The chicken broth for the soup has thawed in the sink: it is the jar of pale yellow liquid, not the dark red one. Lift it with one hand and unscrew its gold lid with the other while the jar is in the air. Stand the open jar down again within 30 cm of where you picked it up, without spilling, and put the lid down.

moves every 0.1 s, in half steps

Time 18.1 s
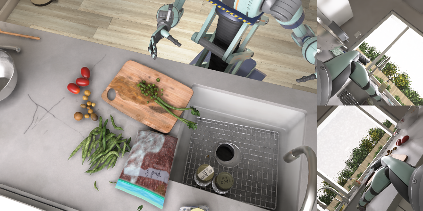C565 R498742429548495412412488453096t515488623i521606624m504606625r487607622e512803543 L634731373413494452452532582096t515512623i521394624m504394625r487393622e677790484

R502498502 L504500503
L498500498506506501500t500497501i500503501m500504500r500504500
L487498490516514500500t500496501i500505501m500505500r500505500
L472496482530522502500t500495501m500505500r500505500
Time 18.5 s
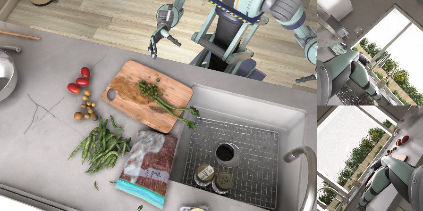C565 R498741429548495412412488453096t515488623i521606624m504606625r487607622e512803543 L631731371409498458458525587096t515509624i521399625m504398625r488397622e679789481

L461492476540524504500t500495501i500504501r500503500
L443490472548524507500t500486503i500509502m500505501
L428490468555522510500t500497501i500502500m500501500
L417490462559514514500t500502499i500498499
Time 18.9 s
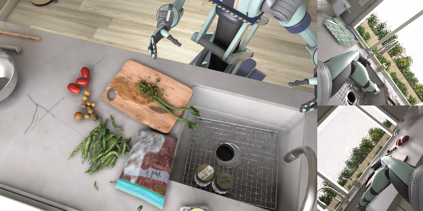C565 R498741429548495412412488453096t515488623i521606624m504606625r487607622e512803543 L617730365403505475475488596083t515500626i521404626m504401626r488399622e687782460

L405488456558504516500
L400486451550494517500
L398484449540486518500e486430357
L404484448522482517500t500501500e475430375
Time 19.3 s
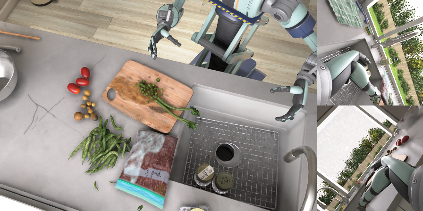C565 R498742429548495412412489453096t515488623i521606624m504606625r487607622e512803543 L595727354404501471474454585091t515506624i521400625m504400625r488399622e687771431

L409482447504484515500e469432391
L411484445483490506500e469430405
L417490446463498493500e465442422
L426496451452506481500e460462438
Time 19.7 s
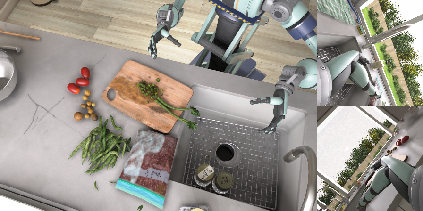C565 R498741429548495412412489453096t515488623i521606624m504606625r487607622e512803543 L576724341406496467469469590091t515506624i521400625m504400625r488399622e681758413

L441504461448510470500e460476452
L454510471448512464500e467486465
L461516478449514460500e468488469
L466518483449512458500e471492474
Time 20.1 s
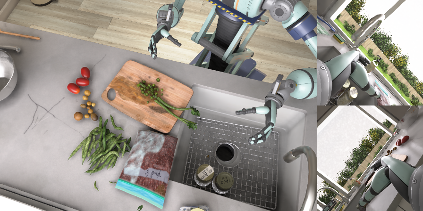C565 R498742429548495412412488453096t515488623i521606624m504606625r487607622e512803544 L565726335404510474475512596091t515506624i521400625m504400625r488399622e677753406

L470520486451512459500e471496476
L471520488451512459500e469494475
L475520488453510459500e469494475
L477520489453508459500e469494475
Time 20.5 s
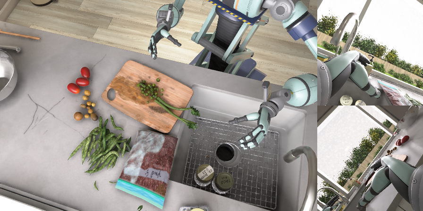C565 R498742429548495412412488453096t515488623i521606624m504606625r487607622e512803544 L558731331408530474492551586091t515506624i521400625m504400625r488399622e674749402

L479520491453510459500
L481520491453510459500
L483518490453508459500
L483520492453508459500
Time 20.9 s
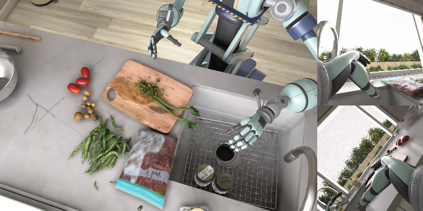C565 R498741429548495412412488453096t515488623i521606624m504606625r487607622e512803543 L553736328419547465517577562091t515506624i521400625m504400625r488399622e672746399

L483518492453510459500
L483518490451510459500
L485518490451510459500
L485520490453510459500
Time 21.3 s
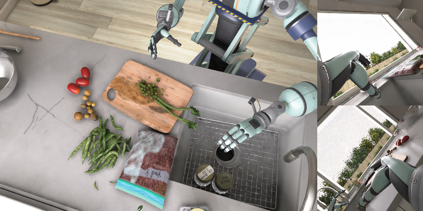C565 R498741429548495412412488453096t515488623i521606624m504606625r487607622e512803543 L549741325431555452546583530091t515506624i521400625m504400625r488399622e668741395

L483520490453510459500
L478526487456508457500
L472534486460506454500
L466538481468500455500
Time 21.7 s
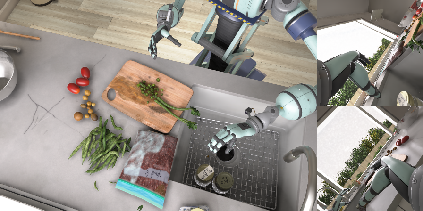C565 R498741429548495412412488453096t515488623i521606624m504606625r487607622e512803543 L544748320447557438573569502091t515506624i521400625m504400625r488399622e663732391

L461540478478492458500e422458465
L459544476486484460500e414466468
L463546477488478456500e402458468
Re491498491 L469544473489472452500e391452472
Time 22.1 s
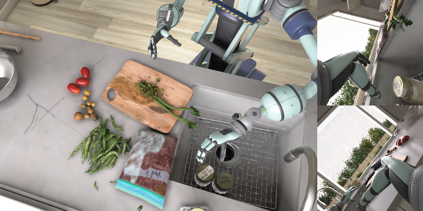C565 R498741429548495412412488453096t515488623i521606624m504606625r487607622e512803544 L537758314475562426590543506091t515506624i521400625m504400625r488399622e650723385

L477536477489470452500e388452480
L488528484490470454500e391466487
L495516491492474458500e404470494
L500514500493480463500
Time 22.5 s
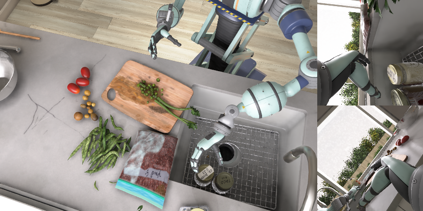C565 R498741429548495412412489453096t515488623i521606624m504606625r487607622e512803543 L536763309511559420597513523091t515506624i521400625m504400625r488399622e632714382

L501508504494484469500
L501506508496486473500
L501504508495488477500
L501502508497490479500
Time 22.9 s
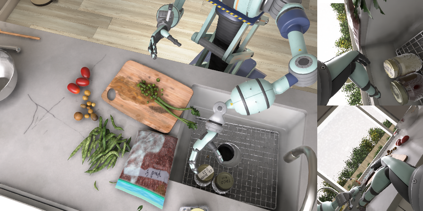C565 R498742429548495412412489453096t515488623i521606624m504606625r487607622e512803543 L536764310530551420595495532091t515506624i521400625m504400625r488399622e622710383

L501502506500494486500
L501500506
hold
hold
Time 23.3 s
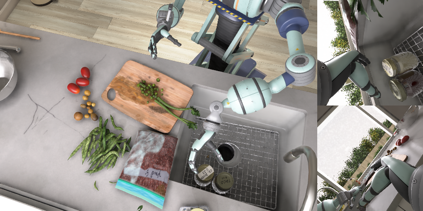C565 R498741429548495412412488453096t515488623i521606624m504606625r487607622e512803543 L536765311534550420594491534091t515506624i521400625m504400625r488399622e619709383

hold
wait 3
L505498505
hold
hold
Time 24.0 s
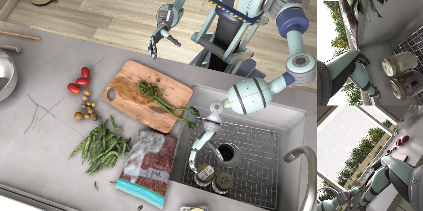C565 R498741429548495412412488453096t515488623i521606624m504606625r487607622e512803543 L537765311533550420594491534091t515506624i521400625m504400625r488399622e619709383

hold
L503522507498506500500t500501500m500499500r500499500
L505548511498510502500
L504574515498514502500e486548496
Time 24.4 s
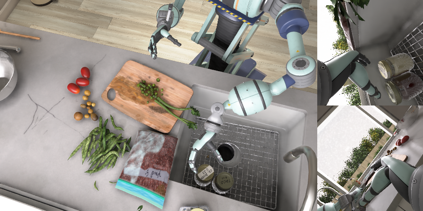C565 R498741429548495412412488453096t515488623i521606624m504606625r487607622e512803543 L537771312529550418595492529093t515507624i521400625m504399625r488399622e621712383

L497588518498514502500e476550499
L494594515
L491588509500502500500
L492578497502496498500
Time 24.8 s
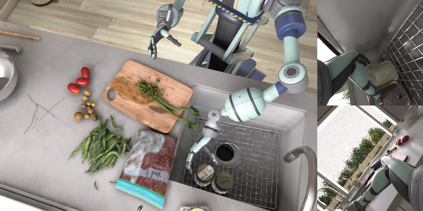C565 R498742429548495412412489453096t515488623i521606624m504606625r487607622e512803543 L535791314525549417597492525093t515507624i521400625m504399625r488399622e618722382

L500568486500492498500
L505552480500490500500
L507542479500490500500
L509528479500490500500
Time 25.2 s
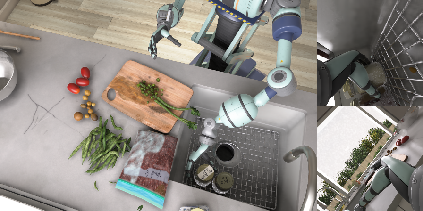C565 R498741429548495412412488453096t515488623i521606624m504606625r487607622e512803543 L535803309532550419594491532093t515507624i521400625m504399625r488399622e611731384

L510520485500492500500
L507508495
L504500501
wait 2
L504496503t500498500i500503500m500502500r500502500
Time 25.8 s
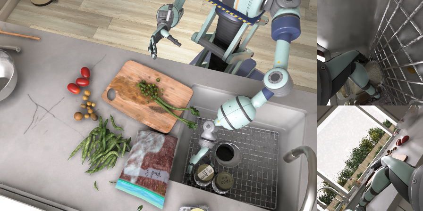C565 R498741429548495412412488453096t515488623i521606624m504606625r487607622e512803543 L536805307534550420594492534093t515507624i521400625m504399625r488399622e609734385

Lt500494500i500506500m500505500r500505500
Lt500491500i500509500m500508500r500508500
L504496503t500490500i500510500m500510500r500510500
Lt500489500i500510500m500511500r500511500
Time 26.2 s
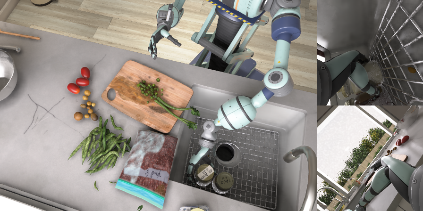C565 R498741429548495412412488453096t515488623i521606624m504606625r487607622e512803543 L536804307534550420594491534076t515499624i521408625m504407625r488407622e609734385

Lt500489500i500499500m500511500r500511500
Lt500493500i500504500m500501500r500505500
Lt501477499i499514500m500504500r500502500
Lt502461494i499525498m500509498r500505500
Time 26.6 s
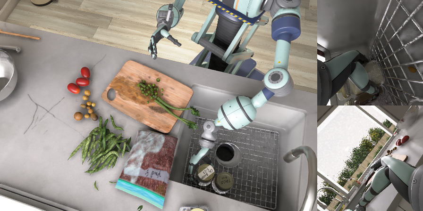C565 R498741429548495412412488453096t515488623i521606624m504606625r487607622e512803543 L536804307534550420594491534070t516495624i521410625m504411626r488415622e609734385

Lt502456491i499527497m500512498r500506500
Lt502456490i499529497m500514498r500507500
Lt502456490
hold
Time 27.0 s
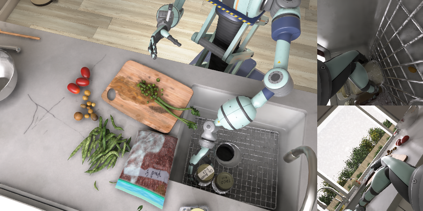C565 R498742429548495412412488453096t515488623i521606624m504606625r487607622e512803543 L536804307534550420594491534067t515493625i521411625m504412625r487415622e609734385

hold
hold
hold
L501496504
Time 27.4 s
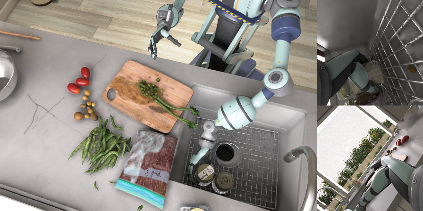C565 R498741429548495412412488453096t515488623i521606624m504606625r487607622e512803543 L536804307534550420594491534067t515493625i521411625m503412625r487415622e609734385

hold
L503496505500500500500
hold
hold
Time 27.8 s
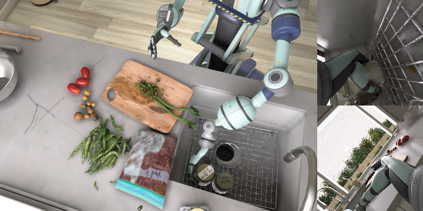C565 R498742429548495412412488453096t515488623i521606624m504606625r487607622e512803543 L536804307534550420594491534067t516493625i521411625m503412625r487416622e609733385

hold
hold
Le485528508
Le493542509
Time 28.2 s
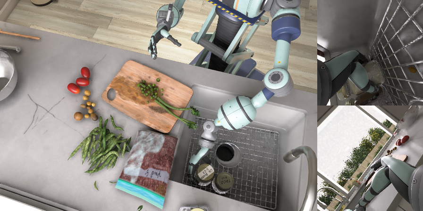C565 R498741429548495412412489453096t515488623i521606624m504606625r487607622e512803543 L536804307534550420594491534067t516493625i521411625m503412625r487416622e609735385

Le493548509
Le492546511
Le490546513
L503498505t500456490m501514498e488546514
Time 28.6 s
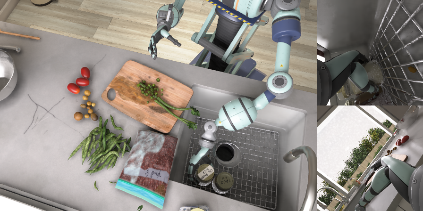C565 R498741429548495412412488453096t515488623i521606624m504606625r487607622e512803543 L536804307534550420594491534067t516493625i521411625m503412625r487416622e613742385

Le486544516
Le484544516
L503498505e482542516
Le479542517
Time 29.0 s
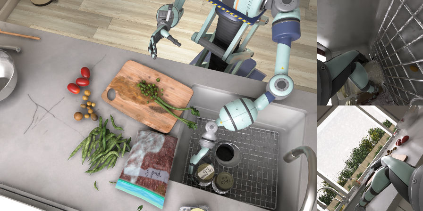C565 R498741429548495412412489453096t515488623i521606624m504606625r487607622e512803543 L536804307534550420594492534067t515493625i521411625m504412625r487416622e615748387

L504496501
hold
hold
hold
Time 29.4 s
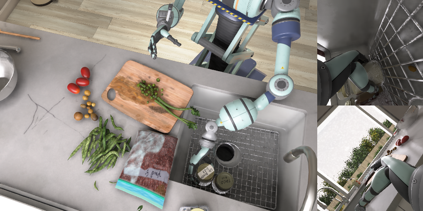C565 R498742430548495412412489453096t515488623i521606624m504606625r487607622e512803544 L536804307534550420594491534067t515493625i521411625m504412625r487416622e615748387

hold
R505488505494498513500t500503501i500497501m500497500r500497500 L504478503
R507480509488498529500t500505501i500495501m500495500r500495500 L503458505
R508472513480496540500m500495500r500495500 L505436507500504502500
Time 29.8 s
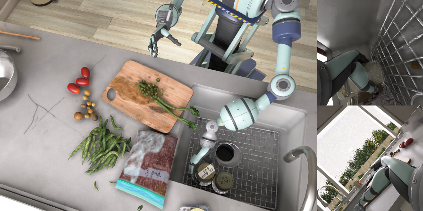C565 R499740430549496413415478453096t515490624i521603625m504604625r488604622e509802546 L536801307534550420594491534066t515493625i521411625m504413625r487416622e616746386

R508466517477494545500t500504501i500495500m500495500r500495500 L508428517500510502500
R510464518475492549500t500504500i500496500m500495500r500495500 L517420523500516500500i500530496m501512498r501506499
R512466516473492551500t500510502i500495501m500498500 L522420527500520500500
R512466516472490553500t500501500i500499500m500499500r500499500 L530422532500526500500
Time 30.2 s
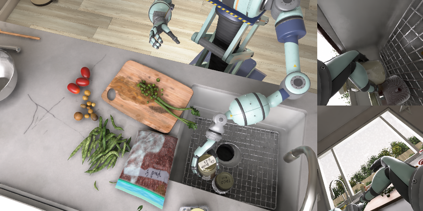C565 R500733433554499416431441457085t515497625i521597626m504598625r488598622e492793553 L539786310525550417597491524065t515492625i523411625m504414625r488418622e628739384

R512466516472490553500t500502500i500498500m500499500r500499500 L533424541500532500500e565460497
R512466516471488550500t500511501i500493501m500495500 L536428547500536500500e568458502
R514470514471488544500t500498499i500501500m500499500 L536438547500534500500e564464507
R509482509482492530500t500497499 L526460532500522500500e534478505
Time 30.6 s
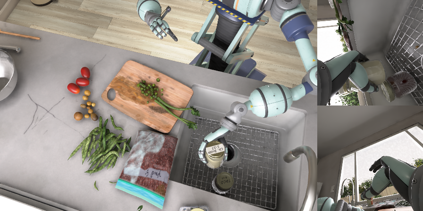C565 R502727435559503419459415467076t515503626i521592626m504596625r488597622e473775557 L544773318506549413600491502065t515492625i523411625m505414625r488418622e647730385

R505492505
hold
Rt500499500
R503498505 L501494504
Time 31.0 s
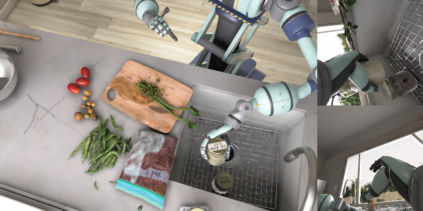C565 R502725436561504421467410470084t515497624i521597626m504597625r488597622e471772557 L546770320501549413600491496065t515492625i523411625m505414625r488418622e649729385

hold
R505498507
R505496507 L501494504t502457490i497530496m500511498r500506499
R505496507
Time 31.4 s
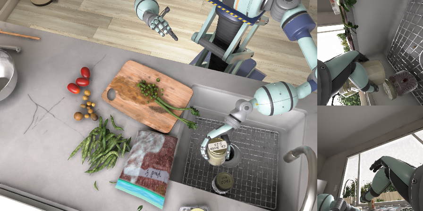C565 R503725436561504421467411470085t515497624i521597626m504597625r488597622e472772558 L546770321501549413600491496065t515492625i523411625m505414625r488418622e649729385

hold
hold
R503494505497500504500 L505492509500504500500
R507486505485496520500 L516476527502518500500
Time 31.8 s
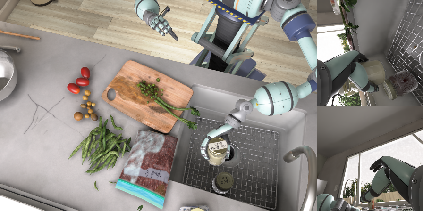C565 R503725437561504421468410471085t515497624i521597626m504597625r488597622e471772558 L546770321500549413599491495065t515492625i522411625m504414625r487418622e650729385

R511476508472490539500e462450470 L532458545502532500500
R515470510467488548500 L539450554500540500500
R517472510467488548500 L536454558500540500500
R515474510468488544500 L532460557500538500500
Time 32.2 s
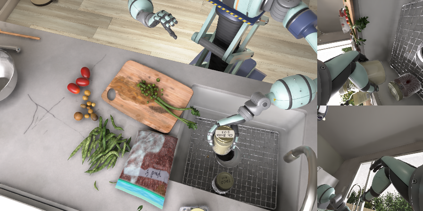C565 R506720438565506424500400491085t515497624i521597626m504597625r488597622e464762553 L552761331477550416595491469065t515492625i522411625m504414625r487418622e664723390

R513476508468486542500 L528464557502536500500
R513478506468486542500 L526466556502536500500
R516480504468484540500 L524468558500536502500
R518480505468482540500 L521468564500538502500
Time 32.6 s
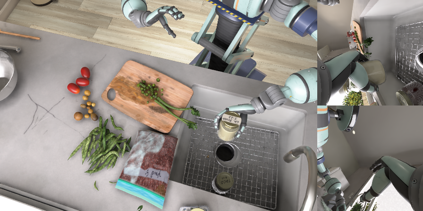C565 R509715439570510430530406517085t515497624i521597626m504597625r488597622e460754545 L557755343456550425583491445065t515492625i522411625m504414625r487418622e674720396

R520480505466480542500 L516468571500538500500
R520480503466478544500 L513470579502540500500
R520482501468476544500 L509474580502540500500
R520484499469474546500 L505476581500540500500
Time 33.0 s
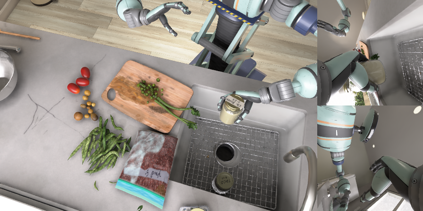C565 R512712439576516437550424541085t515497624i521597626m504597625r488597622e458746532 L559750357439550439567491426065t515492625i522411625m504414625r487418622e680720401

R521488497473472545500 L499480581500538500500
R521488495475470545500 L494484582502536500500
R523488495477470545500 L488488583502534500500
R523490493481470548500 L484490583500532500500
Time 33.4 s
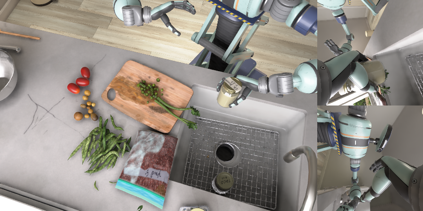C565 R517710438581533451559458569085t515497624i521597626m504597625r488597622e459734516 L557747376423550460542491409065t515492625i522411625m504414625r487418622e680720401

R523492493485468548500 L481490580500528500500
R525494493489468549500 L479492580500526500500
R527496492491470549500 L475494577500526500500
R528498490493472551500 L471496577500524500500
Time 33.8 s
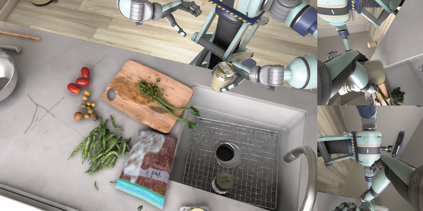C565 R521710436574558466551485585085t515497624i521597626m504597625r488597622e465719501 L551746394416549476522491403065t515492625i522411625m504414625r487418622e676720398

R526500490497472552500 L469498576500522500500
R526500490499474552500e558424435 L470498570502518500500e445496464
R525502491501476549500e558412450 L471498561502516500500e446494468
R525504491503478547500e561396468 L474498555500514500500
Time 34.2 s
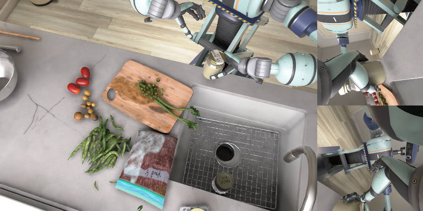C565 R525712434553582479535502594085t515497624i521597626m504597625r488597622e475702490 L544746408414549488509492401065t515492625i522411625m504414625r487418622e668720393

R525504491506480545500e574380478 L474498553500512500500
R523506493506482545500e591380483 L477498549500510500500
R521508493506482543500e606392481 L478498543500510500500
R519508493506484541500e616412478 L480500542500508500500
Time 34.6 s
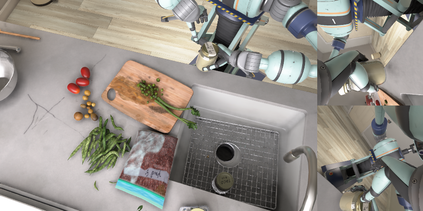C565 R529714432526596489519506598085t515497624i521597626m504597625r488597622e493674488 L538747419413550496500492400065t515492625i522411625m504414625r487418622e660719389

R517506494507488535500e620432477 L481500536500506500500
R513506496508490529500e629450476 L483500534500506500500t502457490r502505499
R508506499509492521500e633466476 L488496525500506500500
R504502501508496515500e626484477 L494496517
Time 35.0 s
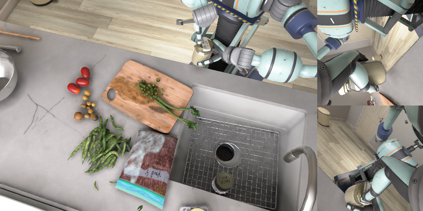C565 R532715430506600497509503600085t515497624i521597626m504597625r488597622e521659487 L534748425413550500496492400065t516492625i522411625m504414625r488418621e654718386

R502500502503498508500e604500476 L496496514
Re560512478 L498498512
R499500506500500502500 L499498506498502500500
hold
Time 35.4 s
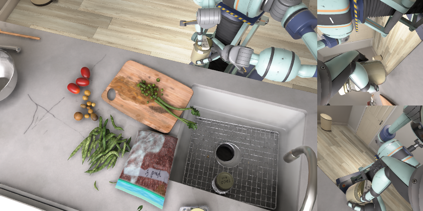C565 R532715430502600498508502600085t515497624i521597626m504597625r488597622e538656487 L533748427413549500495491401065t516492625i522411625m504414625r488418621e652718386

L502496502
hold
hold
hold
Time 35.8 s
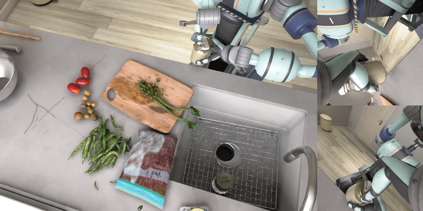C565 R532715430502600498508502600085t515497624i521597626m504597625r488597622e538656487 L533748427413549501494491401065t516492625i522411625m504415625r488418621e652718386

hold
hold
R500500502 L500498502
hold
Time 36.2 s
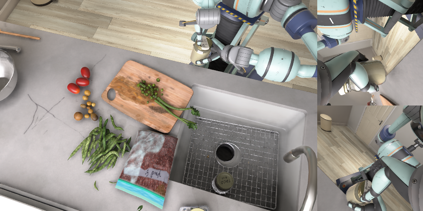C565 R532715430502600498508502600085t515497624i521597626m504597625r488597622e537656487 L533748427413549501494491401065t516492625i522411625m504415625r488418621e652718386

R499500504 L502498502
hold
hold
R516516498502498502500e482530469 L507496505503498492500
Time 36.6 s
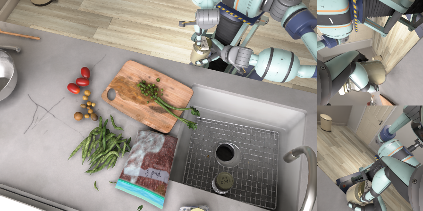C565 R531715430502600498508502600085t515497624i521597626m504597625r488597622e537657486 L533748427413549501494491401065t516492625i522411625m504415625r488418621e652718386

R527534492e478540458 L513496508506498485500
R527544492502498502500e474542458 L515496508507500481500
R521542495e471540462 L513496508506500483500
R512536500e472536468 L507496507504500488500
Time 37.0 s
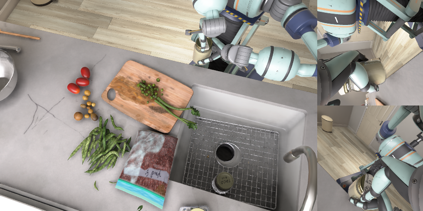C565 R536724428500600500507500600085t515497624i521597626m504597625r488597622e534661482 L536748428420559503494497400065t516492625i522411625m504415625r488418621e651716386

R506526503500500500500e474532472
R503514505
hold
L504496503
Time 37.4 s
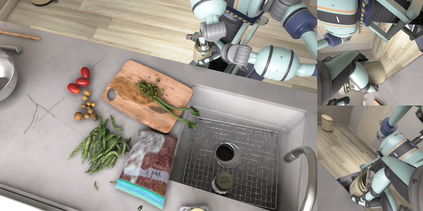C565 R536728427499600500507500600085t515497624i521597626m504597625r488597622e532662481 L536749428421561503494497400065t516492625i522411625m504415625r488418621e650716385

hold
hold
hold
R500494502t500503500i500498500m500496500r500497500
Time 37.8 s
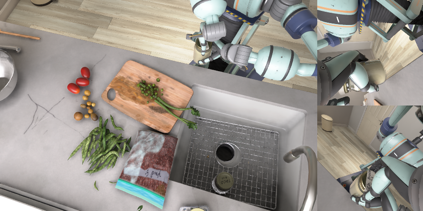C565 R536728427500600500507500600085t515497624i521597626m504597625r488597622e532662481 L536749428421561503494497400065t516492625i522411625m504415625r488418621e650716386

R498490502t500507500i500494500m500493500r500493500e478526481
R498492502t500510500i500491500m500490500r500490500
Rt500511500i500490500m500489500r500489500
Rt500509500i500490500m500495500r500495500
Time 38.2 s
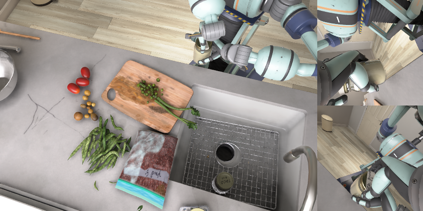C565 R535727427500600500507500600066t515506625i521588626m504587625r488587622e530663481 L536749428421561503494497400065t516492625i522411625m504415625r488418621e650716386

Rt500504500i500496500m499500500r500495500
Rt500499500i500501500m500499500r500496500
Rt501515499i500493499m500494499 L504496503500500500500
Rt502532495i499483498m501489498
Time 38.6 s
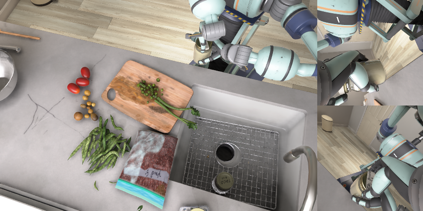C565 R536727427500600500507500600064t515507625i521585626m504587625r488585622e531663481 L536749428421561503494497400065t516492625i522411625m504415625r488418621e650716386

Rt503544489i499476496m501486497
Rt503542490i499478497
Rt503540491i499477497m500484498r500495500
Rt503535493i499480497m500486498r500494500
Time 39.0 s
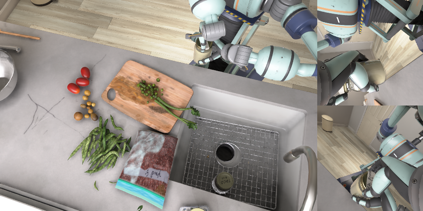C565 R536727427500600500507500600059t515510624i521584625m504586625r488584622e531663481 L536749428421561503494497400065t515492625i522411625m504414625r488418621e651716386

Rt502529495i499484498m500489499r500495500
R501498504500500500500i499483498m501488498
R501498504500496500500t503542489i499477496m501484497r500495499
R503498505500492500500t503544488i499475496m501483497e481524479
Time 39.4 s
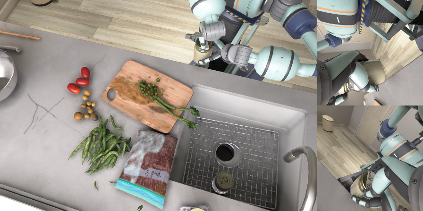C565 R535727427500600500505500600059t515510625i521583625m504586625r488581622e531663481 L536748428421561503494497400065t516492625i522411625m504414625r488418621e651716386

R503498505500488500500t503546487i500473495m501481497e473528478
R502498502500482500500e473530478 L502496502
R502500502500476500500e475530478
R502498502500474500500e475530480
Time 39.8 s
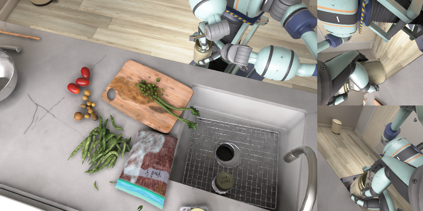C565 R536727427500600500493500600058t520510625i521583625m503584625r488579621e526664480 L536748428421561502495497400065t517492625i521411625m504415625r488418621e650715386

R504498503500474500500t497546487r500496500e476530481
R502498502500472500500t494546487m501484497e480528483
R502498502498470500500t492546487
R501498504498472500500t490546486i500473495m502484497r501497500 Lt498458490i498531496r500505500
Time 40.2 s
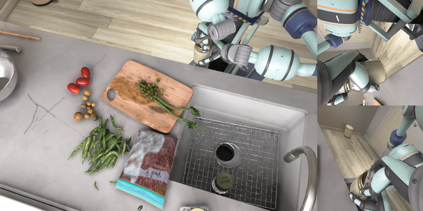C565 R536727427500600500477500597057t523510625i521583625m502583625r487577621e523666479 L536748428421561502496497400064t518492624i521410625m504415625r488418621e651715386

R501496504500472500500
R502496502500470500500t489546486e494518487
R504498503498472500500 Lt497459490r501503499
R504498503498476500500t490546486
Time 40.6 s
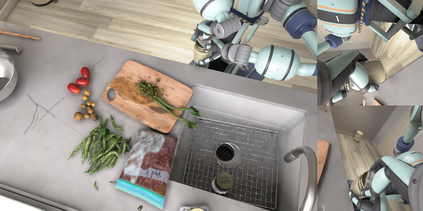C565 R536727426500600500457500590058t519510625i521582625m503584626r487578622e523666480 L536748428421561502495497400064t518491624i520410625m504415625r487418622e651715386

hold
R503498505 Lt497458490i500531496m502511498r501505500
R503498505498496500500i499475495m502482496r501495499
hold
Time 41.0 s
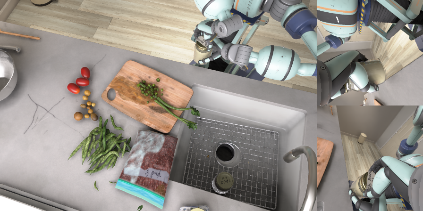C565 R535726426500600500452500588059t512509624i522581625m504585626r488580622e523665480 L536748428421561502495497400064t515492624i521411625m505414625r488418622e651716386

Rt500546487i499476495
L500498502t498468494i498524498m500508498r500504499
R503498505500500500500t502546487r500495499 Lt499489499i499508500m500503499r500502500
Lt501500500i500499500m500499500r500499500
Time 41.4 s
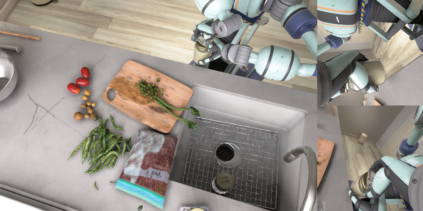C565 R535726426500600500452500588059t511509624i522581625m505585626r488581622e523665480 L536748428420561503494497400065t515492624i521411625m504414625r488418622e651716386

Lt501500500
R503498505t503546487m500482496 L502498502t500500501i500499500m500499500r500499500
Lt499500500i500499500m500499500r500499500
Rt504546487 Lt499502500i500497500m500497500r500497500
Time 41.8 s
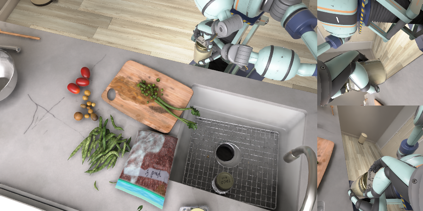C565 R535727426500600500452500588059t512509624i522581625m505585626r488581622e523665480 L536748428420560503494497400070t516495625i522408625m504413625r488416622e651716386

Lt499506499i500494500m500494500r500491500
Lt499509500i499492500m500491500r500488500
Rt504546487 Lt499508500i499492500m500491500r500489500
Li499497500m500495500
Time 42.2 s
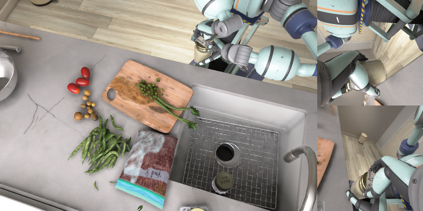C565 R535727426500600500451500587059t513509624i522581625m505585626r488581622e523665480 L536748428420560503494497400087t515503624i521399625m504404626r488405622e651716386

Lt500501500i500501500m500499500
Rt505546487 Li500503500
Li500502500
Li500502500
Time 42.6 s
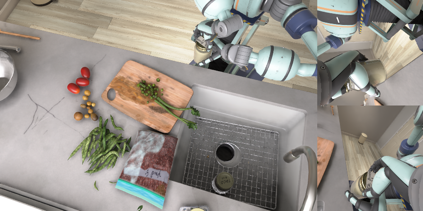C565 R536727426500600500452500587059t515509624i522582625m505585626r488580621e523665480 L536748428420560503494497400087t515504624i521401625m504403626r488403622e651716386

hold
L501498504500500500500
L503500505499500504500
L508504503497502508500
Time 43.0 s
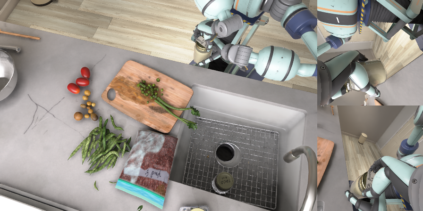C565 R536727426500600500452500587059t515509624i522582625m505585626r488580622e523665480 L536748428420559503494497400087t515504624i521402625m504403626r488403622e651716386

L512506502494502511500
L514506504494502511500
L512504504494502511500
L510502503497502510500
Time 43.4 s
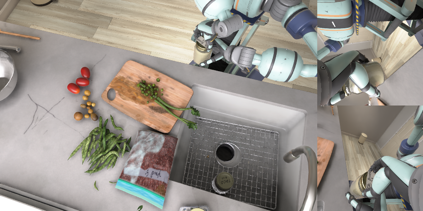C565 R536727426500600500452500587059t515509624i522582625m505585626r488580622e523665480 L538750428415552502493493401087t515504624i521402625m504403626r488403622e655719387

L506502503497502506500
hold
hold
hold
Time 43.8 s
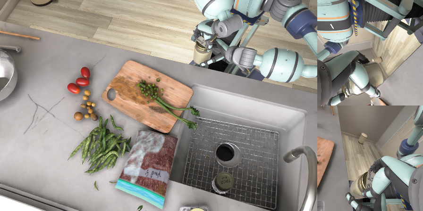C565 R536727426500600500452500588059t515509624i522582625m505585626r488580622e523665480 L538750428414550502492491401087t515504624i521402625m504403626r488403622e656720387

Lt500496500i500504500m500503500r500502500
Lt500492500i500507500m500507500r500506500
Rt504547486i498475495 Lt500489500i500510500m500509500r500509500
Lt500489500i500511500m500511500r500511500
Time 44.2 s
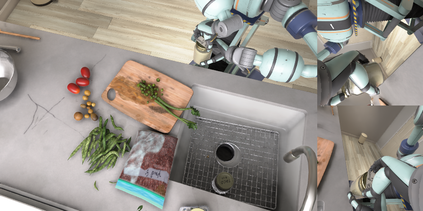C565 R536727426500600500452500588059t515509624i522582625m505585626r488580622e523665480 L538750428414550502492491401073t515497624i521409625m504409626r488408622e656720387

Lt500489500i500501500m500511500r500511500
Lt500491500i500504500m500501499r500504500
Lt501474498i500513500m500505499r500502499
Lt503458493i499523499m500510498r500504499
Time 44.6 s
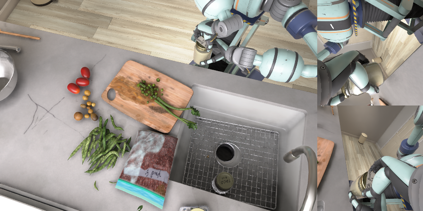C565 R536727426500600500452500587059t515509624i522582625m504585626r488580622e523665480 L538750428414550503492491401069t515495624i521410625m504411625r488414622e656720387

Lt503455491i499526498m500513499r500506499
Lt503455490i499528497m500515498
Lr500507500
hold
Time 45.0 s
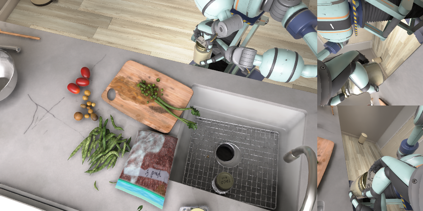C565 R536727426500600500452500587059t516509624i522582625m504585626r488580622e523665480 L538750428414550502492491401067t515493625i521411625m504411625r487414621e656720387

hold
R504496503500486500500e486522486 L502496502500502500500
R504496503500468500500 L502496502502506500500
R504496501500450500500e475520490 L502496502502510502500
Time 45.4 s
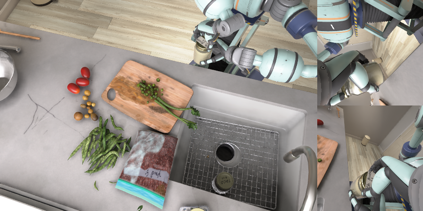C565 R536727426500600500446500584058t517509625i521582625m504584626r488579621e522666480 L538750428414551503491491401067t516493625i521411625m504411625r487414622e656720387

R506496501500436500500e463524493 L502496500500512502500
R508494501500424498500e454524498 L500496500500516500500
R508494501498416498500e445526500 L500496500500518500500t501456489
R508496501498412498500e445522506 L500498500500518500500
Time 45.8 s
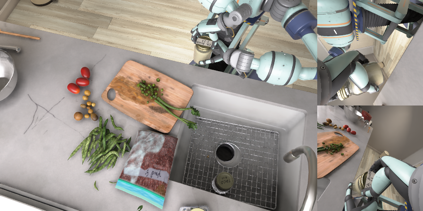C565 R536726426500600500412500548058t518510625i521582625m504584625r488579621e513668481 L538750428414550512481491402067t516493625i521411625m504411625r487414622e653721386

R510496501498412500500t500546487r500496500 L500498500500516500500
R512494504500412500500 L500498500500516500500
R511494506500414498500 L500496500500518500500
R509494505500414498500 L498498500500518500500
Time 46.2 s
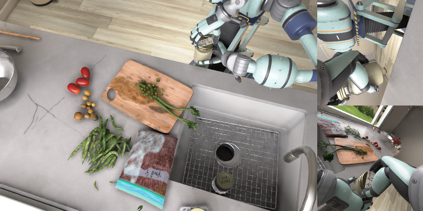C565 R538726425499600500403499477058t518510625i521582625m504584625r487579622e503669486 L538750428417551524467491406067t516493624i521410625m504411625r487414622e649722385

R509494505500412498500t499546486 L496498499502516500500
R509496507500412498500 L498498498502516500500t500456490r501507499
R511494510501414496500 L498498498500516500500
R511494510501412496500e420546539 L498498500500518500500
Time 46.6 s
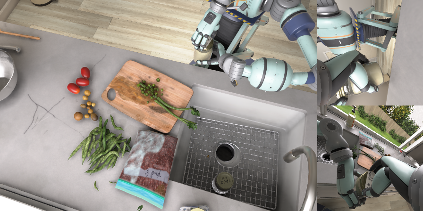C565 R538726426499600500437499423058t516510624i521582625m504585625r487579622e489673494 L538749428421550535455491411067t514493624i521410625m504411625r487414621e645724384

R509494509501412496500 L498498498500518500500e454522494
R507494511500414498500 L496500497500516500500
R507496511500414498500 L498500498500516500500
R507496509503412496500 L498502498500518500500e452524495
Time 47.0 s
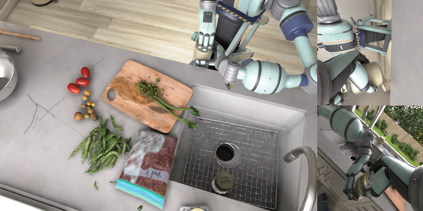C565 R539726427499600499497499400058t515510624i521582625m504585625r487580622e475682501 L538749427426550545444491418067t512493624i521410625m504411625r487413621e639726383

R505492509503416496500 L498500498500516500500
R503494508501428496500 L498500498500514500500t505456490r501508500e456524498
R503492507500444498500 L498498498500510500500
R505494505500460498500 L500500502500508498500e466522499
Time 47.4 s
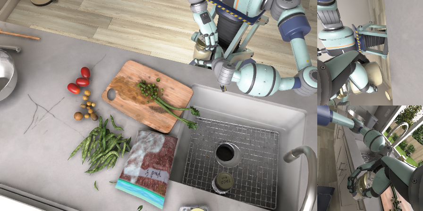C565 R538726428500600500548500412059t515510624i521582625m504585625r487580622e468694503 L538749427431550552436491424067t512493624i521410625m504410625r488413621e634730383

R507494505500472498500 L502500502
Lt507456490r500508500
R506492503500496498500
hold
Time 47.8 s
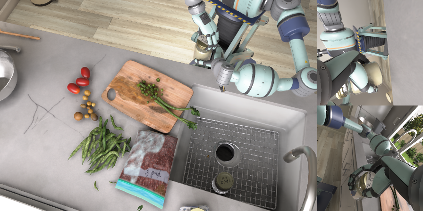C565 R538726428500600500559500419059t515510624i521582625m504585625r487580622e468697503 L538749427432550554434491425067t513493624i521410625m504410625r487413622e633731383

hold
R506494503t501536492i499481497m501486497r501496499
R506496503500502498500t500512499i500493499m500495499r500499500
R506498503t500499500i500501500m500501500r500501500
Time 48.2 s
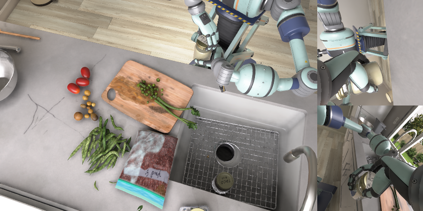C565 R538726428500600500558500419059t514509624i521582625m504585625r487580622e468698503 L538749427432550554434491425067t514493624i521410625m504410625r487413622e633731383

R506498503500502498500
R503500505500504500500t501500500i500501500m500501500r500501500
R503500505500506500500i500501500m500501500r500501500 L500498500502500500500
R504500503502514500500t501498500i500503500m500503500r500503500
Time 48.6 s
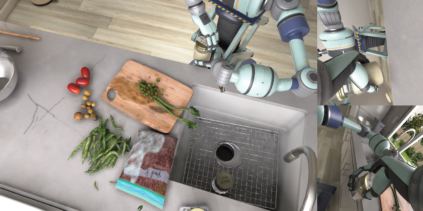C565 R538727428500600500556500417063t515507624i521584625m504587626r487583622e468697503 L538750427432550554434491425067t516493624i521410625m504411625r487414622e633731383

R504500503502526500500t500495500i500506500m500507500r501506500
R506500501500546500500t500493500i500509500m500509500r501510499
R504500499500560500500t500493500i500509500m500508500r501512499
R504500499500554500500t500497500i500505500m500504500r501510499
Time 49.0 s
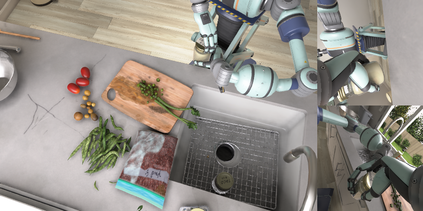C565 R539727427500600500528500404078t515501624i521593625m504596626r487593621e470691503 L537750427432550554434491425067t519493625i521410625m504412625r488415622e633732383

R504498501500542500500i500501500m500501500r500502500
R502498500500524500500i500499500m500498500r500497500 Lt498455489r500506500
R502498502
Rm500497500
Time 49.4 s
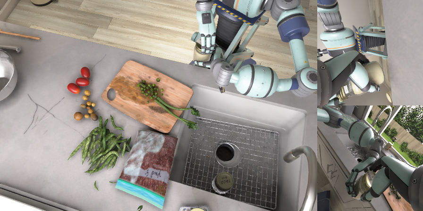C565 R539727427500600500508500400080t514500624i521594625m504596626r488595621e472687502 L537750427432550554434491425067t519493625i521410625m504412625r487416622e633732383

hold
Rm500498500 Lt497455489m501514498r501506499
hold
R504500503
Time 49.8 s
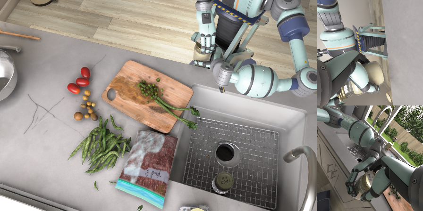C565 R539727427500600500508500400079t514500624i521594625m504594626r488594621e472687502 L537750427432550554434491425067t517493624i521411625m504411625r488415622e633732383

R506500503
R506498503
hold
hold
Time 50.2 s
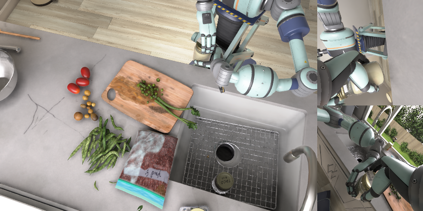C565 R539727427500600500509500400079t514500624i521594625m504594626r488594621e473687502 L537750427432550554434491425067t516493624i521411625m504411625r488415622e633732383

Lt498456489
Rt501504500i500497500m500497500r500495500
Rt501508500i500493500m500493500r500492500
Rt500511500i500490500m500490500r500494500
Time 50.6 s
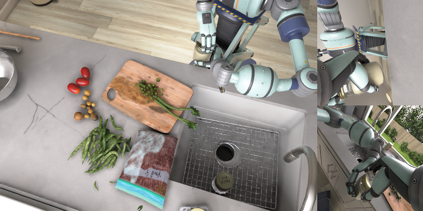C565 R539727427500600500509500400075t515502624i521592625m504593626r488592621e473686502 L537750427432550554434491425067t515493624i521411625m504411625r488415622e633732383

Rt500505500i500495500m500501500r500494500
Rt500505500i500495500r500495500
Rt500504500i500498500m500499499
Rt501517499i499491500m501492499
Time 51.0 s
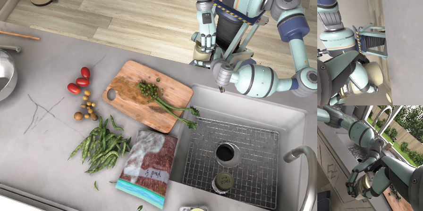C565 R539727427500600500509500400062t515510624i521584625m504591625r488585621e473686502 L537750427432550554434491425067t514493624i521411625m505411625r488414622e633732383

Rt502532494i499483498m501487498r500495500
Rt503538491i499478497m500487499r500493500
Rt502532493i499481498m500489499
Rt501528494i499482498m500488499r501494500
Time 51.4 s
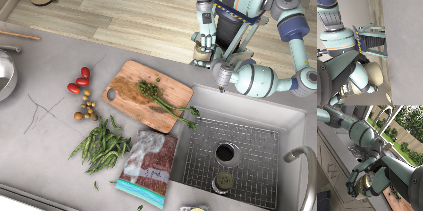C565 R539727427500600500509500400056t516514624i521583625m504588625r487585621e473687502 L537750427432550554434491425067t514493624i521411625m505411625r488414622e633731383

Rt500521496i500487498m501490499r501497500 L504494503500500500500
Rt500515498i500490499m500492500
Rt499511499i500493500m500494500r500498500
Rt499508499i499495500m500496500
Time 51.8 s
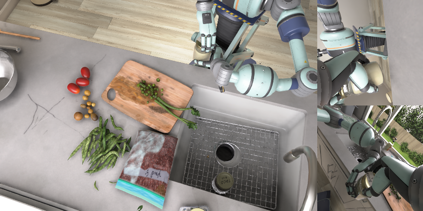C565 R539727427500600500509500400057t516512624i522582625m504587625r487584621e473686502 L537750427432550554434491425067t514493624i521411625m505411625r488414622e633731383

R502500502500496500500t499513499i499493500m500495500r500497500 Lt502456490r500507500
R501500504500488500500t500521497i499489499m500492499r501496500e492516501
R501498504500480500500t501531494i500483498m500489499r501495500
R503498505500472500500t501532493i500481497m501488498
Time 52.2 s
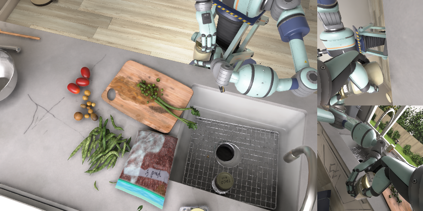C565 R539727427500600500514500401057t516512624i521582626m503587626r487584622e472687503 L537750427432550554434491425067t515493624i521411625m505411626r488414622e633731383

R503498505502466500500
R501498504500466500500t500529493i499483497
R501498504500466500500t499525495i499486498m500490499
R501498506500468502500t498516498i499492499m500493499r501497500
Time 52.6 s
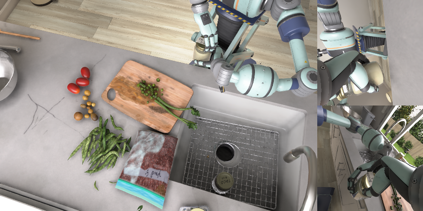C565 R539727427500600501538501407056t516513624i522581625m504587625r487584622e469693503 L538750427432550554434491425067t515493624i521411625m505411625r488415622e633731383

R501498506500470502500t498515498m500494499
R501498504500476500500t499514499i499493500
R502496502500484500500
R502496502t500520497i500491499
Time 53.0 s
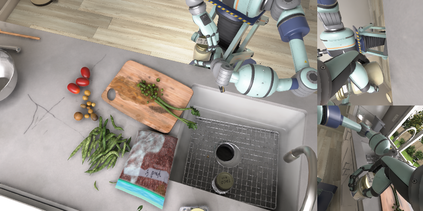C565 R538727428499600501556501417057t515511624i521581625m504587625r488584622e468697502 L537750427432550554434491425067t515493624i521411625m505411625r488415622e633731383

R502494502500498500500t501526495i500488498m500492499r500496499
R503492505t501529495i499486498m500491499
R503490505i499486498
R504488503t499526495r501496500 L502498502
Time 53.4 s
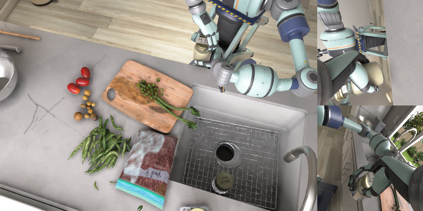C565 R538726428499600501557501418056t516512624i521581625m503587625r487583621e468696502 L538749427432550554434491425067t515493624i521411625m504411625r488415622e633731383

R504486503t498525495i500487498m501491499
R502488502t499523496i500488499m501492499
R502486502t499522496i499489499
R503486505t500521497i499490499r501496500
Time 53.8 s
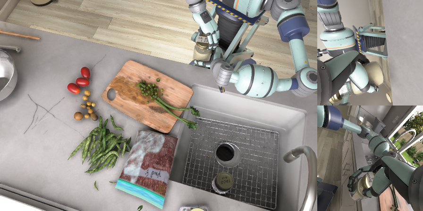C565 R538723428499600501558501418056t515512624i522581625m504587625r487584622e469695502 L537750427432550554434491425067t515493624i521411625m504411625r488415622e633731383

R503486505t500520497m500493499
R502488502
R502490502
hold
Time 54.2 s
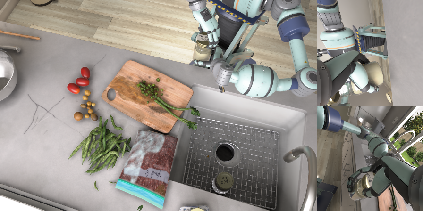C565 R538721428499600501558501418057t515512624i521581625m504587625r488584622e469694502 L537750427432550554434491425067t515493624i521411625m504411625r488415622e633731383

Rt500521497 Lt499455489r501506500
hold
hold
R495492503500504500500 L514494486500496500500e500516502
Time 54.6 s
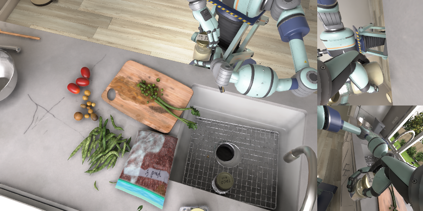C565 R538721428499600501558501418057t515512624i521581625m504587625r488584622e469694502 L537750427432550554434491425067t515493624i521411625m505411625r488414622e633731383

R488486502500508500500 L527492467500490500500e518522505
R477486503500514500500 L540492449500482500500
R469490504500518500500 L545488436500474500500
R459494504500522502500t500522496i499489499m500492499 L544486431500468500500
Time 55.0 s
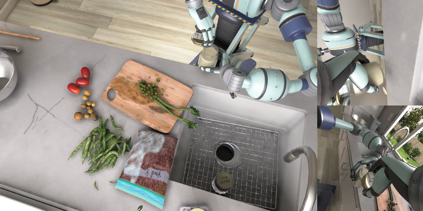C565 R534719428500600501551501414057t515512624i521581625m504587625r488584622e468693505 L543749418427550547442491419067t514493624i521411625m505411625r488414622e644733385

R447496503500526502500e486500528 L542488431500464500500
R441498502498530500500 L537490437500462500500
R435500503498532500500 L532492442500460500500
R433502505500532500500 L526492447500460500500
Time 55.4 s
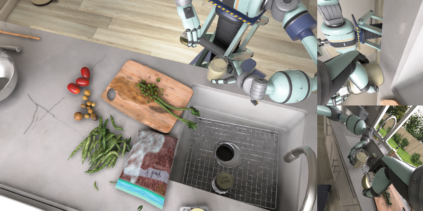C565 R520719428500600501530501405057t515512624i521581625m503587625r488584622e465692513 L551747401417550523469492405067t514493624i521411625m505411625r488414622e660731389

R431504504500534500500 L523492449500462500500t501456490e536490515
R429506502500534502500 L521494450500462500500e527486512
R427508502500534502500 L519494450500460500500
R429510502500532500500 L517494454500462500500
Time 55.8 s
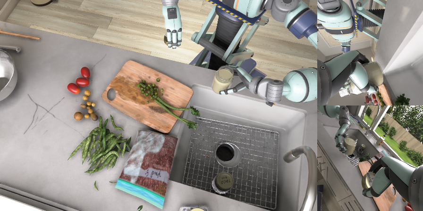C565 R504720428500600501505501400057t515512624i521581625m503587625r488584622e462693521 L555747388414550498498492400067t515493624i521411625m505411625r488414622e671727394

R429510504498532500500 L514496456500462500500
R427512504498532502500 L513498453500462500500
R427514504500530502500 L513498453500462500500
R425514502500530500500 L511498451500462500500
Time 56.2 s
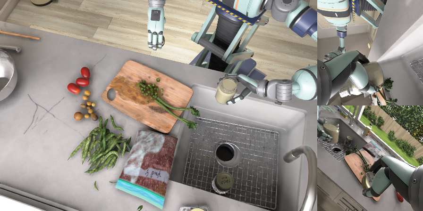C565 R488723429500600501481501402057t515512624i521581625m503587625r488584622e460695526 L557747377418551474526493404067t515493624i521411625m505411625r488414622e677725398

R425516502500530500500 L507500450500460500500
R429518504500528502500e495512503 L505502450500460500500
R429520504498528502500e496512501 L503504448500462500500
R429520502498526502500 L502506444500462502500
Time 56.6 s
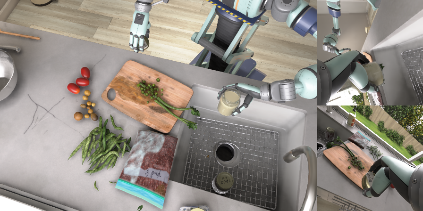C565 R474727429500600501463501407057t515512624i521581625m503587625r488584622e458697530 L558748366427551454550493414067t515493624i521411625m505411625r488414622e679724400

R427522502500526500500 L498510441498460502500
R431526502500524500500 L494514441498460500500
R431528504500522500500 L491514438500462500500
R433528505500520502500 L486518439500462500500
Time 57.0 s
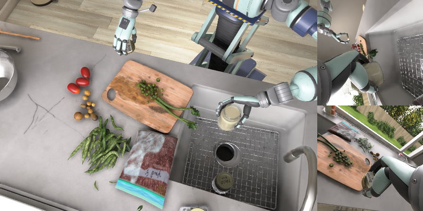C565 R456733429500600501444501417057t515512624i521581625m503587625r488584622e457700531 L557752349446551433575493434067t515493624i521411625m505411625r488414622e677725398

R433530503498520502500 L484522439498460500500
R439532503498518500500 L480524443498460500500t502455490
R445532504500516500500 L477526446500462500500
R451532503500512502500 L475528450500462500500e426524463
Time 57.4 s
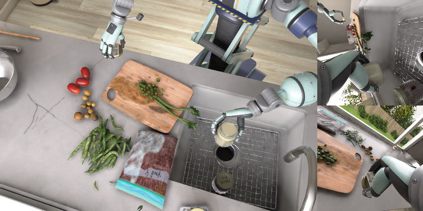C565 R442741429500600500433501425057t515512624i521581625m503587625r488584622e456704532 L554758335467551421591493458067t516493624i521411625m505411625r488415622e669728393

R455532502500510502500 L473530452498462500500
R461532503500508500500 L474530458498464500500
R469532504498506500500t500521497 L475530464498468500500
R477530505 L476528470498472500500
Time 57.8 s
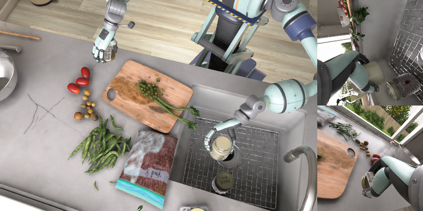C565 R433748429500600500429500430057t515512624i521581625m503587625r488584622e456708531 L548766325489551415598493483067t516493624i521411625m505411625r488415622e657734388

R481530503500502502500 L477526475498474500500
R488526502500502502500 L482522481498480500500
R492524503 L484518484500484500500
R497520506 L490514488500486500500
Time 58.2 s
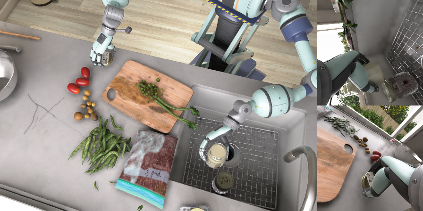C565 R429755429499600500428500431057t515512624i521581625m503587625r488584622e455711531 L544772319502551414600493499067t516493624i521411625m505411625r488415622e647740386

R499516504e503504480 L493510495500490500500
Re503502478 L496504499498494500500
hold
L501496504500500500500t500455489
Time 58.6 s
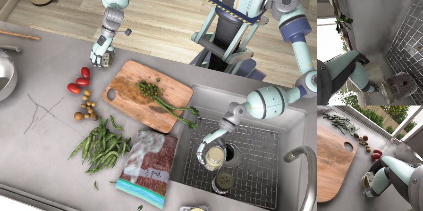C565 R428757429499600500428499431057t515512624i521581625m503587625r488584622e455710531 L543774318507550414600493504067t516493624i521411625m505411625r488415622e643741386

R503498505
hold
L503494505
hold
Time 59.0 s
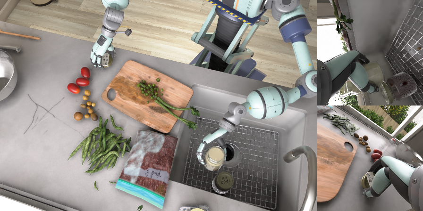C565 R429757429499600500428499431057t515512624i521581625m503587625r488584622e455711531 L543774318507551414600493504067t516493624i521411625m505411625r488415622e643741386

L501494504
Le481484493
Le479466489
Le479462489
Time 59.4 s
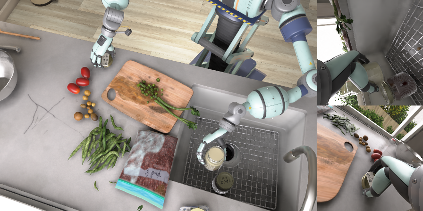C565 R429757429499600500428499431057t515512624i521581625m503587625r488584622e455710531 L543774318507550414600493504067t516493624i521411625m505411625r488415622e643737385

L501494504e479466491
Le473466490
R504498503500500498500 Le477470493
Le471470492
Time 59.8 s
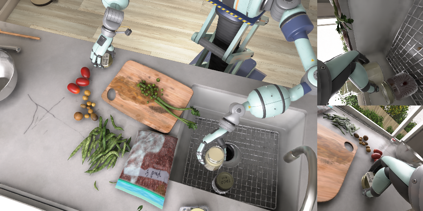C565 R429757429500600500428500431057t515512624i521581625m503587625r488584622e455711531 L543774318507551414600493504067t516493624i521411625m505411625r488415622e643729384

Lt499456489e469464492
Le471464494
L501494506e471468494
R501494504e503502480 Le466466495
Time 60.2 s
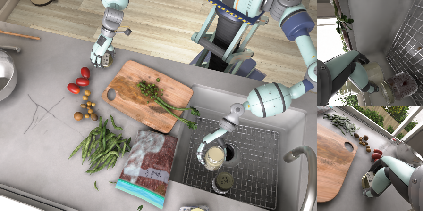C565 R429757429500600500428500431057t515512624i521581625m503587625r488584622e455710531 L543773318507550414600493504067t515493624i521411625m505411625r488415622e641721383

Re503512478 Le464468495
Le464466497
Le462472497
L501494504
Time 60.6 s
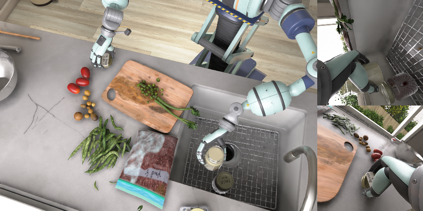C565 R428757429500600500428500431057t515512624i521581625m503587625r488584622e455711531 L543774318507551414600493504067t515493624i521411625m505411625r488415622e639714383

hold
hold
L496504497500494502500
L491514493500488502500
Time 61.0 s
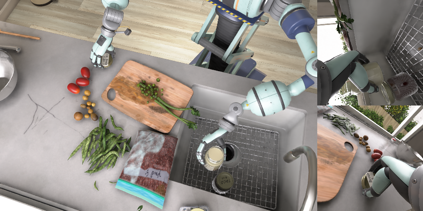C565 R429757429500600500428500431057t515512624i521581625m503587625r488584622e455711531 L543774317508551414600493506067t515493624i521411625m505411625r488415622e637714383

L484526488500482500500
L478536483500476500500
L473546480500474500500
L473554480498474502500e398546506
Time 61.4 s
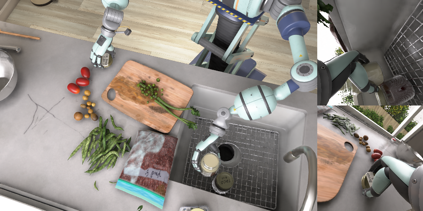C565 R429757429500600500428500431057t515512624i521581625m503587625r488584622e455711531 L538783313522551417597493522067t515493624i521411625m505411625r488415622e625719382

L478554483498480502500e406548509
L486552486500486500500e421548513
L493546491500492500500e438546513
L494538497498496500500
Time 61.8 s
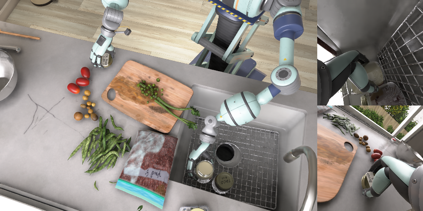C565 R428757429500600500428500431057t515512624i521581625m503587625r488584622e455710531 L535794309531551420594493533067t515493624i521411625m505411625r488415622e612727383

L498534502498498500500
L500526502
L501520504
L503512505
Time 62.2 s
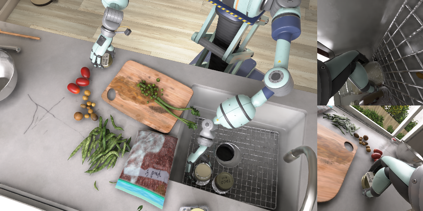C565 R428757429500600500428500431057t515512624i521581625m503587625r488584622e455710531 L533802308532550420594494534067t515493624i521411625m505411625r488415622e608732385

L503506505
L503504505
L503504505
L503502505
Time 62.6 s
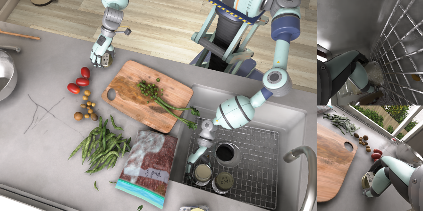C565 R429757429500600500428500431057t515512624i521581625m503587625r488584622e455710531 L533804308532550420594494534067t514493624i521411625m505411625r488414622e608734385

hold
R504498503
hold
L503498505
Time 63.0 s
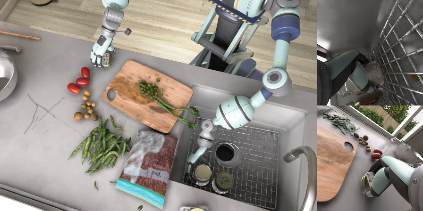C565 R429757429500600500428500431057t515512624i521581625m503587625r488584622e455710531 L533804308532551420594494534067t513494624i521411625m505411625r488414622e608734385

L503494505
Lt503455490
hold
hold
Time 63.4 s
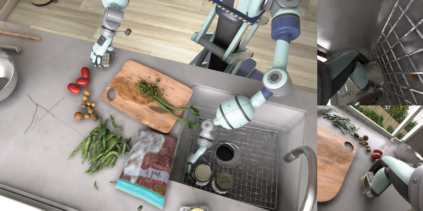C565 R429757429500600500428500431057t515512624i521581625m503587625r488584622e455710531 L533804308532551420594494534067t514494624i521411625m505411625r488414622e608734385

L503494505
Rt501522497m501492499r500496499
hold
hold
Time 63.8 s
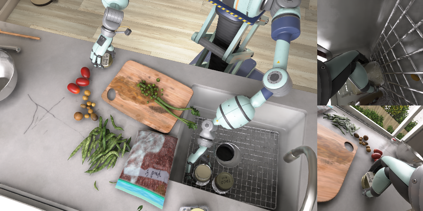C565 R429757429500600500428500431057t515512624i521581625m504586625r487583621e455710531 L533804308532551420594494534067t514494624i521411625m505411625r488414622e608734385

Lt502457491i498526497m501513498r500506499
L503500505t501479498i499513500m500506499r500503500
R501500504 L504502503t499500500i501500500m499500500r500499500
R502502502 Lt500501500i500499500m500499500
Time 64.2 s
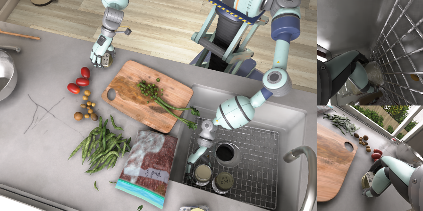C565 R429757429500600500428500431057t515512624i521581625m504586625r487583621e455710531 L534804308532550420594494534068t514494624i521411625m505411625r488414622e608734385

R504502503 Li500499500r500499500
R504502503 Lt501499500i500499500m500499500r500499500
L503498505t501500500i500498500m500498500r500498500
R502502502 Lt501504500i500495500m500494500r500495500
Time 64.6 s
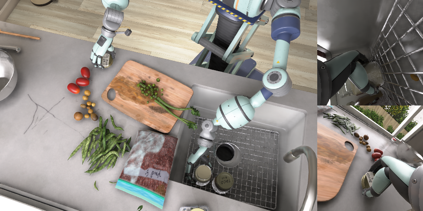C565 R429758429500600500428500431057t515512624i521581625m504586625r487583621e455711531 L534805308532550420594494534073t514497624i521409625m504409626r488412622e608734385

Lt501508500i500493500m500492500r500492500
Lt501509500i500492501m500490500r500489500
Lt500508500i500492500m500490500r500489499
Lt500504500m500494499r500494499
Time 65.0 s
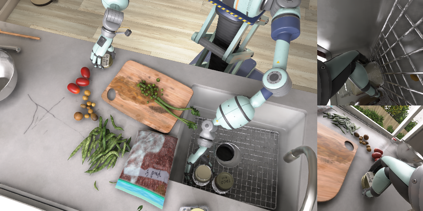C565 R429759429500600500428500431057t515512624i521581625m504586625r487583621e455711531 L534805308532550420594494534093t515506624i521398626m504398626r488401622e608734385

Lt500501501i500499500m500498500
R504500503 Li500501500m500502500
R504504503 Li500502500m500503500
R502508502 Lt500499500i500502500m500503500
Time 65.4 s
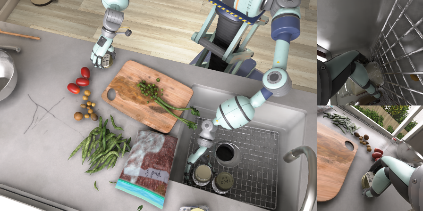C565 R429759429500600500428500431057t515512624i521581625m504586625r487583621e455711531 L534805308532550420594494534094t515507625i521399625m504398625r488399621e608734385

R502508502
R501508504
R503508505t499522497i500490499m500493500
R504498503
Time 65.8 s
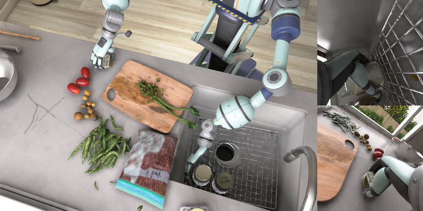C565 R429760429500600500428500431057t515512624i521581625m504586625r487583621e455712531 L534804308532550420594494534092t515507624i521400625m504399625r488399621e608734385

hold
hold
hold
L503496505
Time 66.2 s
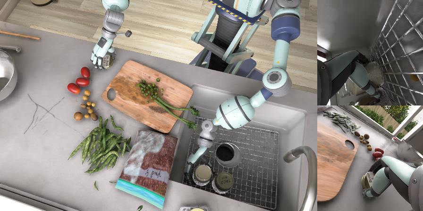C565 R429760429500600500428500431057t515512624i522581625m504587626r487584621e455712531 L534805308532550420594494534092t515507624i521400625m504399625r488399621e608734385

hold
Rt500516498i500492499m500494499r501497500 L503496505
Rt500506500i500497500m500498500r500499500 L500490512500504502500
Rt500499500i500501500m500501500r500501500 L497478522499510504500
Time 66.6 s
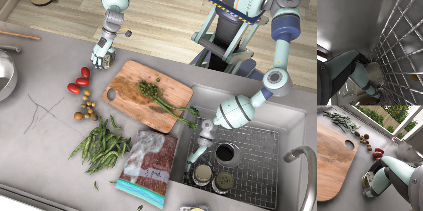C565 R429760429500600500428500431057t515511624i522581625m504587625r487584621e455712531 L533804309531550419594495533092t515507624i521400625m504399625r488399621e609734385

R501498504 L496462530499516504500
R501496504i500501500m500501500r500501500 L497448534499520506500
R502488502t500499500i500501500m500501500r500501500 L505428525499516506500
R504478503498500502500t500498500i500503500m500503500r500503500 L512414514499512506500e529458494
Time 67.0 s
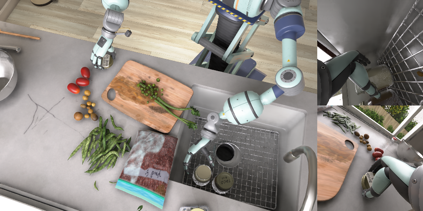C565 R429759429500600500428500431061t515509624i522583625m504588625r487585621e455711531 L532793314519551416598499521092t515507624i521400625m504399625r488399621e619727382

R507466505495500505500t500492500i500508500m500507500r500506500 L514410500499504504500e511452495
R509456509493500509500t500490500i499510500m500509500r500509500 L515416492500494500500
R512452514488500512500t500489500i499511500m500511500r500511500 L511422492501488496500
R516454516484500514500i499508500m500507500 L507426495501486494500
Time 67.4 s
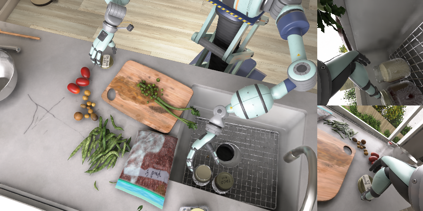C565 R430751430494600495428492431080t515500624i521593625m504598626r487594621e455709535 L535775313520551416597499523092t515507624i521400625m504399625r488399621e624716382

R518462517484500516500m500503500 L504436499501486494500
R518470517484500516500m500499500 L502444500501488496500
R516478514486500514500m501497500 L500456502501488496500
R514482514488500514500 L500464502501490496500
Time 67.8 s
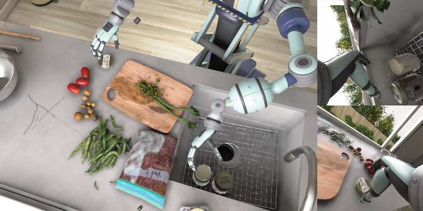C565 R432745433483597484430477433088t515496624i521598625m504600626r487599621e454709543 L535764313528550418595496530092t515507624i521400625m504399625r488399621e621710383

R512486512488498512500 L500478502e465494503
R510490512489500508500m500499500 Le471500502
R511490510491500507500 L504498503
R509492507493500507500
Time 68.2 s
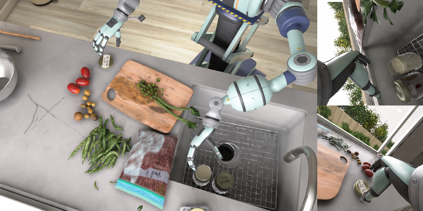C565 R434742435474593475432464436087t515496624i521598625m504598626r487599621e454710547 L535761313532550419594495534092t515507624i521400625m504399625r488399621e620708383

hold
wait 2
R504498503
hold
L506498503
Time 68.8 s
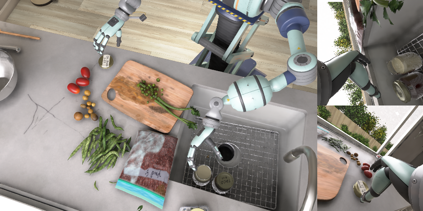C565 R434741435473593474433462436086t515496624i521598625m504598626r487599621e454710548 L535761313532550419594495534092t515507624i521400625m504399625r488399621e620708383

hold
hold
hold
hold
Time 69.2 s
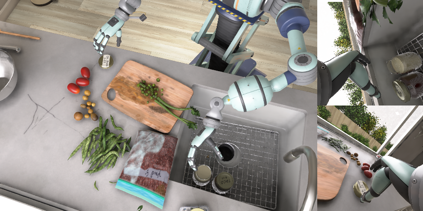C565 R434741435473593474433462436086t515496624i521598625m504598626r487599621e454710548 L535761312532550419594495534092t515507624i521400625m504399625r488399621e620708383

hold
hold
hold
hold
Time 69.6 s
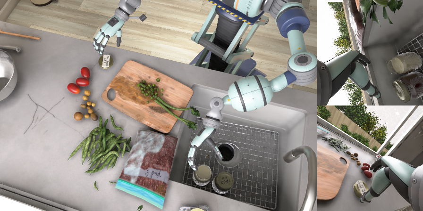C565 R434741435473593474433462436086t515496624i521598625m504598626r487599621e454710548 L535761312532550419594495534092t515507624i521400625m504399625r488399621e620708383

hold
hold
hold
hold
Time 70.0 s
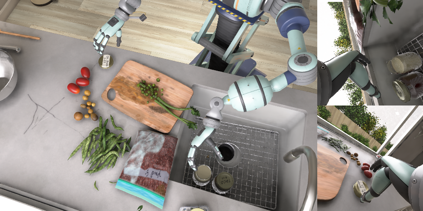C565 R434741435473593474433462436086t515496624i521598625m504598626r487599621e454710548 L535761312532550419594495534092t515507624i521400625m504399625r488399621e620708383

done
